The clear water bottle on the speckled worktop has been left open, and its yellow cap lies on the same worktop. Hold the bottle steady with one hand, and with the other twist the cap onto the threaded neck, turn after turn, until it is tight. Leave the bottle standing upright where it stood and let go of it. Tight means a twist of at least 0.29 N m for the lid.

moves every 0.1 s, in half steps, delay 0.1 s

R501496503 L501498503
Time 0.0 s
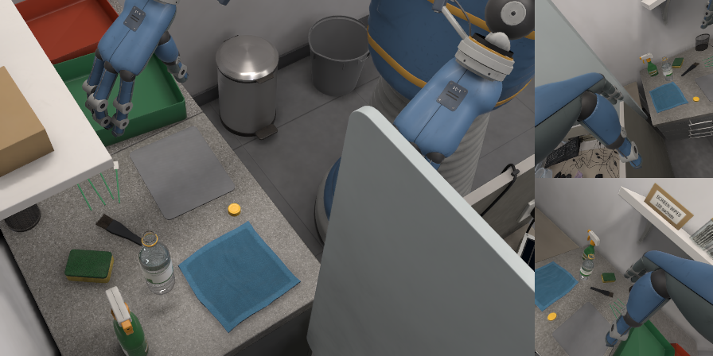C555 R449750474500600500433500426154t526483696i537667699m507668700r478668694e521619574 L572734421500600500567500574154t527517696i537333698m507332700r478331694e697620447

R501496503 L501498503
Ri501500500m501500500r500484502
Ri503500500m502500500r500434490
Ri504500500m503500500r502407454
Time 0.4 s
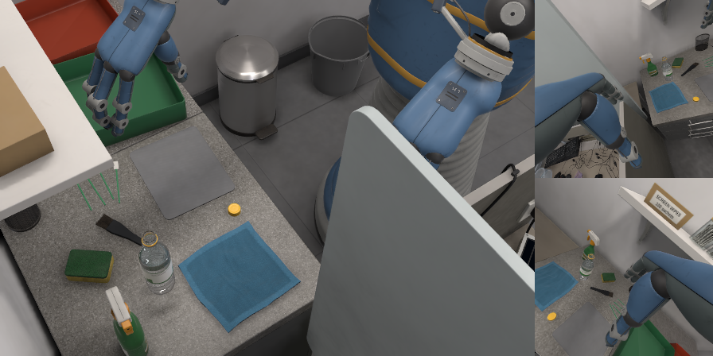C555 R448750474500600500433500426154t526483696i538667699m508668700r478657695e521619574 L572734421500600500567500574154t527517696i537333698m507332700r478331694e696621447

Rm503500500r504422417
Rr504466428
hold
Rr500500489
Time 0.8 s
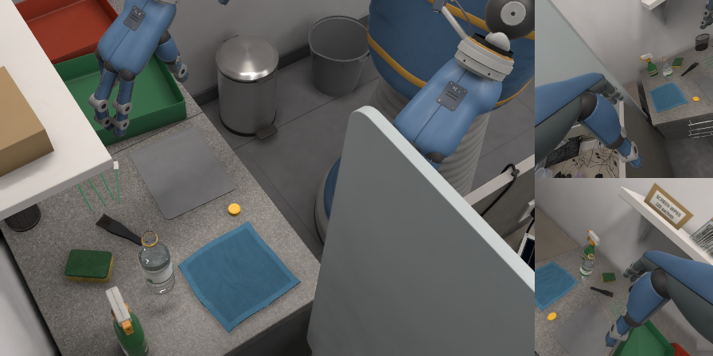C555 R449750474500600500433500426154t526482696i541667699m511668700r482564612e521619574 L572734421500600500567500574154t527517696i537333698m507332700r478331694e696620447

Rr500500497
hold
Li502500500m501500500r500517502
Li503500500m502500500r500566490
Li504500500m503500500r502593454
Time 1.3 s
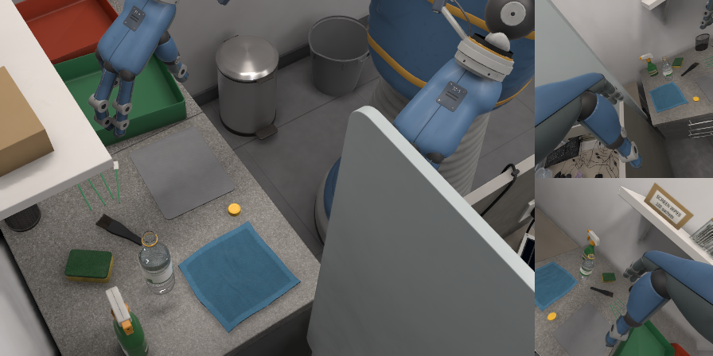C555 R449750474500600500433500426154t526482696i541667699m511668700r482565606e521619574 L572734421500600500567500574154t527517696i537333699m507332700r478336694e696621447

Lm503500500r504577417
Lr504534428
hold
Lr500500489
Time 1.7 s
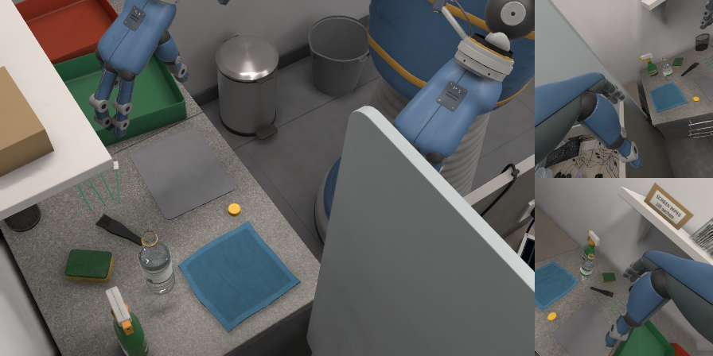C555 R449750474500600500433500426154t526482696i541667699m511668700r482565606e521619574 L572734421500600500567500574154t527518696i541333699m511332700r481436617e696620447

Rt500501500i501498501m500499500 Lt500499500i500502501m500501500
R506498501t500509502i501487501m500491500 L499504506503498499500t500491502i500513501m500509500r500500499
R514500503t500514502i500485501m500488500 L497514514509498500500t500486502i500515501m500512500
R529502501t500514502i500489500m500488500 L488534528520494501500t500486501i500511500m500512500
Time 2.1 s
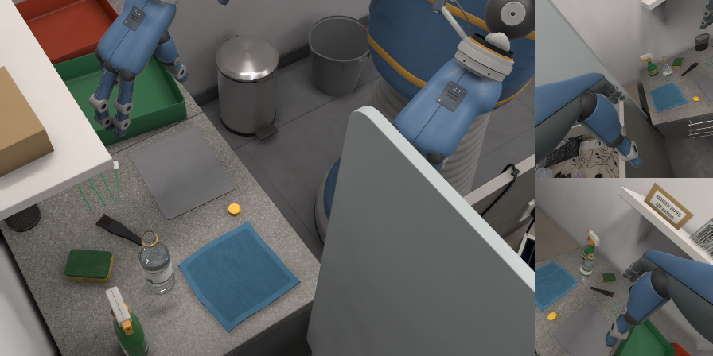C555 R449750474500600500433500426154t526484697i542662700m511665700r482565606e521619574 L572734421500600500567500574153t526516697i541338700m511335700r482435606e696621447

R540504500t500508500i500490499m500488500 L478552540531492500500i500510499m500512500
R553508497i500489500m500488500 L466566550540488500500i500511500m500512500e442552446
R560512496i500489500m500488500 L454572555545486500500t500500498i501511500m500512500e436562439
R563516495t500504498i500487500m500488500 L445570555545484504500t500497498i501511500m500512500e435568438
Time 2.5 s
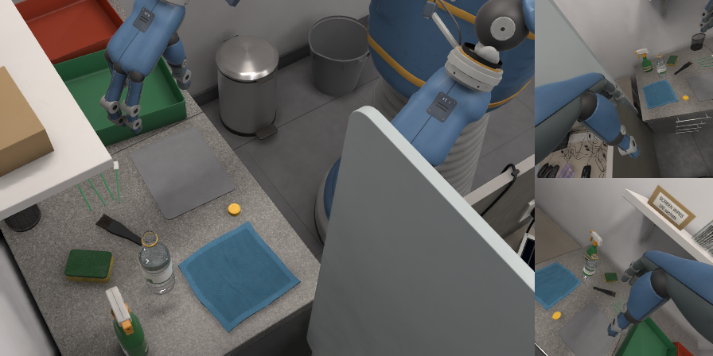C555 R454751474500600500433500426121t527500700i542644700m511648700r482565606e525618572 L569741427501599514564488576120t527500700i541356700m511352699r482435607e692624443

R563520495t500511500i500488500m500488500 L438566552546482507500t500490500i500505500m500510500e437572442
R564520494t500512500i500488500m500488500 L430560546542480510500t500488500i500504500m500505500e440572445
R564524494t500512500i500488500m500488500 L424554540540478513500t500488500m500503500
R560526492t500511500i500488500m500488500 L419550533537478516500t500498500i500504500m500503500
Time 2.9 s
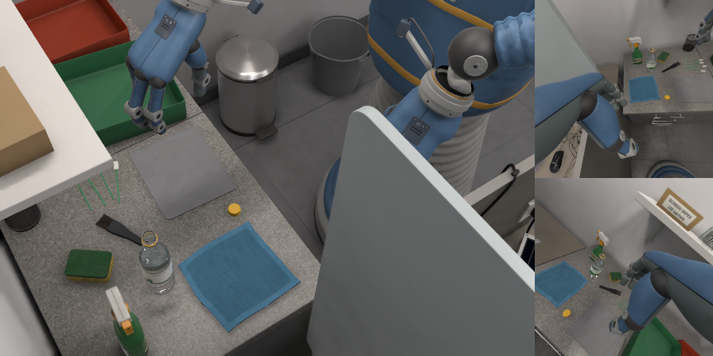C555 R463754472500600500433500426097t527508698i542629700m511633700r482565606e533616567 L559752436497592538557470577101t527492698i542365700m511365700r482435607e682634435

R557532493t500511500i500488500m500488500 L413548526533478519500t500489500i499508500m500508499r500500496
R555536492t500511500i500489500m500488500 L411546516529476519500t500499500i500501500m500501500r499500500
R554538491t500511500i500495500m500489500 L409546508526474520500t500487500i500503500m500504500r500500498e436566471
R550540489t500511500i500496500m500495500 L406544500523474521500t500501500i500495500m500496501r500500502e434562476
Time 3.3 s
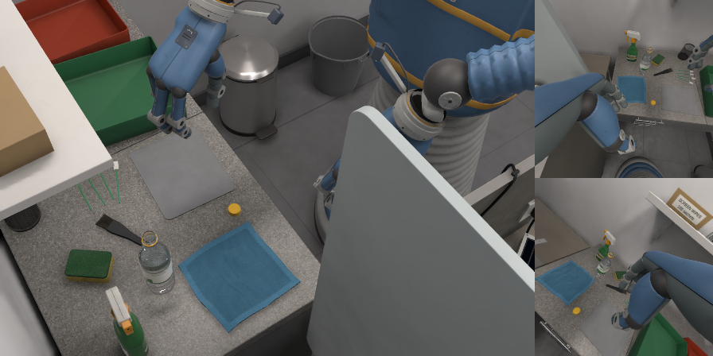C555 R472759471499600500433500426068t527522698i542614700m511617700r482565606e540616561 L545760441485583554551459576086t527483698i541371700m511370699r482435604e674643429

R548542488t500511500m500497500 L405544493518474522500e431560481
R545544487t500511500 L405544484515472523500
R542548487t500503499i500497499m500496499r500500499 L406544478511472523500
R539552488t501512498i499493499m500492498r500500496 L407544471508470524500
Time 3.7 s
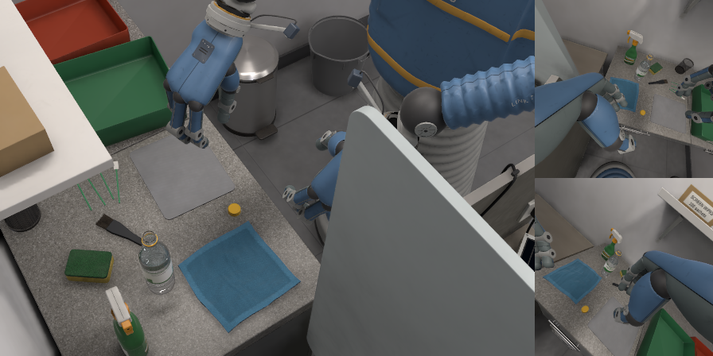C555 R480766468500600500433500426049t527535698i542610700m511611700r482565606e547619554 L530767441470573561545455577090t527483698i541366700m511367700r482435606e664652426

R535552488t500502500i500499500m500499500r499500500 L409544468506470523500t500501500
R530548490t500511498i500497499m500497499r500500498 L419540466503472521500
R524542492t499497501i501505501m501505501r500500503 L431536468500476518500
R520536492i500504501 L444530474498480517500
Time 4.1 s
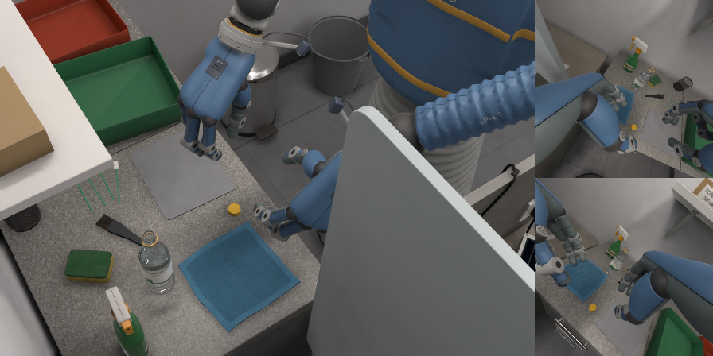C555 R486775466500600500433500426038t527543697i541606699m511606699r481565605e551623546 L514774435453565559539455580091t527484698i541366700m511366700r482435606e651655428

R517534493r500500502 L450526475497482514500e357468598
R515536492i500501500 L452524471496482513500e344474616
R513540491 L448524465493480514500e345494617
R512544490 L444526461490478515500
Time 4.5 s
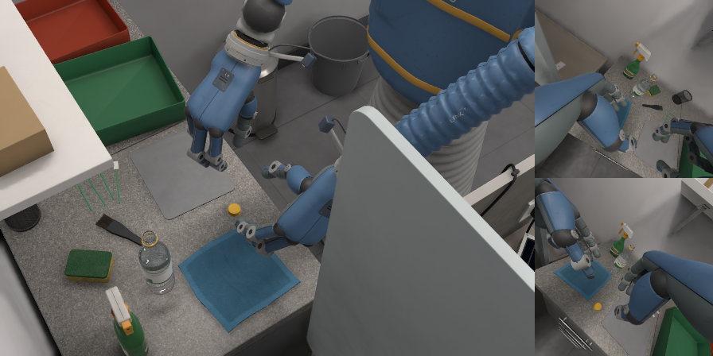C555 R489781464500600500433500426044t526540698i541610700m512610699r482565607e553627541 L505780430442560555535457583092t527484698i541366700m511366700r482435606e632650441

R513550488 L439530452488474519500
R513554487 L438534449486474520500
R513558487 L439532447482472522500
R511560487 L443532449482474522500e398588574
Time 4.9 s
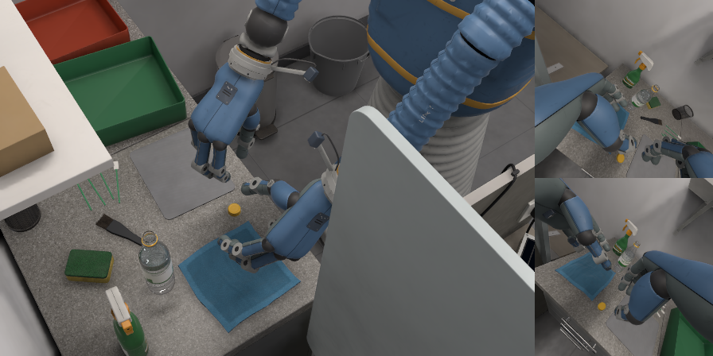C555 R490789462500600500433501426044t526540698i542610700m512610699r482565607e554633536 L495785423431556546530463588092t527484698i541366700m511366700r482435606e612653456

R509562487 L445528453479474523500e419594551
R506562487 L448524456479474523500e437596531
R504562488 L455524460477474524500e447596525
R500560487 L460520464477476524500e453600519
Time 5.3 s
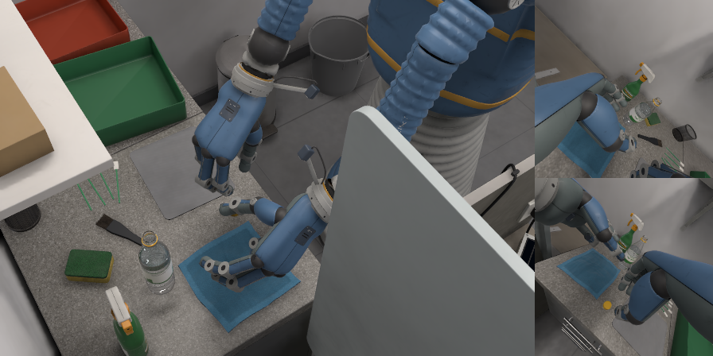C555 R491799460501600500433501426044t526540698i542610700m512610699r482565607e554641529 L485791414420550532522475594092t527484698i541366700m511366700r482435606e599665465

R499560488 L465516471477478524500e462596514
R496556489 L469510478477480524500e471594504
R496552489 L474504485478482522500e482584496
R497542492 L482500491479484519500e494576481
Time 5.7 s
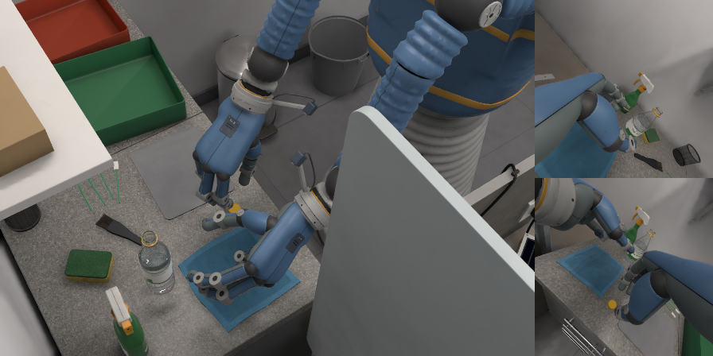C555 R491809457501600501433501426044t526540698i542610700m512610699r482565607e553650524 L478794408411542518514489598092t527484698i541366700m511366700r482435606e593677468

R499530493 L488498496484488514500e499562479
R501518498e483534489 L495496497490492511500e504550479
Re483524494
hold
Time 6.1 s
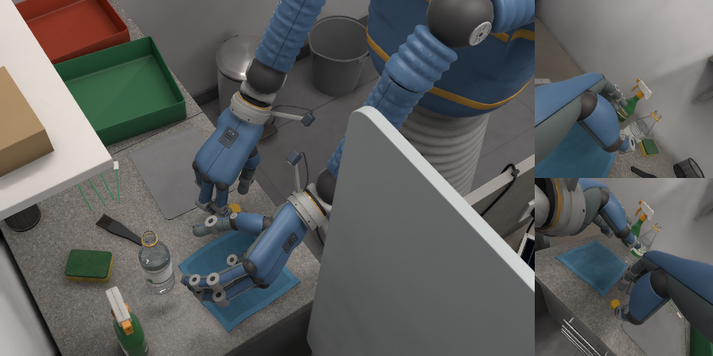C555 R490815456501600500433501426044t526540698i542610700m512610699r482565607e553655522 L475794406407536507507499600092t527484698i541366700m511366700r482435606e592685467

hold
hold
R502498501 L501496503
hold
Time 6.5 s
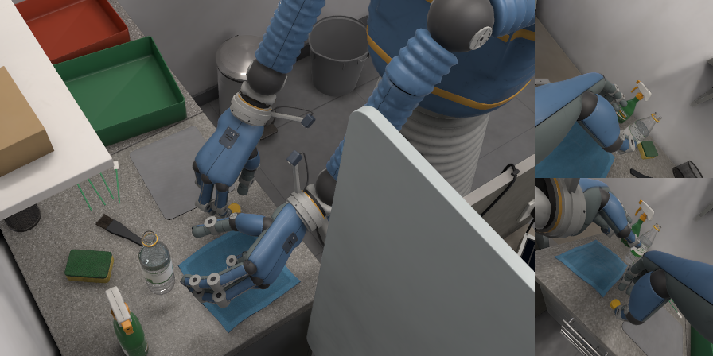C555 R490816456500600500433500426044t526540698i542610700m512610699r482565607e552656522 L475794406406534507507500600092t527484698i541366700m511366700r482435606e592686466

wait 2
R503494504 L503492504
hold
L503492504
hold
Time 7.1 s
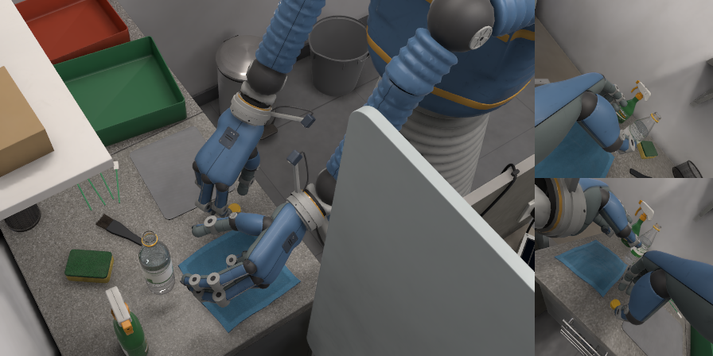C555 R490816456500600500433500426044t526540698i542610700m512610699r482565607e552656522 L475793406406534507507500600092t527484698i541366700m511366700r482435606e592685466

R502496501
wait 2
R504502502
R504508500
R504520500e482530491
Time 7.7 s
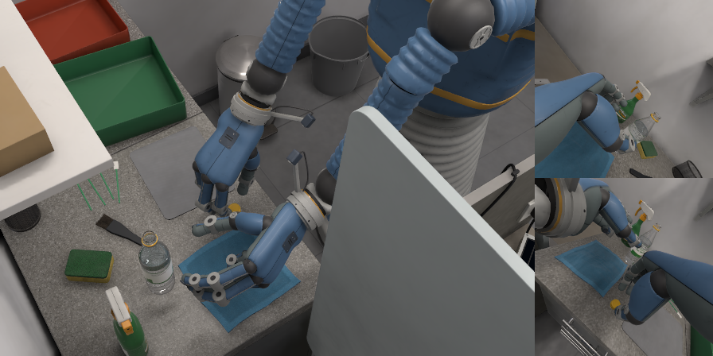C555 R490816456500600500433500426044t526540698i542610700m512610699r482565607e552656522 L475793406406534507507500600092t527484698i541366700m511366700r482435606e592685466

R504526500e479536489
R504532502e476538490
R504532502e477542488
R504530502e480538490
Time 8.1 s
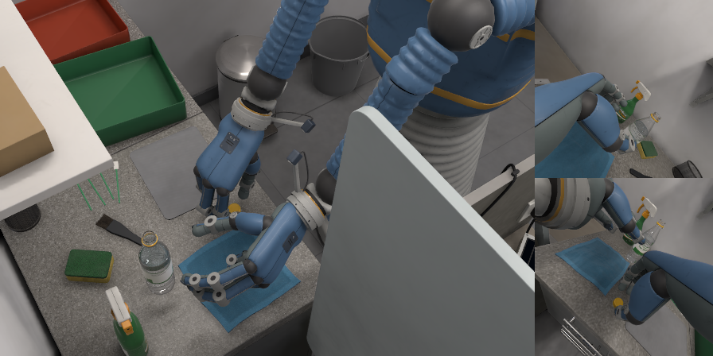C555 R491821456500600500433501426044t526540698i542610700m512610699r482565607e551659521 L475793406406534507507500600092t527484698i541366700m511366700r482435606e592685466

R502524501e482536491
R502518501e481532493
R502512501e482526496
Re483520498
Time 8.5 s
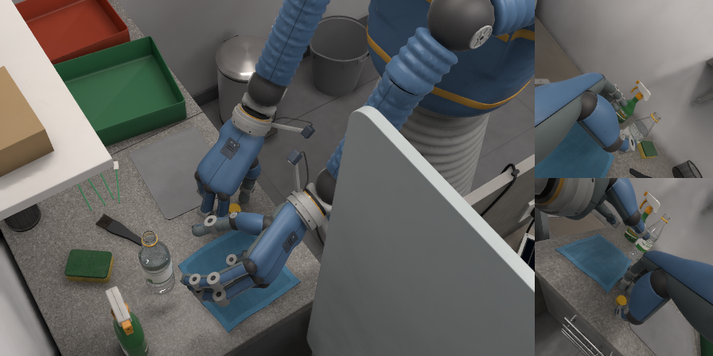C555 R491825456500600500433500426044t526540698i542610700m512610699r482565607e550663519 L475793406406534507507500600092t527484698i541366700m511366700r482435606e592685466

hold
hold
hold
hold
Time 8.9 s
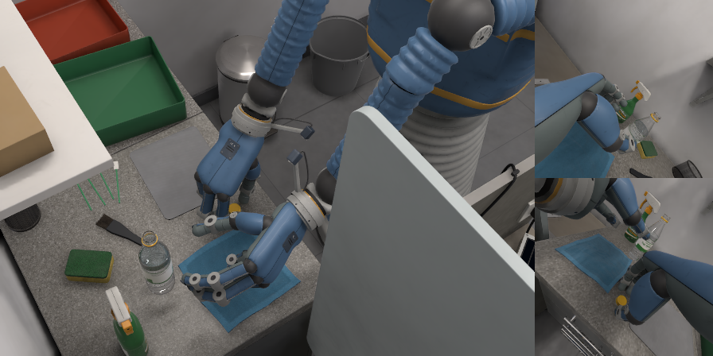C555 R491825456500600500433500426045t526539698i542610700m512610699r482565607e549663520 L475793406406534507507500600092t527484698i541366700m511366700r482435606e592685466

R503500504t500506500i500495500m500495500
R503498504
Ri500495500m500495500
Rt500505500i500495500m500495500
Rt500505500i500495500m500495500
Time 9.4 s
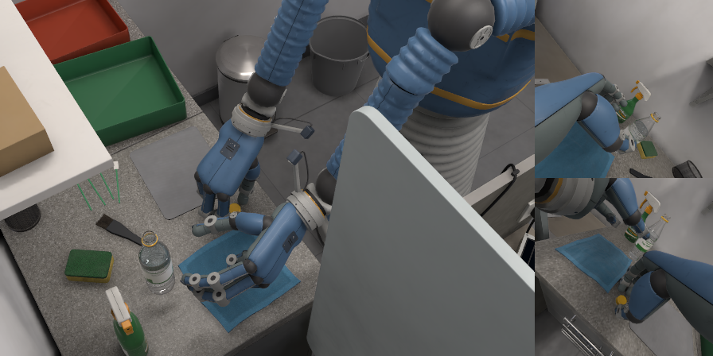C555 R491825456500600500433501426036t526543698i542605700m511605699r482565607e548663520 L475793406406534507507500600092t527484698i541366700m511366700r482435606e592685466

R504498502t500505500i500495500m500495500
Rt500506500i500495500m500495500
Rt500506500i500495500m500495500
R502498501t500507499i500494500m500495500
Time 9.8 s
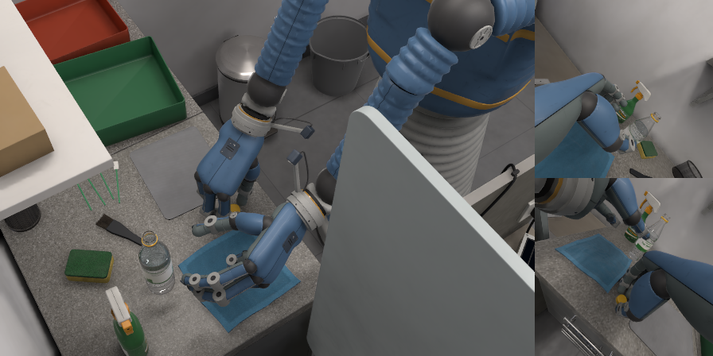C555 R491825456500600500433501426026t526547699i542599700m511599699r482565607e549663520 L475793406406534507507500600092t527484698i541366700m511366700r482435606e592685466

Rt500505499i500499500m500499500
Rt501509497i499497498m499498498r500500497
Rt501514496i499495498m499495497r500500495
Rt502514496i499494498m499494497r500500495
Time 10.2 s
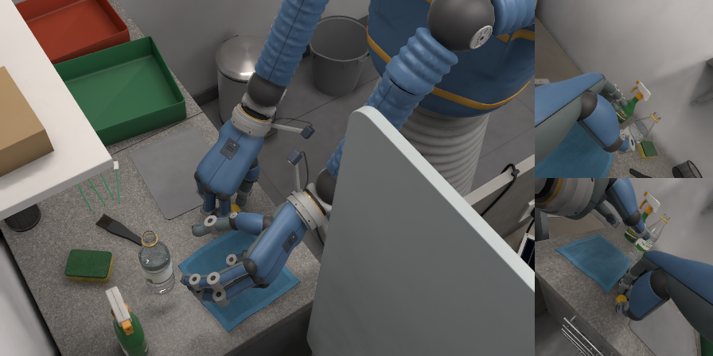C555 R490825456500600500433500426022t526549698i542597700m511598700r482565606e549663520 L475793406406534507507500600092t527484698i541366700m511366700r482435606e592685466

R504496502i499493498m500494498r500500495e485512499
R504486502r500500495e482502504
R504472502r500501495e479490510
R502448501r500501496e482470518
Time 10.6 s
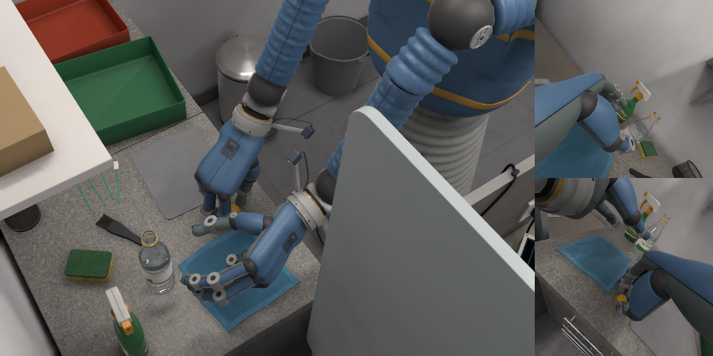C555 R491825456500600500433500426020t526551698i542597700m511597699r482565599e548662520 L475793406406534507507500600092t527484698i541366700m511366700r482435606e592685466

R498422499r500501496
R494398495500496500500r500501496
R491380487500492500500
R485370477500488500500t501512497r500502497
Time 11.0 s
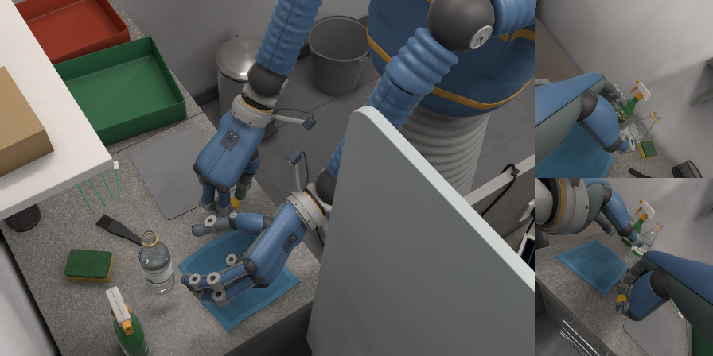C555 R490815456499600500433499426020t526551698i542597700m511597699r481566593e548654524 L475793406406534507507500600092t527484698i541366700m511366700r482435606e592685466

R477366470501486498500
R468368462501484498500
R461370454501482498500
R454376444499482497500
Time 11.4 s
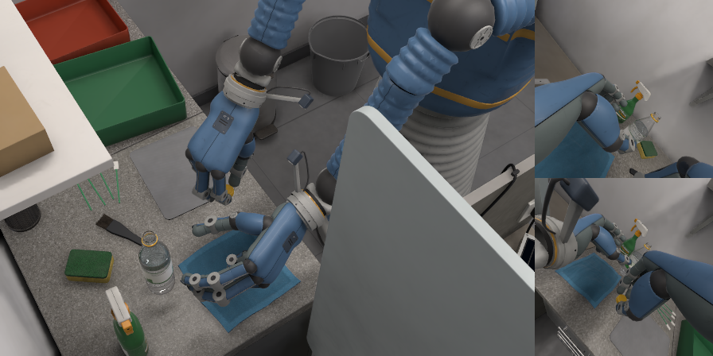C555 R487796451499600500438500421020t526551698i542596700m511597699r481568590e545641532 L475793406406534507507500600092t527484698i541366700m511366700r482435606e592685466

R449382437499482497500
R442392428498482499500
R434402422498480499500
R428416415496480500500
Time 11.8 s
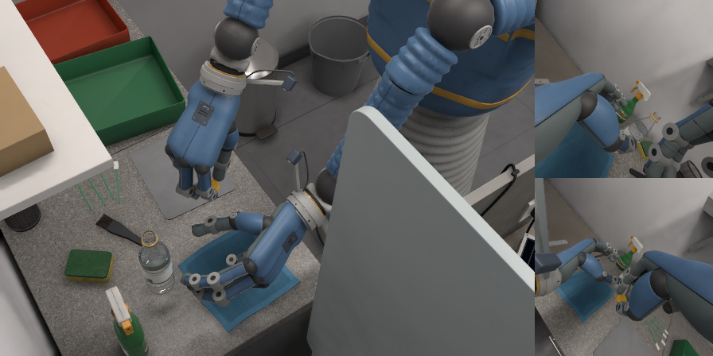C555 R479777441500600501447501415020t526551698i542596700m511597699r481568590e535636541 L475793406406534507507500600092t527484698i541366700m511366700r482435606e592685466

R423428408496482500500
R419446406496484500500
R421462407495486502500
R426478411495488502500
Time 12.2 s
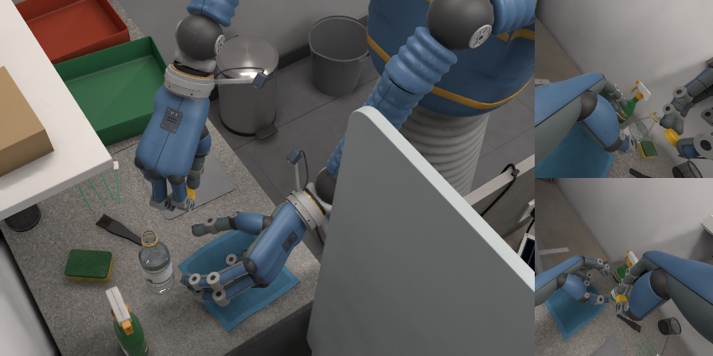C555 R468766427501600502456502410020t526551698i542596700m511597699r481568590e522644543 L475793406406535506507500600092t527484698i541366700m511366700r482435606e592685466

R435490420495490502500
R451500437
R466504456
R483504476492498503500
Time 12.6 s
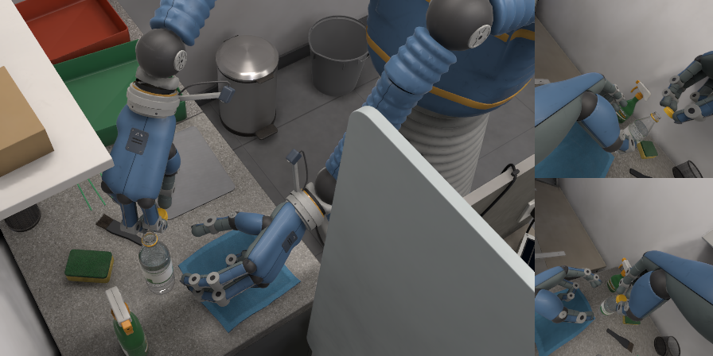C555 R456763414501600503462503408020t526551698i542596700m511597699r481568590e514664537 L475793406406535506507500600092t527484698i541366700m511366700r482435606e592685466

R496500489
hold
L504496502
hold
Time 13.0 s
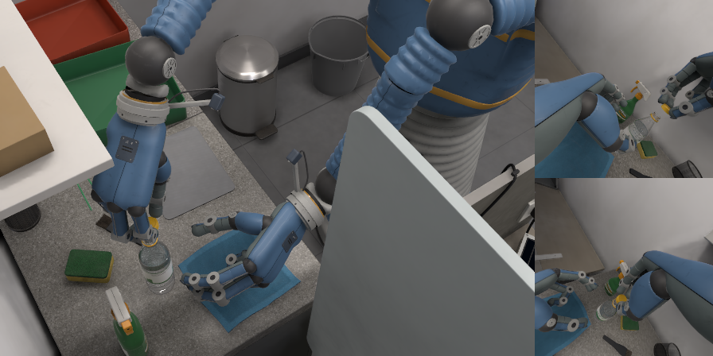C555 R453764411501600501463501407020t526551698i542596700m511597699r481568590e513670536 L475793407406534506507500600092t527484698i541366700m511366700r482435606e592685466

hold
R504500502 L492502503e501532489
R502504501500496500500 L482508504e504542484
R500508500500494500500 L467518508e505562476
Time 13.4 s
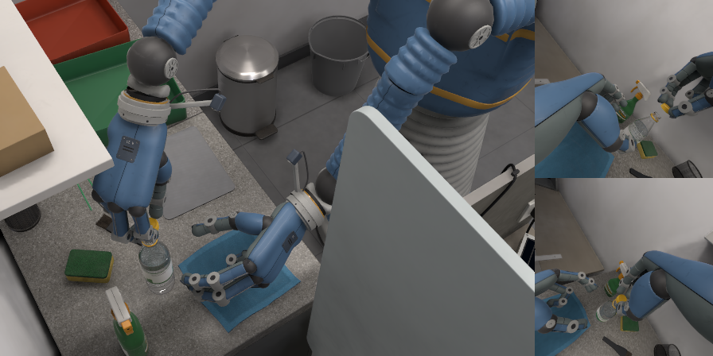C555 R453764410500600500463500407020t526551698i542596700m511597699r481568590e513669536 L475793406406534507507500600092t527484698i541366700m511366700r482435606e592685466

R498512499500490500500 L455524509e507576472
R497516501500488500500 L446530509e508590470
R498518504500488500500 L443530507t500496500i500504500m500505500e507596477
R500516504500488500500 L443530507i500505500
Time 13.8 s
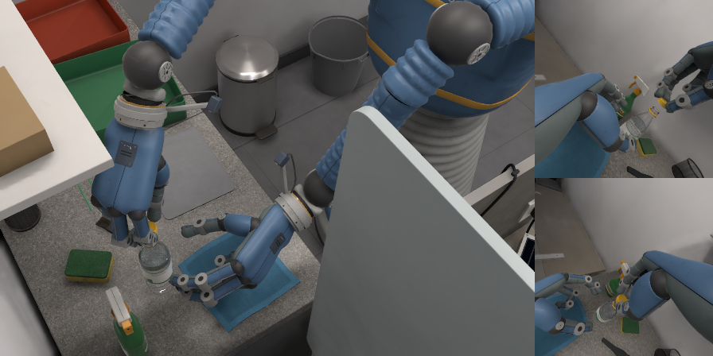C555 R452767409500600500467500406020t526551698i542596700m511597699r481568590e511675535 L468797408406534507507500600092t527484698i541366700m511366700r482435606e593692463

R504516506500490500500 L445528508t500495500i500505500m500505500e504608487
R505514507500490500500 L450526506t500496500i500504500m500503500
R507512508 L458522504i500502500m500502499
R507506508500494500500 L468516502t500489499i500506500m500507499r500500497
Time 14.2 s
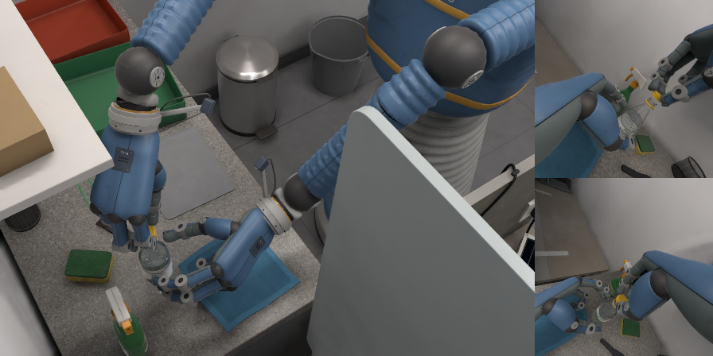C555 R451770409500600500473501404020t526551698i542596700m511597699r481568590e510681535 L458803409406534507507500600081t527479698i541372700m511372700r482435606e594704461

R509504509 L479510503t500498500i500502500m500502500r500501500
L489504504t499502500i500499500m500499500r500500501
hold
hold
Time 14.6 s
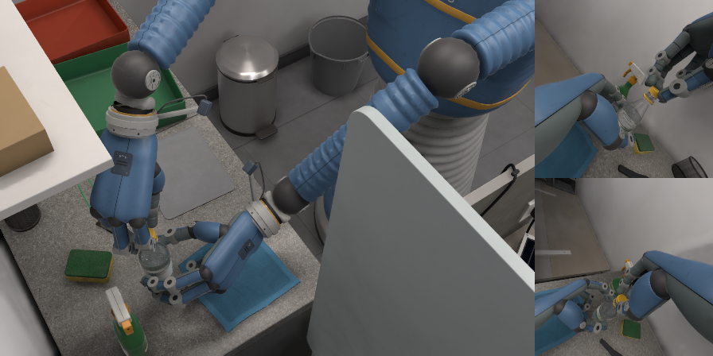C555 R451771409501600501476501403020t526551698i542596700m511597699r481568590e510685534 L453806409406534507507500600074t527475698i541375700m511375700r482436606e593711462

hold
hold
R512496513499500502500
R511496514
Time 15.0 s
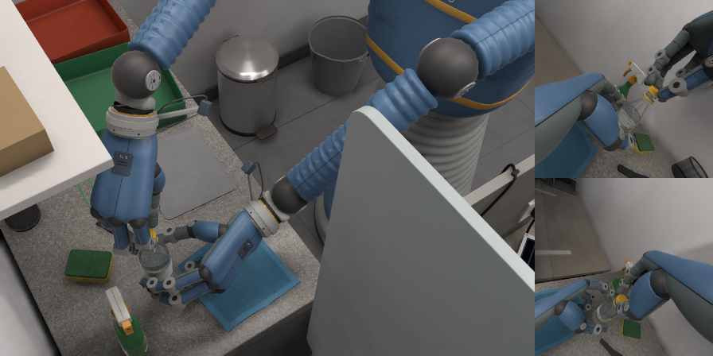C555 R451771409501600501476501403020t526551698i542596700m511597699r481568590e510685534 L453806409406534507507500600078t526477698i541373700m511374699r481435607e593711463

R511494514
hold
R513496511
hold
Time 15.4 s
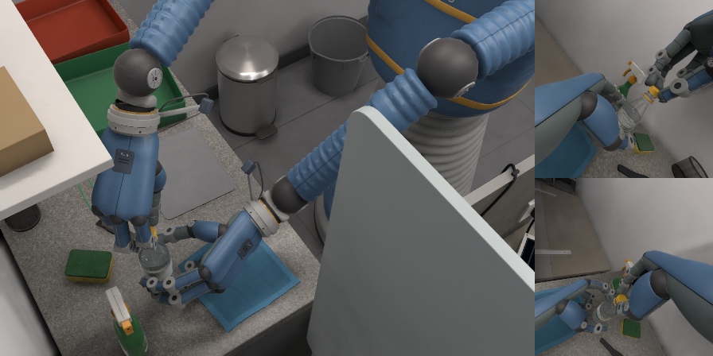C555 R451771410500600500476500403020t526551698i542596700m511597699r481568590e509682535 L453806409406534507507500600078t526477698i541373700m511374699r481435607e593711463

R509496509
hold
hold
hold
R508498506
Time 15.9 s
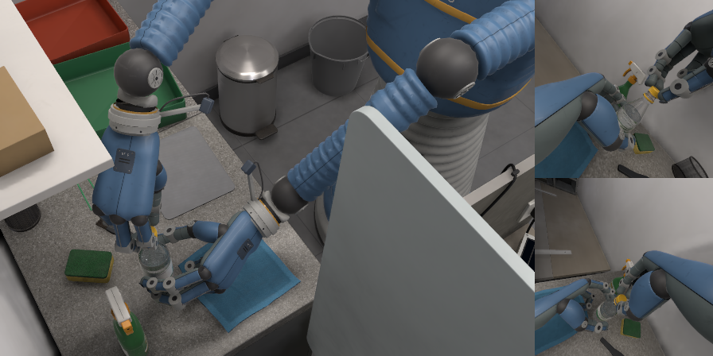C555 R452771410500600500476500403020t526551698i542596700m511597699r481568590e509681536 L453806409406534507507500600078t526477698i541373700m511374699r481435607e593711463

hold
R508502506
R508504506 Lt500495500i500504500m500504500
R508506506 Li500505500m500505500
R508508506 Lt500495500i500505500
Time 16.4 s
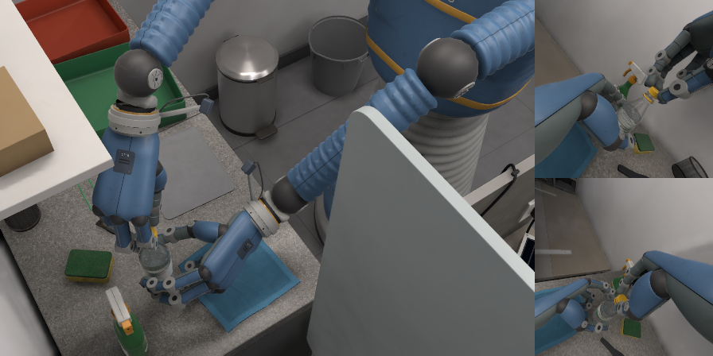C555 R451772410500600500476500403020t526550698i542596700m511597699r481568590e509681536 L453806409406534507507500600077t526477698i541374700m511374699r481435607e593711463

R508510506 Lt500496500i500505500m500505500
R508512506 Lt500496500i500505500m500505500
Lt500496500i500505500
Lt500501500i500505500m500504500
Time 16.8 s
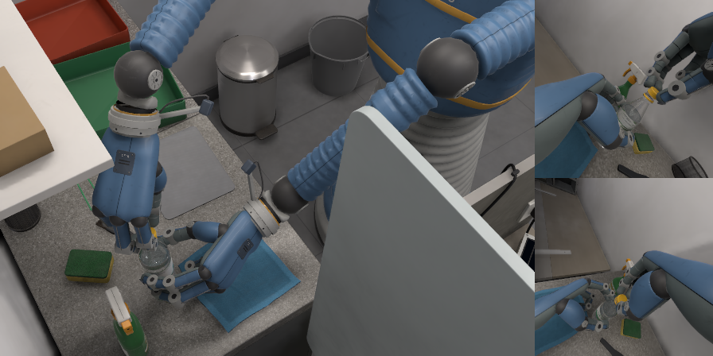C555 R451772410500600500476500403020t526550698i542596699m511596699r481568590e509682535 L453806409406534507507500600064t526471698i541381700m511381699r481435607e593712463

Li500505500m501504500
Li500505500m501504500
Li500505500m500504500
Li500501500m500505500
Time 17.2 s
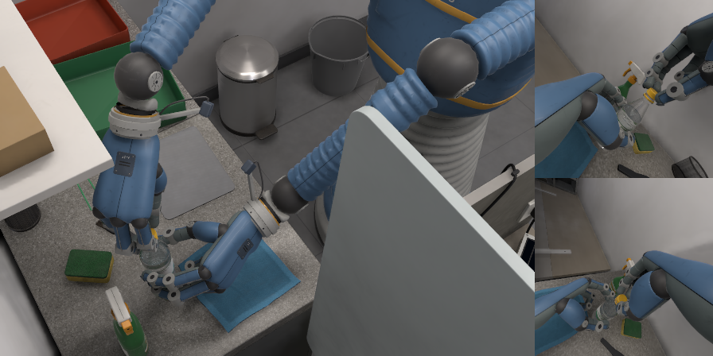C555 R451773410500600500476500403020t526550698i542596699m511597699r481568590e509683535 L453806409406534507507500600060t526473698i541387700m511386699r481435607e593712463

Lt500495500i500501500m499500500
Lt500490499i500503499m500501499r500500497
Ri498493498m500494497r500501500 L506496501t501485498i500506499m500503499r500500495
Lt501486498m500505499r500500495
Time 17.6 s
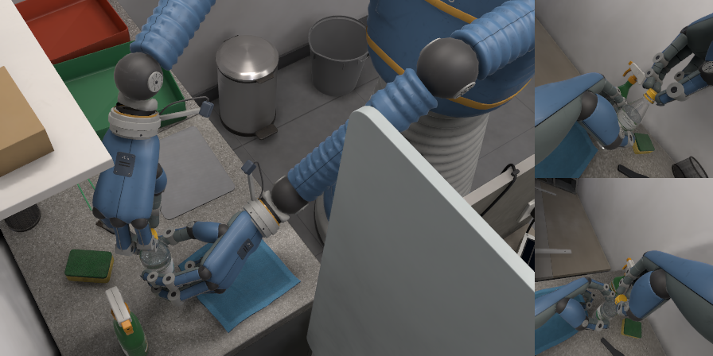C555 R451773410500600500476501403020t526550698i542596700m511597699r481568590e509683535 L453806409406534507507500600058t527471698i541388700m511387699r481435606e593712463

Lt501485498i499508498m500507498r500500495
Li499509498m500507498r500500495
Lr500499495
Li499507499r500499496
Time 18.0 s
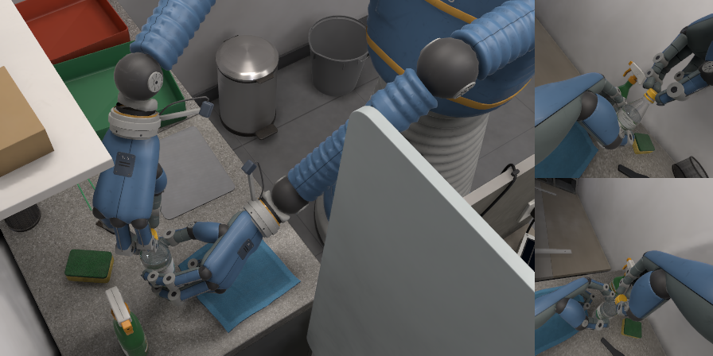C555 R451773410500600500476501403021t526550698i542596700m511597699r481569590e509683535 L453806409406535507507500600054t526469698i542389700m511389699r482435599e593712463

Lr500499496
Lr500499496
R508502506500506500500
R508502506500516500500 Lr500498497
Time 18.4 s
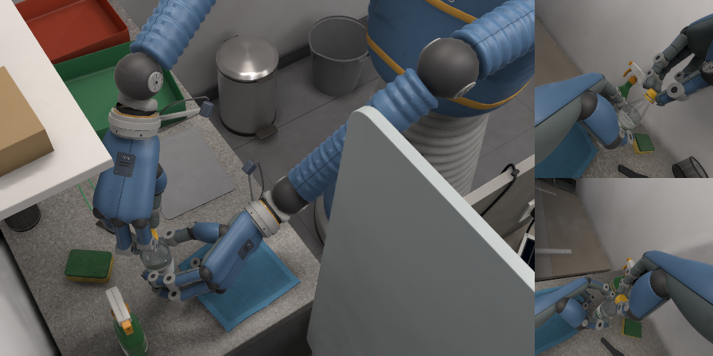C555 R451773410500600500476501403021t526550698i542596700m511597699r481569590e509683535 L453806409406535507507500600053t526469698i542390700m511389699r481434593e593711462

R509502504499532502500
R509502504499550502500
R509502504499564502500
R507502504501572503500
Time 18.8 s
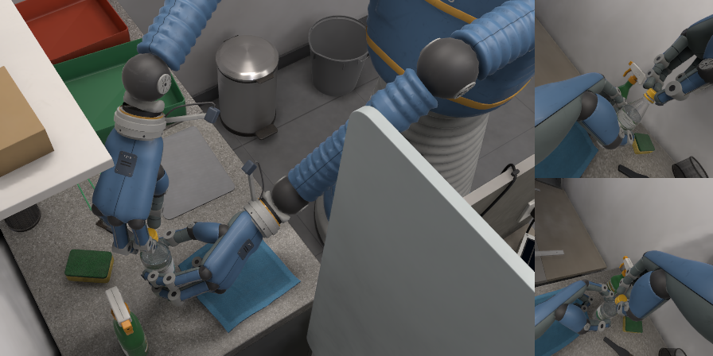C555 R452773410501600500462500407021t526550698i542596700m511597699r481569590e512677534 L453806409406534507507500600053t526469698i541390700m511389699r481432590e593711462

R504502504501574503500 L504496500
R504502502503576504500
R504502504503576504500
R505502503503576504500
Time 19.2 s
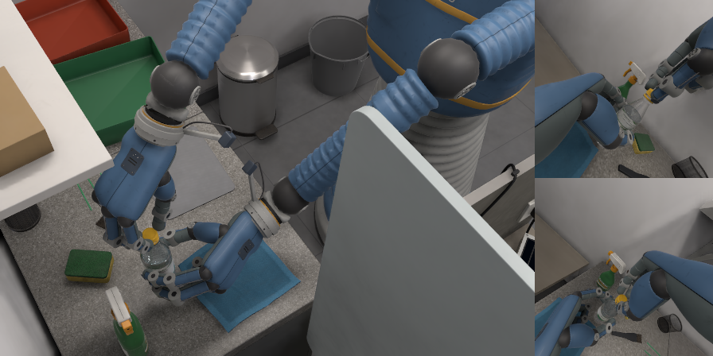C555 R452774410502600499430501429021t526550698i542596700m511597699r481569590e525672527 L453806409406534507507500600053t526469698i541390700m511389699r481432590e593712462

R507502504502568505500
R510502507504556506500
R511502510504540504500t501506499i499496499m500497499 L504496502
R511502510503524504500t501500500i500500501m500499500
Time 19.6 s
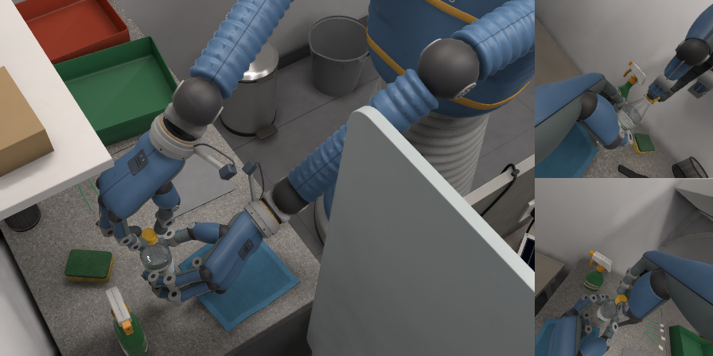C555 R451774409502600499408501461021t526550698i542596700m511597699r481569590e535681519 L453806409406534507507500600053t526469698i541390700m511389699r481432590e593712462

Rt500499500i500502500m500501500
R509502513t500498500i500503500m500503500
Rt500497500i500504500m500504500
Rt500496500i500504500m500504500
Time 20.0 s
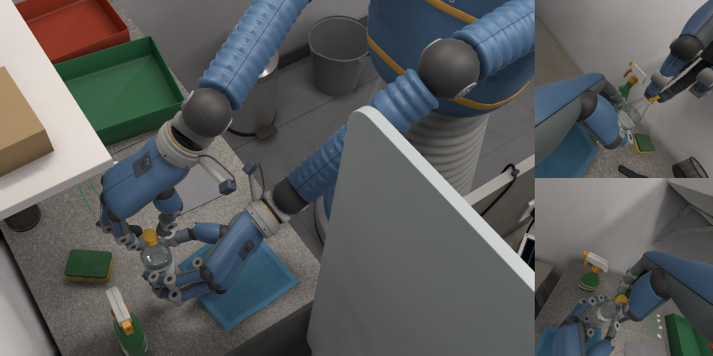C555 R452774409501600500404501470025t526548698i542598700m511599699r481569590e536687518 L453806409406534507507500600053t526469698i541390700m511389699r481432590e593711462

Ri500503500m500503500r500500501
Rt501500500i500503500m500502500r500498507
Rr500496510
Rr500496511
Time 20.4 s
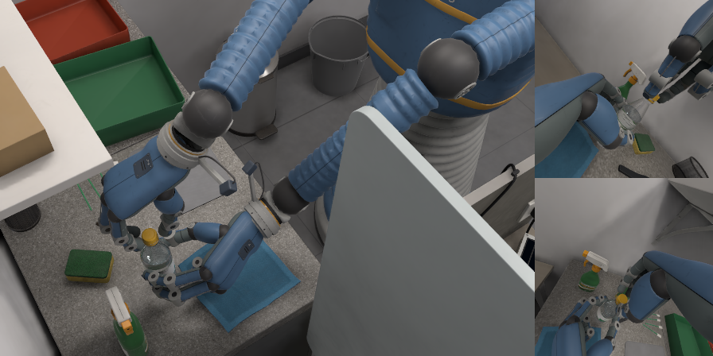C555 R452774409500600501404501470032t526545698i542603700m511603699r481568593e536687518 L453806409406534507507500600053t526469698i541390700m511389699r481432590e593711462

Rr500498508
Rr500500505
Rr500500503
hold
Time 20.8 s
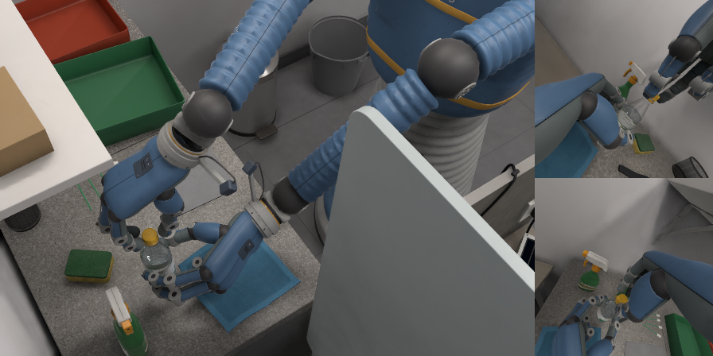C555 R452774409500600501404501470032t526546698i542604700m511603699r482565605e536687518 L453806409406534507507500600053t526469698i541390700m511389699r481432590e593711462

Rr500500501
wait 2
R506496510500488500500t500496500i500505500m500505500 Lt503481497i499510498m499508498
R505496507500474500500 Lt503478496i499511497m499509497r500499500
R504496506497454501500 Lt503477495i499512497m499511497
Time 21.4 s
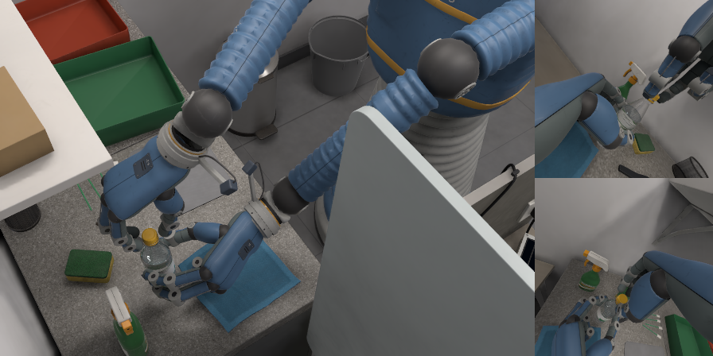C555 R452775409500600501405501468037t526544698i542606700m511606699r482565606e536686518 L453806409406534507507500600053t526468698i541390700m511389699r481432590e593711462

R505496507497440501500 Lt502477496
R505496507497430501500
R504496506498424499500
R504496504496422498500
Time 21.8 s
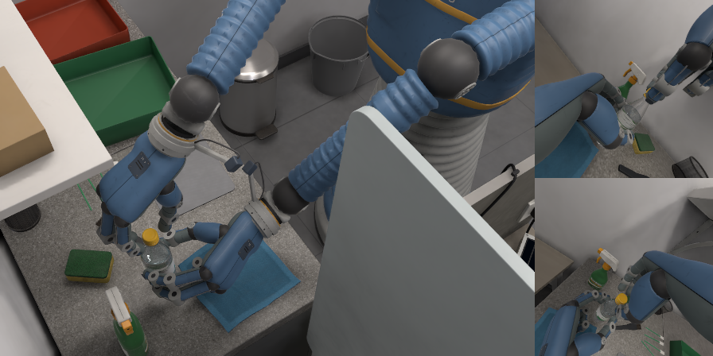C555 R452775410500600501420501439041t526542698i542609700m511608700r482565606e533675521 L453806409406534507507500600051t527468698i542391699m511390699r481431590e593711462

R502496505496422498500
R502494505496422498500
R501492507497424496500t500503500i500496500m500497500
R500494509497436496500t501506499i500496499m500498499r500500499
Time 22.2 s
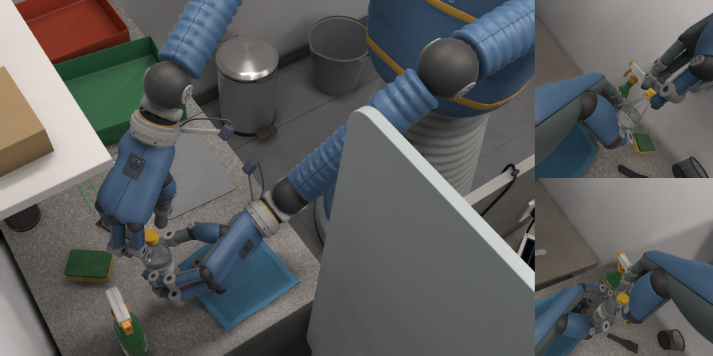C555 R453775409499600502453501412041t526542698i542609700m511608700r482565606e519674530 L453806409406535506507500600051t527468698i542391699m511391699r481431590e593711462

R499494511496450496500t500503500m500497500r500500501
R500496513496468496500i500499500 L504496500
Rt500499500r500500501
hold
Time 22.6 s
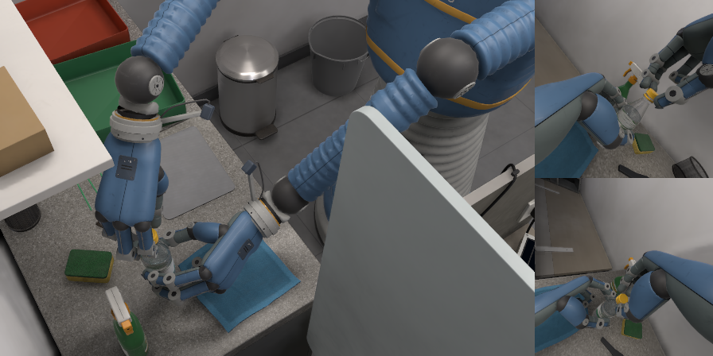C555 R452775410500600501479501402034t526545698i542605700m511605699r482565607e510684534 L453806409406535507507500600051t527468698i542391699m511391699r481431590e593711462

Rt500504500i500496500m500496500
R511498510i500494500m500495500 L504496500
Rt500504500i500494500m500495500
Rt500504500i500494500m500495500
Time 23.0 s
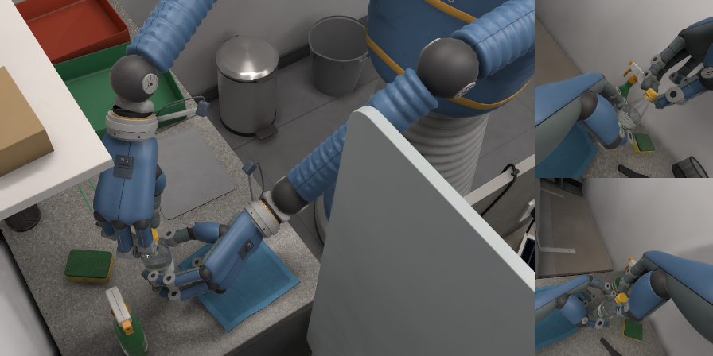C555 R451775410501600500481501402026t526548698i542601700m511601700r481565607e508687535 L453806409406534507507500600051t527468698i542391699m511391699r481431590e593711462

Rt500499500i500499500m500495500
Rt500499500m500495500
Rt500505499i499495499m500499499r500500499
R511496510t501514497i499491498m499497498r500500496
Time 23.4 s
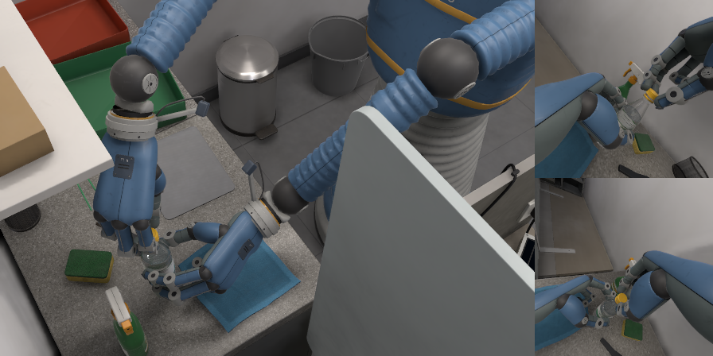C555 R451775410501600500480500402024t526547698i542599700m511596700r481565607e508687535 L453806409406534507507500600051t526468698i542391699m511391699r481431590e593711462

R511496510499502502500t501518495i499490497m499495497r500500495
R510496507499512502500t502516496r500500495
R509496504499526502500i498490497m500494498r500500495
R510496503500544500500t503516496r500500495
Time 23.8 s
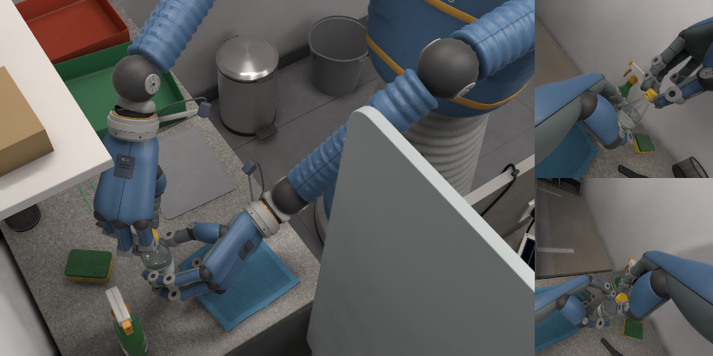C555 R451775410501600500477500403020t525551698i543598700m511596699r482565601e508685535 L453806409406534507507500600051t526468698i542391699m511391699r481431590e593711462

R508496502502560501500t503518495i498489497m500493498r500501495
R508496502501570503500t503521494i498487496m500492497r500501496
R505496503501576503500t503522494r500501496
R505496503501578503500r500501496
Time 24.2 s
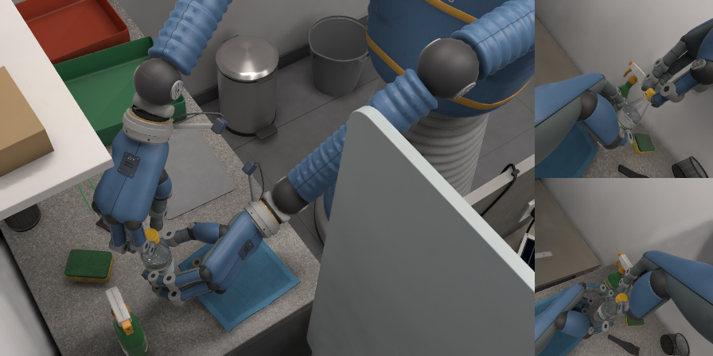C555 R452775410502600500448501415020t526551698i543597700m511595699r481566595e515675532 L453806409406534507507500600051t527468698i542391699m511391699r481431590e593712462

R505494503503578504500r500501496
R505494503503578504500
R508494502504576504500r500502498
R510496503504566506500
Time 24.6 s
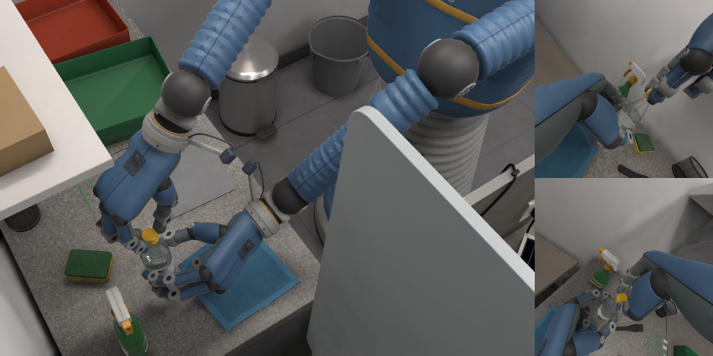C555 R451775410503600499417502444019t526551698i543597700m511595699r481567591e530674524 L453806409406534507507500600051t527468698i542391699m511391699r481431590e593712462

R513494504504552506500t503516496i498490497m499494498
R514496507503532504500t501505499i499497499m500498499r500499501
Rt500499500i500501500m500501500
R510496512t500498500i500502500m500502500 L503496504
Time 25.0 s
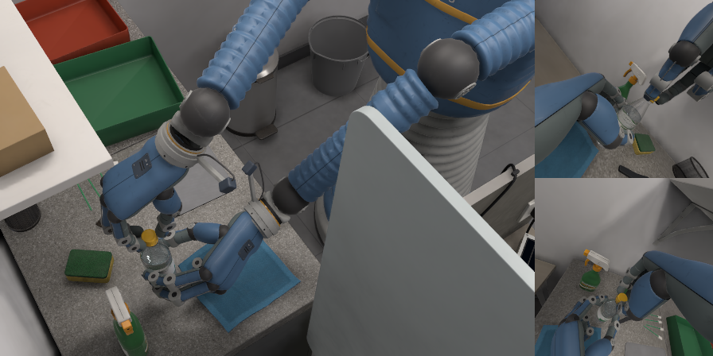C555 R452775409501600500405501469021t526550698i543598700m511596699r481568590e536685518 L453806408406535507507500600051t527468698i542391699m511391699r481431590e593711462

Rt500498500i500503500m500503500
Rt500497500i500504500m500504500
Rt501496500i499505500m500506500r500498507
Rr500498508
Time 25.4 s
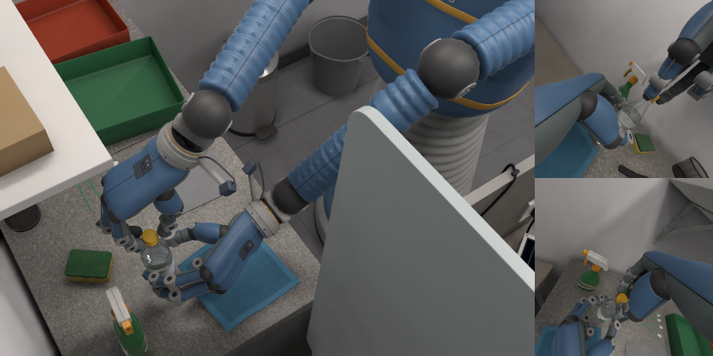C555 R452775409501600501405501470029t525546698i543602700m511600699r481567591e536687518 L453806409406535507507500600051t527468698i542391699m511391699r481431590e593711462

Rt501500499i499501499r500499509
Rr500499509
Rt500501500 L504494502
hold
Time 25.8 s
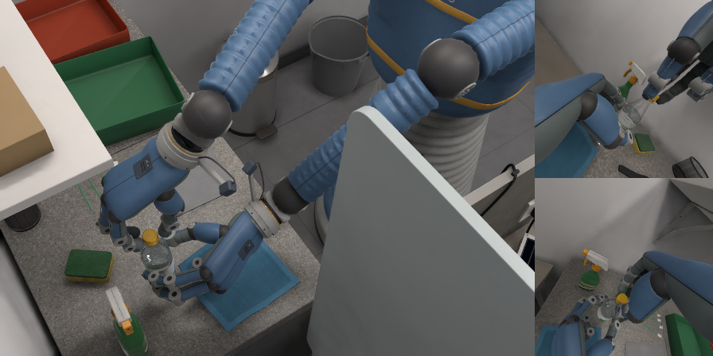C555 R452775409501600501405501470032t526546697i542604699m511603699r482565604e536687518 L453806409406534507507500600051t527468698i542391699m511391699r481431590e593711462

Rr500500502
Lt501477496m500509498
hold
hold
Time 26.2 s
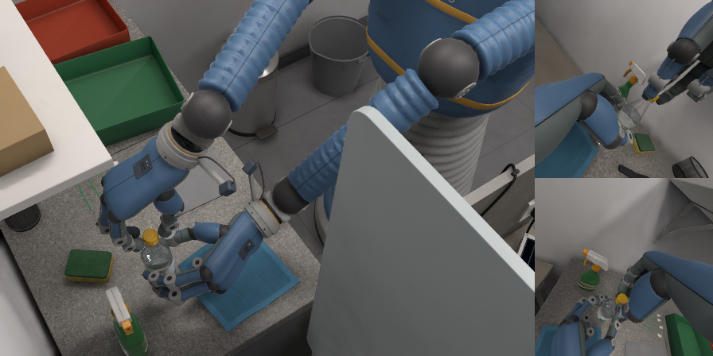C555 R452775410501600501405501470033t526545698i542604699m511603699r482564606e536687518 L453806409406534507507500600051t527468698i542391699m511391699r481431590e593711462

hold
hold
L502494501
hold
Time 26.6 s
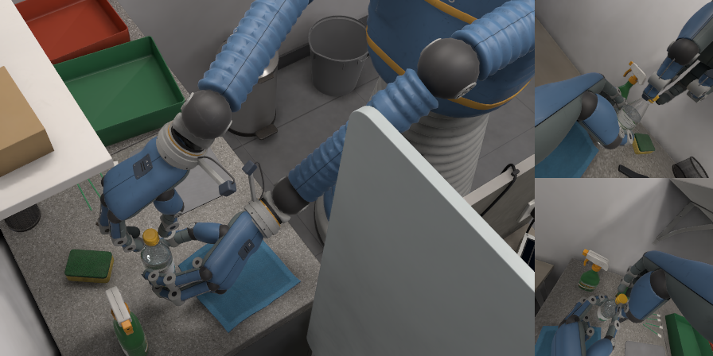C555 R452775410501600501405501470033t526545698i542604699m511603699r482565607e536687518 L453806409406535507507500600051t526468698i542391699m511390699r481431590e593711462

hold
hold
R507496508499488502500t500496500i500504500m500505500
R507496508499474502500
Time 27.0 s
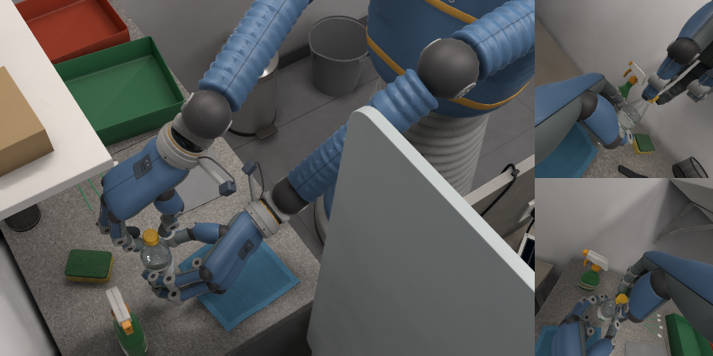C555 R452775410501600501405501470033t526545698i542604699m511604699r482565607e536687518 L453806409406535507507500600051t526468698i542391699m511390699r481431590e593711462

R505494507497456501500
R504492506497440501500
R504492506498430499500
R502494505498424499500
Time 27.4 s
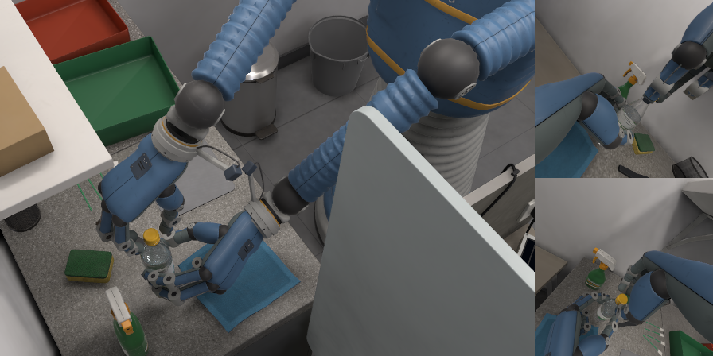C555 R452775410500600501415500448041t526541698i542608699m511608699r482565607e535678520 L453806409406534507507500600051t526467698i542391699m511390699r481431590e593711462

R503494504498422499500
R503492504496422498500
R502492505496422498500
R501490507496424498500t500504500i500497500m500497500
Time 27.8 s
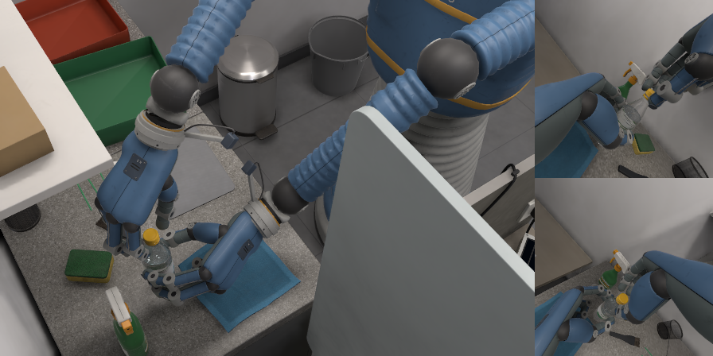C555 R452776409499600502444501417041t526541698i542608699m511608699r482565607e523673528 L453806409406535507507500600051t526467698i542391699m511390699r481431590e593711462

R499492511497436496500t501506499i500499500m500498500r500500499
R498492513496450496500t500503500i500498500m500498500r501500500
R502494514496468496500t500506499i500498500m500498500r500500499
Rt501511497i499495499m500495498r500500496 L506494501
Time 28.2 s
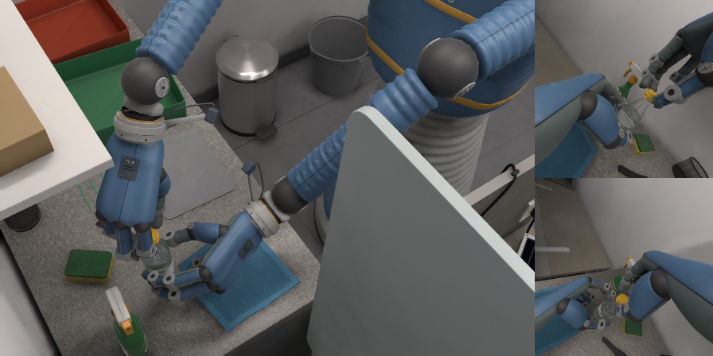C555 R452775409499600502476501403034t527546698i542606699m511606699r482565606e511682534 L453806409406535506507500600051t526467698i542391699m511390699r481431590e593711462

Rt501516496i499493498m500493497r500500495
R508496511t500495501i500498501m500497501r500500502 L506494501
Ri501503501m500504502
Rt500501500i500500499m500501501r500500502
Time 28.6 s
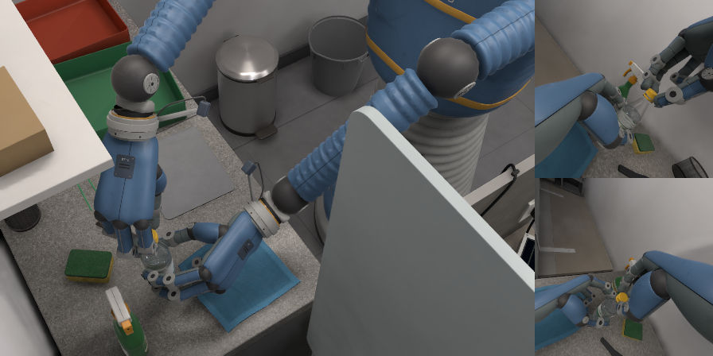C555 R451775410500600500480500402027t527549697i541602700m511601699r482564604e508685535 L453806409406535507507499600051t526467698i542391699m511390699r481431590e593711462

R509496509t501515497i499494498m500495498r500500496
Rt502522495i499490498m499490497r500500495
Rt500495501i500504501m500497501r500500502
Rt500499500i500501500m500502501
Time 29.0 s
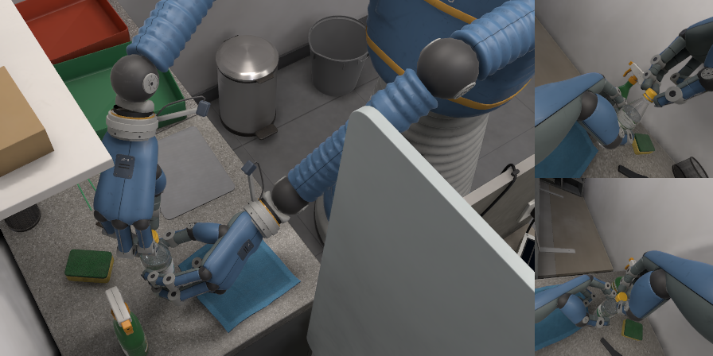C555 R451775410501600500480500402021t527553697i542602699m511599698r482565602e508685535 L453806409406535507507500600051t526467698i542391699m511390699r481431590e593711462

Rt501508498i499496499m500499499r500501500
Rt501517496i499492498m500495497r500500495
Rt501516496r500500495
R510496507500502500500t502515496i499492498m500494498r500500495
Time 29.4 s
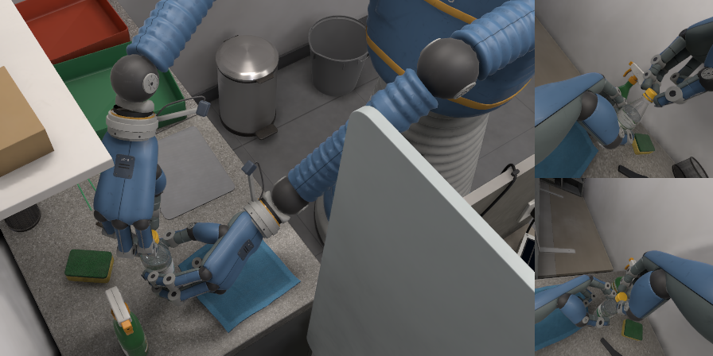C555 R451775410501600500480500402021t527554697i541603699m511598698r482565602e508685535 L453806409406535507507499600051t526467698i542391699m511390699r481431590e593711462

R508496506500512500500t502515496i499491498r500500495
R509496504499524502500t502516495m500494498r500501496
R509496504501544503500t502517495i499490497r500501496
R510498503501560503500m500493498r500501496
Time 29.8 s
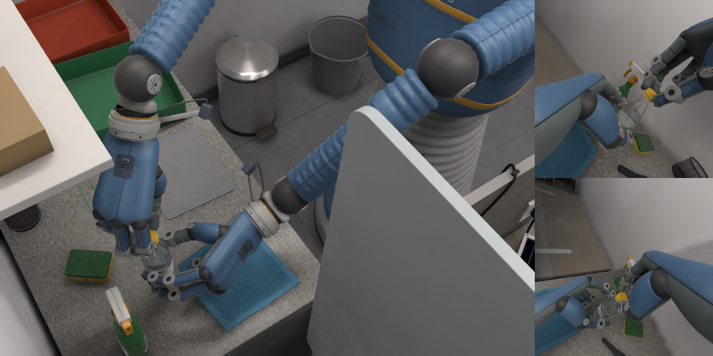C555 R451775410501600500473500404020t526554697i542602699m511598698r482565596e509683535 L453806409406535507507499600051t527467698i542391699m511390700r481431590e593711462

R507498504501570503500r500501496
R505498503501576503500i498491498r500501497
R505498503501578503500m499494498r499502498
R505496503503580504500
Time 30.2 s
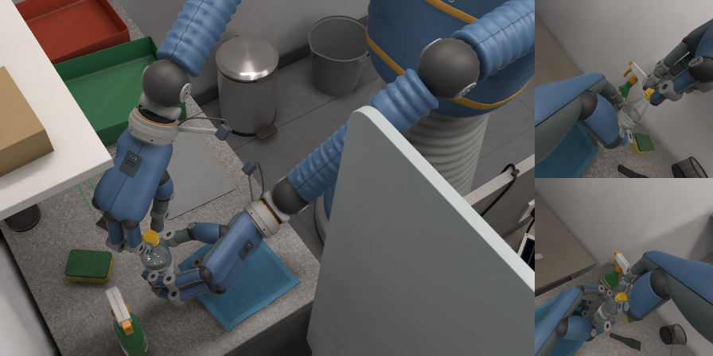C555 R452775410502600500439501421020t526554697i542602699m511597698r482567591e519673530 L453806409406534507507499600051t527467698i542391699m511390700r481431590e593711462

R505496503502578505500
R505496503504576506500
R509496504504566506500
R511496505504552504500t502513496i499493498m500496498r500501499
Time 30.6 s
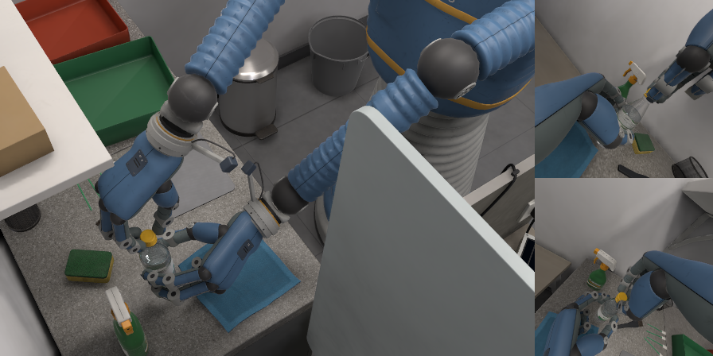C555 R451775410502600499412501453020t526554697i541602699m510597698r481568591e533676521 L453806409406535507507499600051t527467698i542390700m511390699r481431590e593711462

R512498508503532504500t501504499i500497499m500499499r500501500 L505494503
Rt500499500i500501500m500501500r500499500
Rt500498500i500502500m500502500r500499501
Ri500503500m500502500
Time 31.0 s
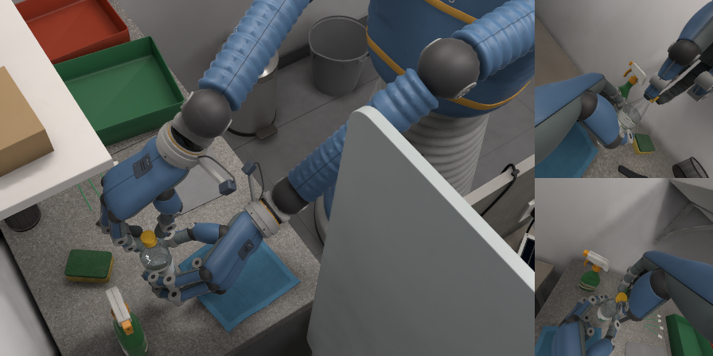C555 R452775409501600500405501470023t526552697i542603699m510598698r481568591e536686518 L453806408406535507507499600051t527467698i542390700m511390699r481431590e593711462

R507496513
R508496511i500499500m500501500
Ri500497500 L504494502
hold
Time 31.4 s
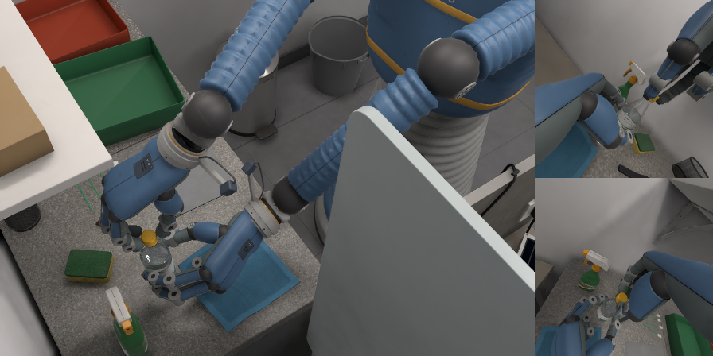C555 R452775410500600501405501470026t526550697i542604699m510599698r481568591e537686517 L453806409406535507507499600051t527467698i542391700m511390699r481431590e593711462

Ri500499500
hold
hold
R506496510500488500500t501493500i500505500m500507501r500499504
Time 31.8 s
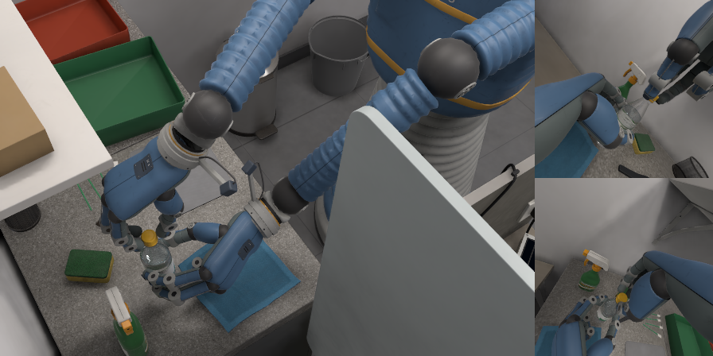C555 R452775409500600501405501470025t526550697i542603699m510600698r481568591e537686517 L453806409406535507507500600051t527467698i542391700m511390699r481431590e593711462

R505496507500474500500t501491500r500498508
R503496508498456499500t501490500m501506501r501497510 L504494502
R505496507497440501500t500496501m501503501r501499509e447466530
R505494507497430501500r500499507 Lt503478496i498512498m500511496
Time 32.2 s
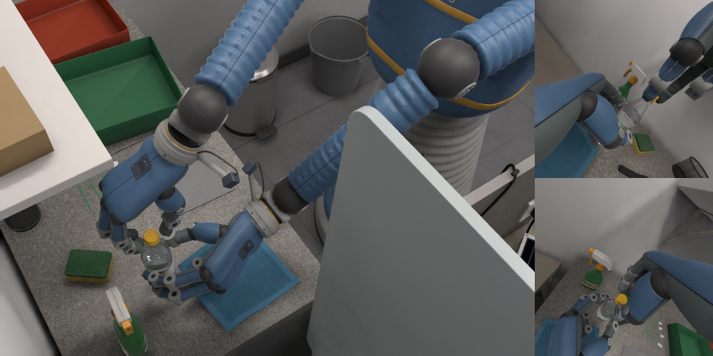C555 R452775410500600501410501456041t527541697i542607699m511607699r481565600e536682519 L453806409406535507507500600051t526467698i542391699m511390700r481431590e593711462

R506494505498424499500i500501500
R504494504496422498500t500501500
R504494504496422498500r500500501
R502492505496422498500
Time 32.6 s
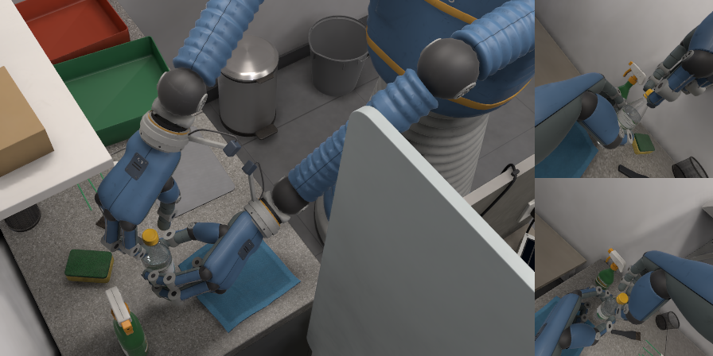C555 R452776410499600502435501424041t527541698i542608699m511608700r481565606e526673526 L453806409406534507507500600051t526467698i541391700m512390699r481431590e593711462

R502490505497424496500t500504500i500497500m500497500
R500492509497434496500t500503499i500499500m500498499
R500494513496450496500t500509498i500497499m500495498r500500497
R501496516496468496500t500501500i500500501m500499500r501500500
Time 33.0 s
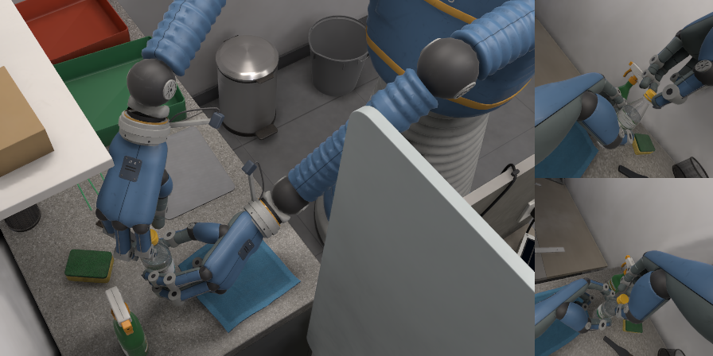C555 R452775409499600502471502404036t527544697i542607699m511606699r481565606e512680533 L453806409406535506507500600051t526467698i541391700m512390699r481431590e593711462

Rt500507499i500497500m500496500r500500498 L504494502
Rt501513497i499493498m499494498r500500495
Rt500499500i500499499m499500500r500500501
R512496508t500502500i500498500m500498500r500500501
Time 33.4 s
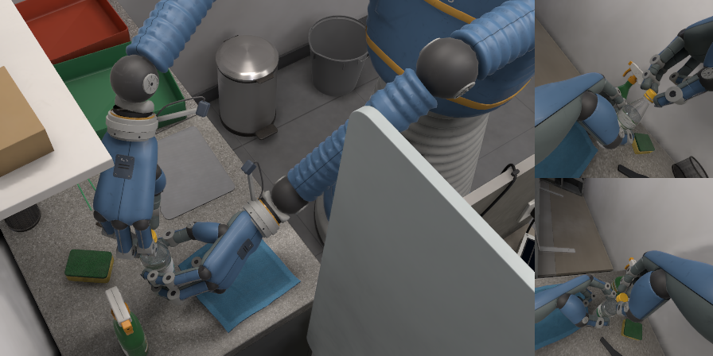C555 R451775410500600501481501402023t528552696i541602698m511601698r482565602e508686535 L453806409406535507507500600051t527467698i541391700m512391699r481431590e593711462

Rt500509498i500495500m500495499r500501498
Rt501516496i499492498m500492497r500500495
R511496510499502502500r500500495
R510496507499512502500t501515496i499492498m500492497r500501496
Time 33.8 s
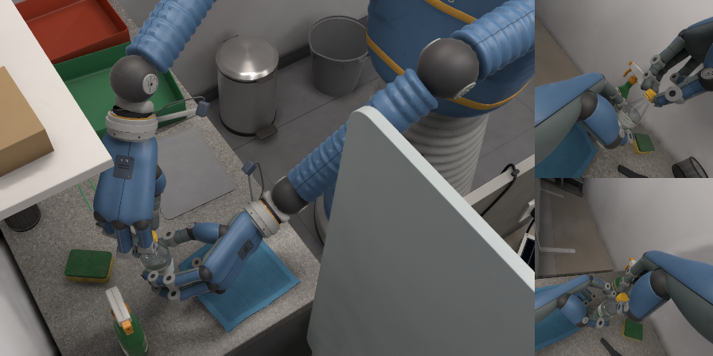C555 R451775410501600500480501402021t527553696i541600698m511600698r482565600e508687535 L453806409406534507507500600051t527467698i541391700m512391699r481431590e593711462

R508496506499526502500t501509498i499495499m500495499r500501496
R509496504499544502500r500501496
R507496504501560503500t501512497i499494499m500493498r500501496
R508498502501570503500t501514496i499493498r500501496
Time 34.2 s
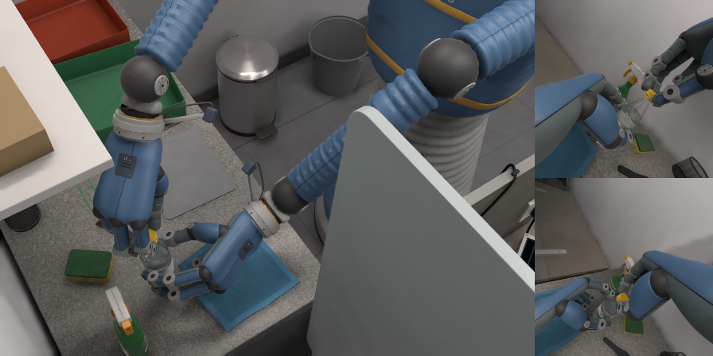C555 R452775410501600500466500406022t527552697i541600699m511600699r482566595e509680535 L453806409406534507507500600051t527467698i541391700m512391699r481431590e593711462

R505498503501576503500t501515495m499492497r500501496
R505498503501578503500t501517495i499492498m499491497r500502497
R505496503503578504500
R505496503503578504500
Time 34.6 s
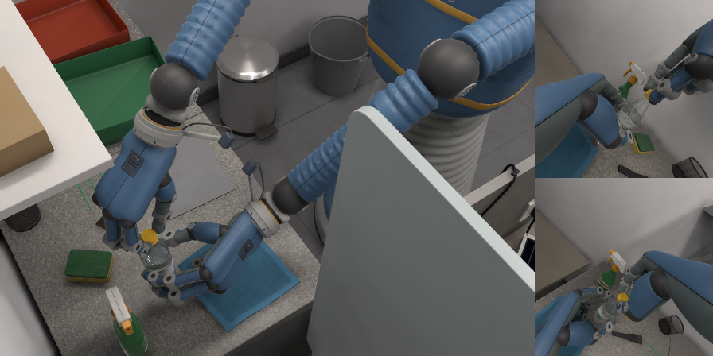C555 R452775410502600499431501428021t527553696i541600699m510599698r482568590e522672528 L453806409406534507507500600051t526467698i541391700m512391699r481431590e593712462

R507496504503576504500
R509496504503566504500
R513498506504552504500t501512497i499494498m500494498
R513498509504532504500t500504499i500498499m500498499
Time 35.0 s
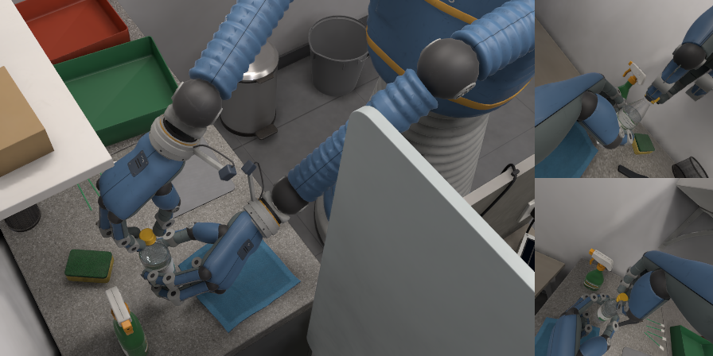C555 R451775410502600499408502461021t527553696i542599699m510599699r482569590e534679520 L453806409406535507507500600051t526468698i541391700m512391699r481431590e593711462

R513498509503516504500t500499500i500501500m500501500
Rt500499500i500502500m500502500
hold
hold
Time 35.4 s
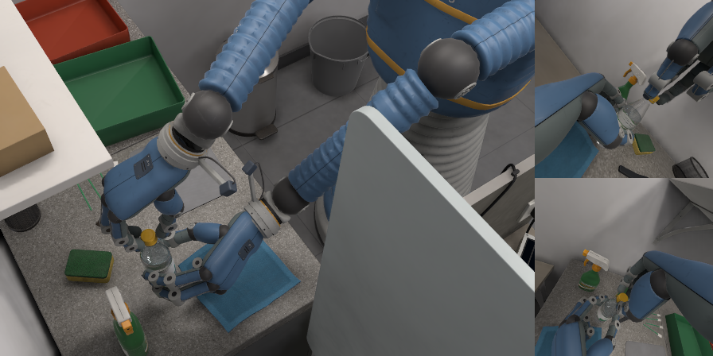C555 R452775409501600500404501470025t527551697i542601699m510601699r482569590e536686518 L453806408406535506507500600051t526468698i541391700m512391699r481431590e593711462

hold
hold
hold
L502494505
R506496514
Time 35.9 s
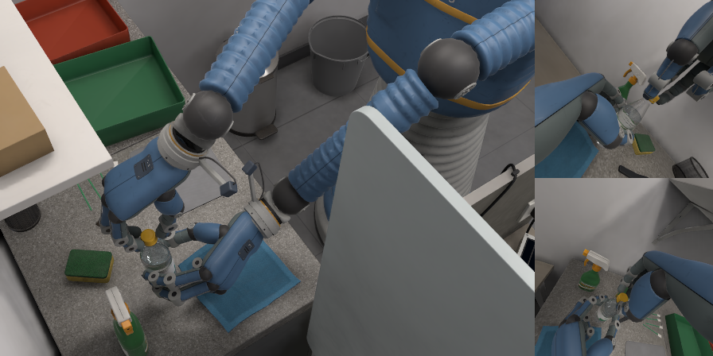C555 R452775409500600501405501470025t527551697i542602699m510601699r482569590e536687518 L453806408406535507507500600050t526468698i541391700m512391699r481431590e593711462

Rt500500499
hold
hold
hold
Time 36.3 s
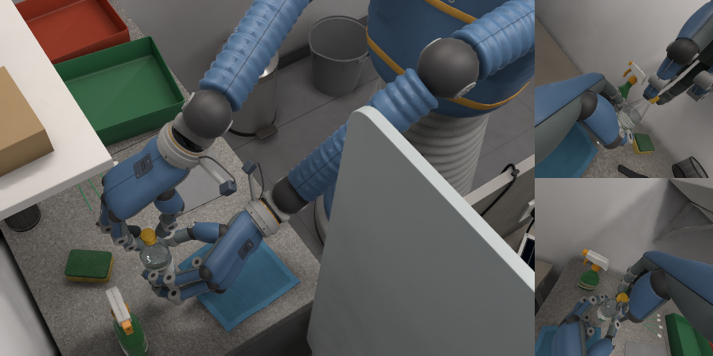C555 R452775410500600501405501470025t527550696i542602699m510601699r482569590e536686518 L453806409406535507507500600050t526468698i541391700m512391699r481431590e593711462

hold
R507496508500488500500t500493501i500506501m500506500r500498505
R505496507500474500500t500490502m500508500r500496510
R504496506498456499500t500492502r500496511
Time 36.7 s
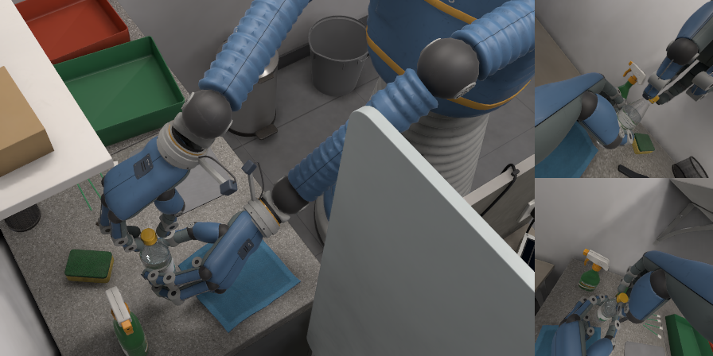C555 R452775410500600501405501468032t527547696i542605699m510605699r482567593e536685518 L453806409406535507507500600050t526468698i541391700m512391699r481431590e593711462

R505496507497440501500i500502500m501502501r500499509
R505494507497430501500r500500506
R505494507498424499500r500500504
R504494504496422498500
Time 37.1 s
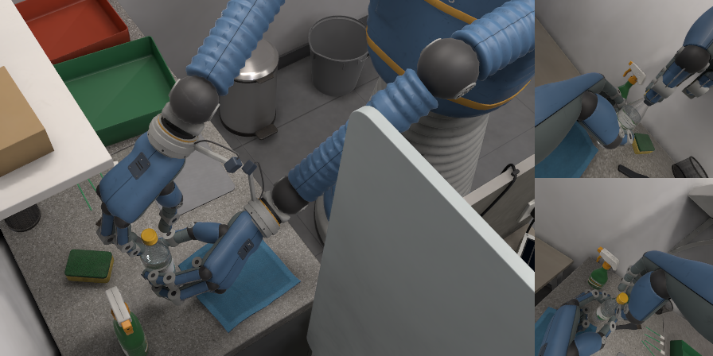C555 R452776410500600502420501439041t527541698i542608700m511609700r482565604e533675522 L453806409406534507507500600050t526468698i541391700m512391699r481431590e593711462

R503494504496422498500
R501492503496422498500r500500501
R502490505497424496500t500504500i500497500m500496500
R500490509496436496500t500505499i500498499m500497499r500500499
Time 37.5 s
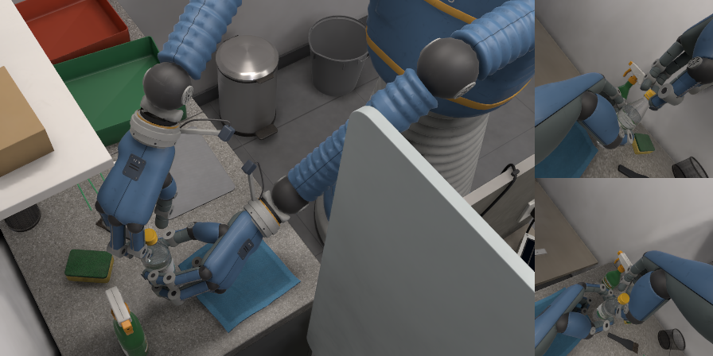C555 R452776410499600502453501412041t527541698i542608700m511608700r482564606e519674530 L453806409406535506507500600050t526468698i541391700m512391699r481431590e593711462

R498492513496450496500t500503500i500497500m500497500r500500501
R500494513496468496500t500506499i500497500m499497499r500500499
Rt499500500i500499500m500500501r500500501
hold
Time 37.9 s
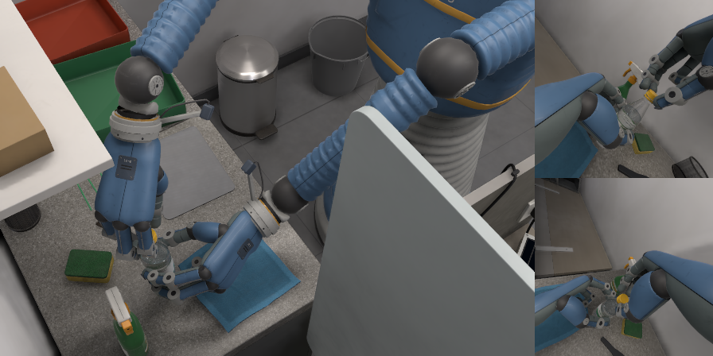C555 R451775410500600501479501402031t527547697i542604700m511604699r482565606e509684535 L453806409406535507507500600050t526467698i541391700m512391699r481431590e593711462

R511496510t500501500i500497500m500497500
Rt500503501m500494500
L504494500
Rt500503500i500496500m500495500
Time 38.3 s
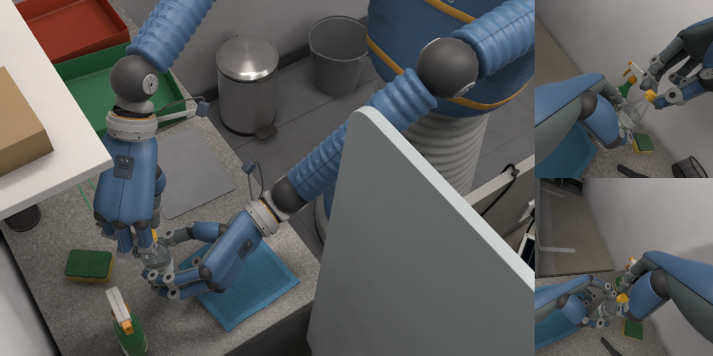C555 R451775410501600501480501402027t527548698i542601699m511600700r482564607e508686535 L453806409406534507507500600050t526468698i541391700m512391699r481431590e593711462

Rt500500499m500499500
Ri500496500
Ri500496500
Rt500503500i500499500m500497499
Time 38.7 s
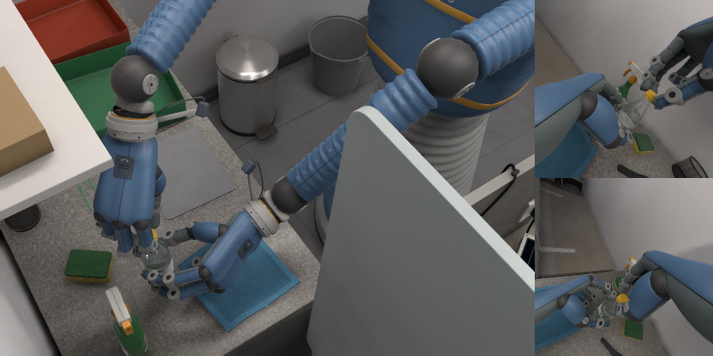C555 R451775410501600500480501402025t527548698i542598700m511599700r482564607e508686535 L453806409406534507507500600050t526468698i541391700m512391699r481431590e593711462

Rt501512498i499497499m500493498r500501496
Rt501516496i499495498m499492497r500500495
R509496509499502502500r500500495
R509496509499512502500t501515496i499493498m499491497r500500495
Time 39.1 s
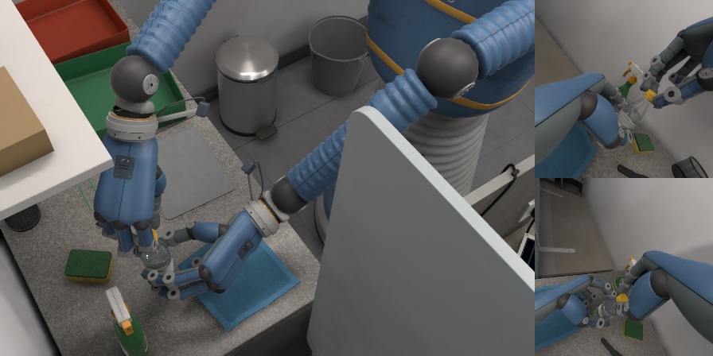C555 R451775410501600500480501402021t527550697i542597699m511598700r482565603e508686535 L453806409406534507507500600050t526467698i541391700m512391699r481431590e593711462

R508494506499524502500r500500495
R509494504499544502500t501516496i499492498r500501495
R510496503500560500500t501518495i498491497m500490496r500501496
R508496502502570501500t501520494i498490497m500489495r500501496
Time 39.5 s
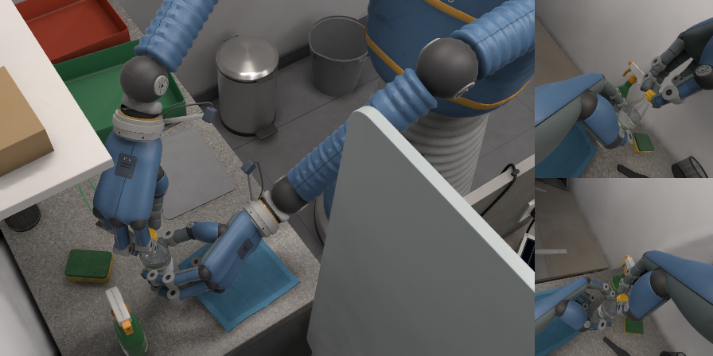C555 R451776410501600500466500406021t527550697i542596699m510597700r482566596e510680535 L453806409406534507507500600050t526467698i541391700m512391699r481431590e593711462

R505496503501576503500r500501496
R505494503503578504500r500501496
R505494503502578505500r500502497 L504494500
R505494503503578504500
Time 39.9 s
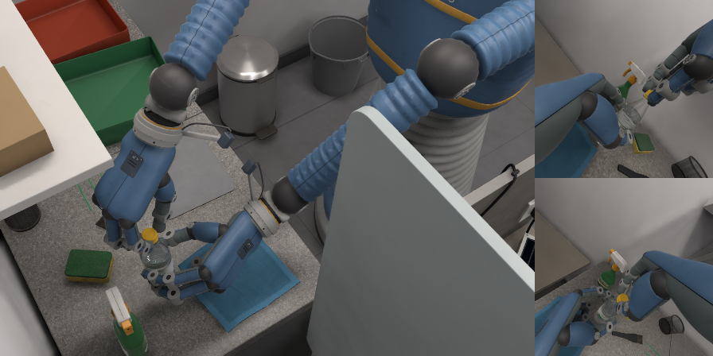C555 R452776410502600499431501428020t527550697i542596699m511597699r482567591e522672528 L453806409406534507507500600050t526468698i541392700m512391699r481431590e593712462

R507494504504576504500
R509494504504566504500
R513494506504552504500t507520495i499493498r500501500
R513494509503534504500 Lt506477496i499511497m499510497
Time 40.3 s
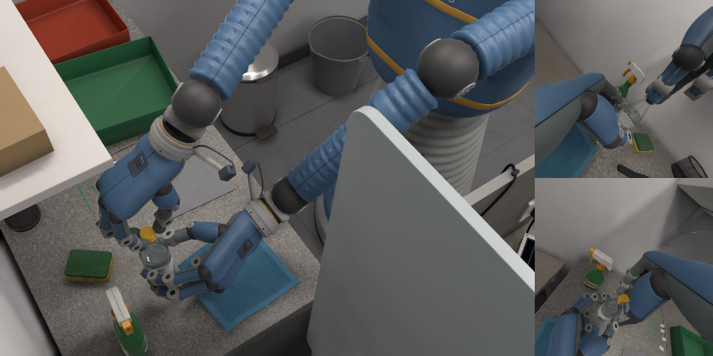C555 R451776410502600500408502460020t520551697i541594699m511599700r482568590e534679520 L452806409406534507508500600050t525467698i541392700m512390699r481431590e593711463

Rt511520495m499486495
L504496502
Rt513521494
R507494513 L504496502
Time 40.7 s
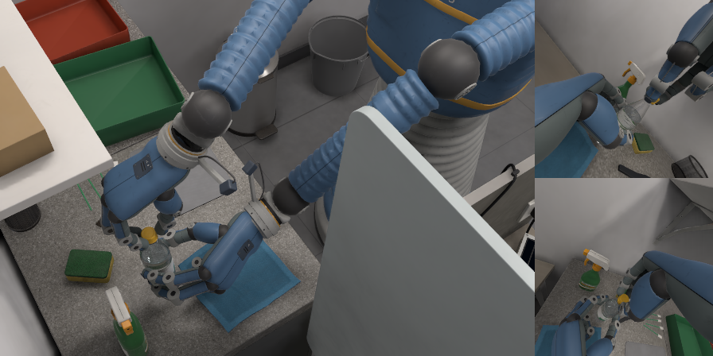C555 R452776410501600500405501469020t520551697i542593699m511600700r482569590e537685518 L453806409406535508508500600050t525467698i541392700m511390699r481431590e593711462

hold
R508494511t514521495i498495498m499485494
hold
hold
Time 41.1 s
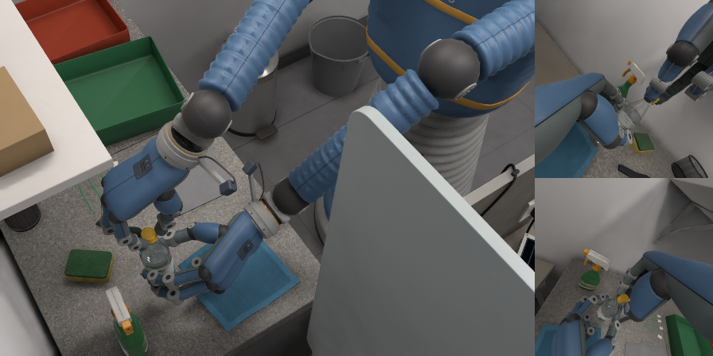C555 R452776410501600501405501469020t520551697i542593699m512600700r482569590e536686518 L453806409406535508508500600050t525467698i541391700m511390700r481431590e593711462

Rt515521494
hold
Lt507478496
L504496500
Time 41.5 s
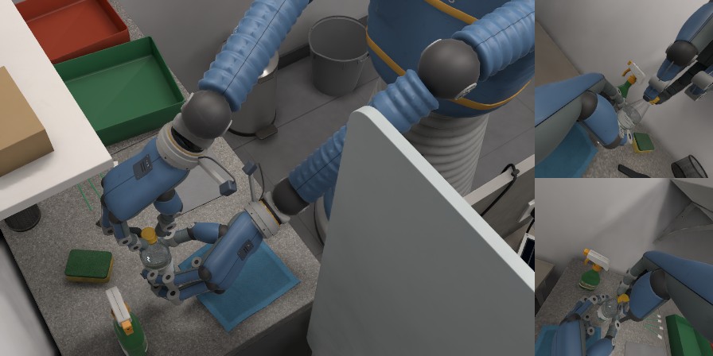C555 R452776409501600501405501469020t523551697i541593699m512600700r482569590e536686518 L453806409406535508508500600051t525467698i541391700m511390700r481431590e593711462

R509492513 L505496498
hold
hold
hold
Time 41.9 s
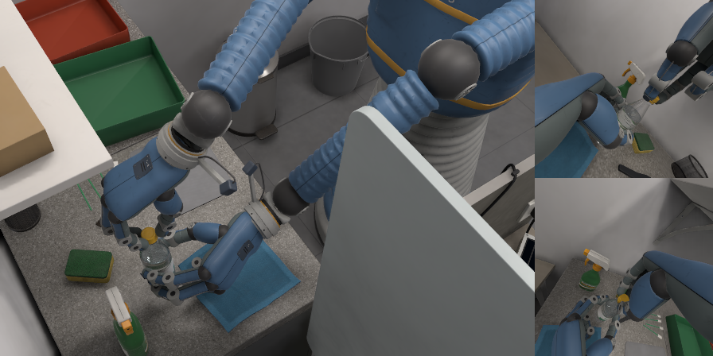C555 R452776410501600501405501469020t524551697i541593699m512600700r482569590e536686518 L453806409406535508509500600051t525467698i542391700m512390700r481431590e593711462

Rt513521494
hold
hold
Rt507511498i499497499m499492497
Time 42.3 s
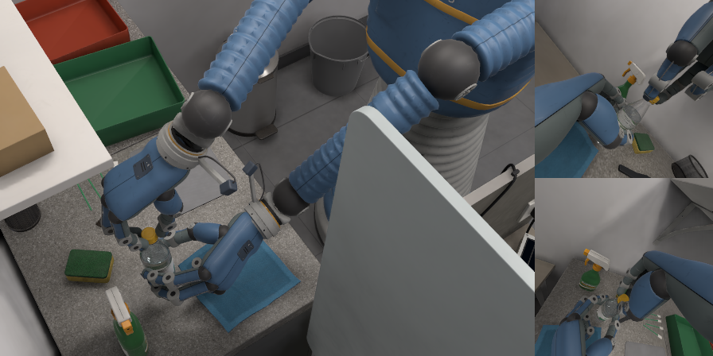C555 R452776410501600501405501469020t524551697i541593699m512600700r482569590e536686518 L453806409406535508509500600051t525467698i542391700m512390700r481431590e594711462

Rt499500500i500499500m500499500 Lt508478496m499511496
Rt500499500i500502500m500501500
Rt501498500i500503500m500502500
Rt501497500i500504500m500503499
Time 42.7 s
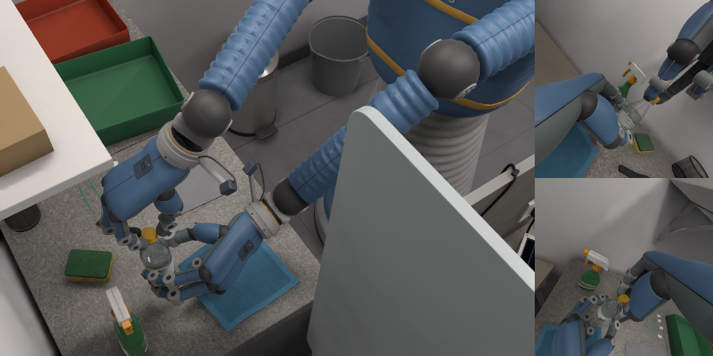C555 R452775410501600501405501469024t523549698i542595699m512602701r482569590e536686518 L453806409406534507508501600051t526468698i542392700m511391699r481431590e593711462

Rt501494500i500509500m500505499r500498504
Rt502496500i500510500r500498508 L504496502
Ri499509500m499502499r500498508
Rr500499509
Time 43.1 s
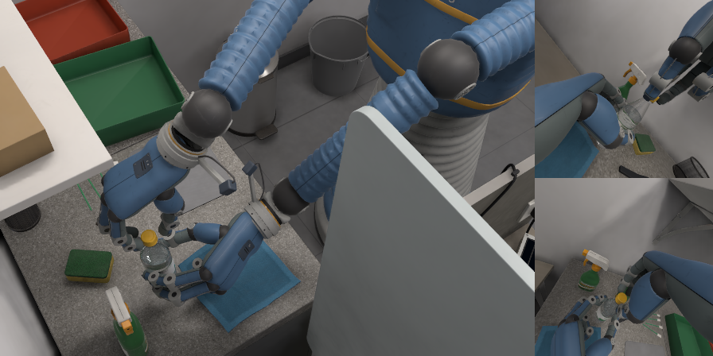C555 R452775410501600501405501470036t525544698i542605699m512607700r482567596e536686518 L453806408406535506507500600051t529468698i541391700m511391699r481431590e593712462

Rt501500500i500500501m500499500r500498508
R509492509t501491500i500507500m500508500r500498506 Lt501488498i499506499m500504499
R508486511t501488500i500510500m500511500r500499503 Lt499500500i500501500m500499500
R510474512i500509500 Lt500501500i500499500m500498500
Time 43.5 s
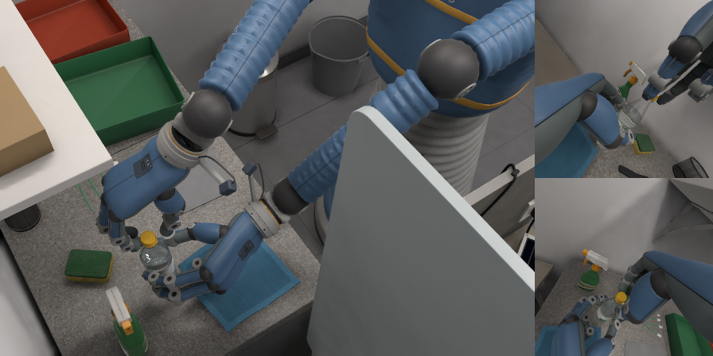C555 R452775410501600501405501470046t526539698i541611699m511611700r482565605e536686518 L453806409406534507507500600052t529469698i541391700m511391699r481431590e593712462

R513458513t500495500r500500501 Lt500502500i500497500m500497500
R520446514 Lt500502500i500496500m500497500
R526438520499500502500 Lt500505500i500489500m500490500r500502504
R533436523 Lt499514499i500481499m500483500r500503509
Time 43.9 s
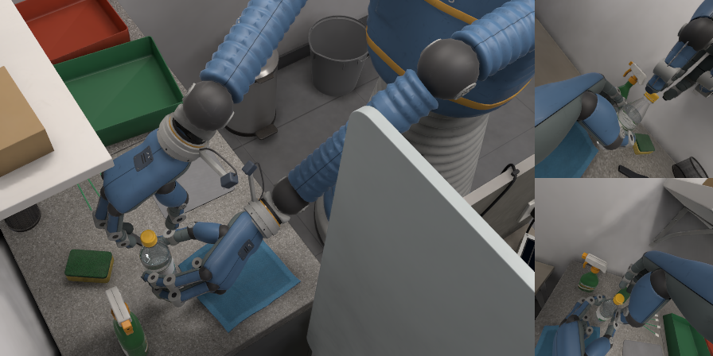C555 R453769410501600500405501470060t526532698i541618700m511617700r482565606e538681518 L453806409406534507507500600060t528473698i541387700m511387699r481431590e593711462

R541440529e516448508 Lt498518499i500481500m500481501r500504510
R547448530e516448513 L508492502t498515499r500502510
R553456533e513448515 L515488501t499502500i500496500m500494500r500501507
R552464535e506452519 L529480501t500495501
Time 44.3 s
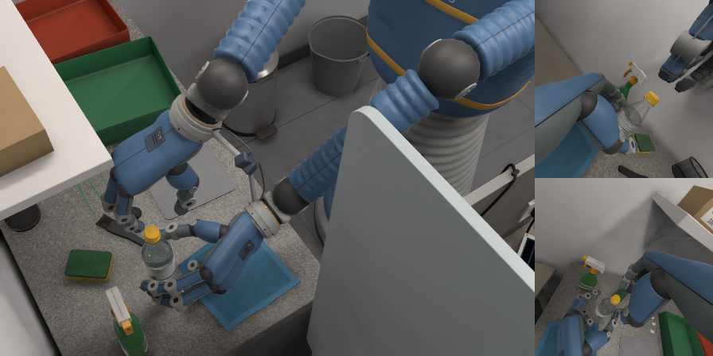C555 R458761414499600499404499470060t526532698i541618700m511618700r482565606e545666520 L453806409406534507507500600098t526491698i541366700m511367700r482435603e593711462

R553472533e501462516 L544470497r500500502
R546480529e493476514 L557462497t500496500
R536486522e485494508 L564456496r500500501
R524490514e479508503 L568454498
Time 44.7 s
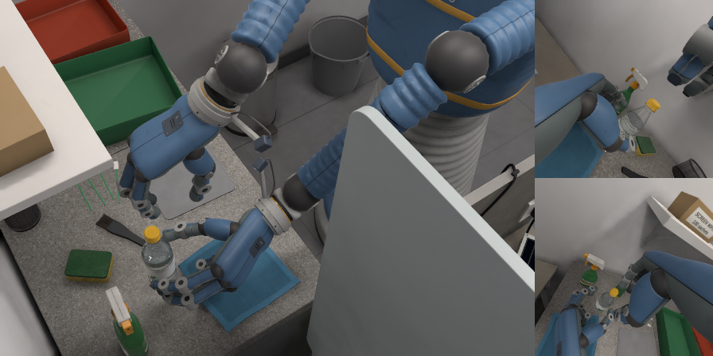C555 R465757419499600499404499470060t526532698i541618700m511618700r482565606e550654523 L460801408406534506506500600092t527484698i541366700m511366699r482435606e595704460

R513494509 L568454498
L564454498
L558458500
L549466500
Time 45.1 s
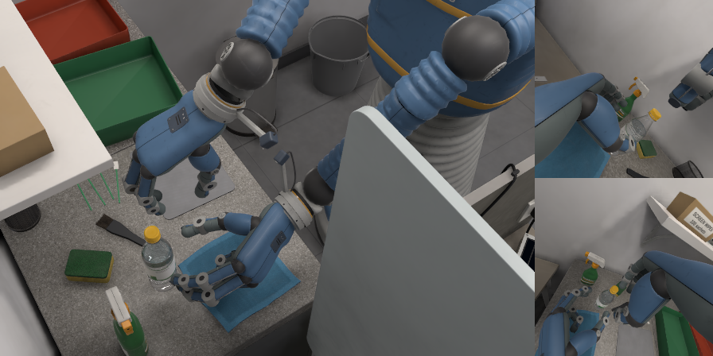C555 R467756420500600500404500470060t526532698i541618700m511618700r482565606e550651525 L471795407406535505506500600092t527484698i541366700m511366699r481435606e598692455

L538472501
L524480501
L513488502
hold
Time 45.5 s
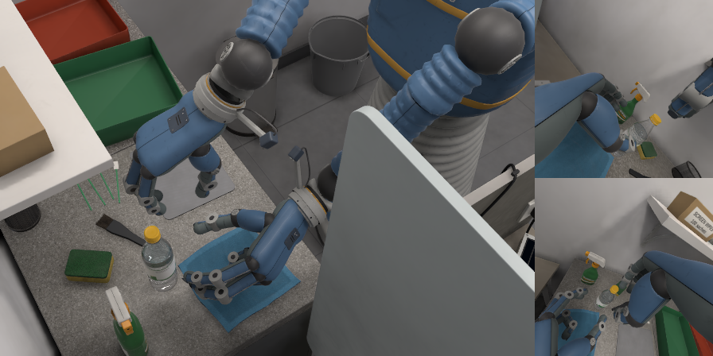C555 R468756420500600500404500470060t526532698i541618700m511618700r482565606e549651525 L476791407406535506506500600092t527484698i541366700m511366699r481435606e602685453

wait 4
L500496504
hold
hold
L500496504
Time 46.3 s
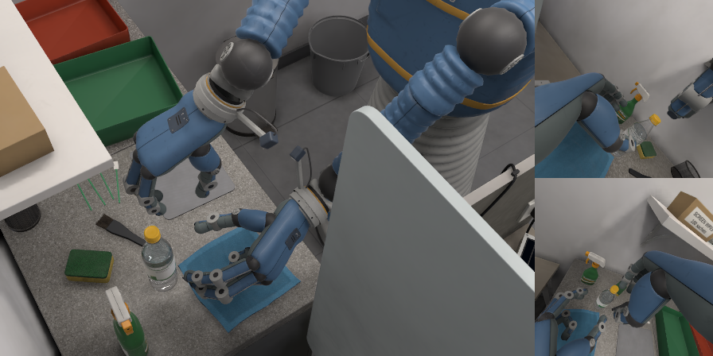C555 R468756420500600500404500470060t526532698i541618700m511618700r482565606e550651525 L476791407406534507507500600092t527484698i541366700m511366699r481435606e602684452

hold
hold
hold
hold
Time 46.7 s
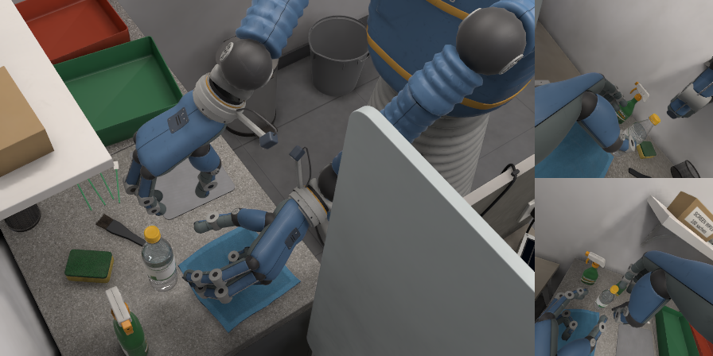C555 R468756420500600500404500470060t526532698i541618700m511618700r482565606e550651525 L476791407406534507507500600092t527484698i541366700m511366699r481435606e602684452

hold
hold
hold
hold
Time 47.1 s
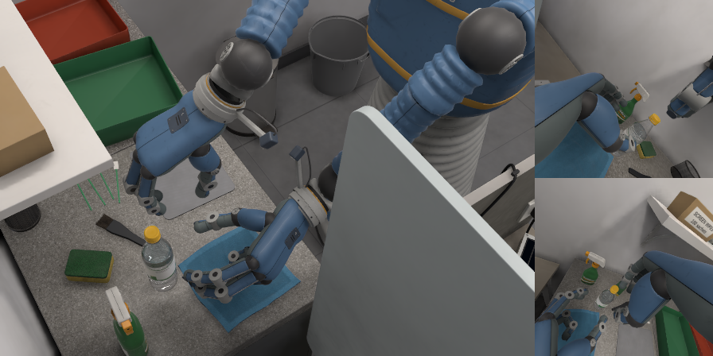C555 R468756420500600500404500470060t526532698i541618700m511618700r482565606e550651525 L476791407406534507507500600092t527484698i541366700m511366699r481435606e602684452

done
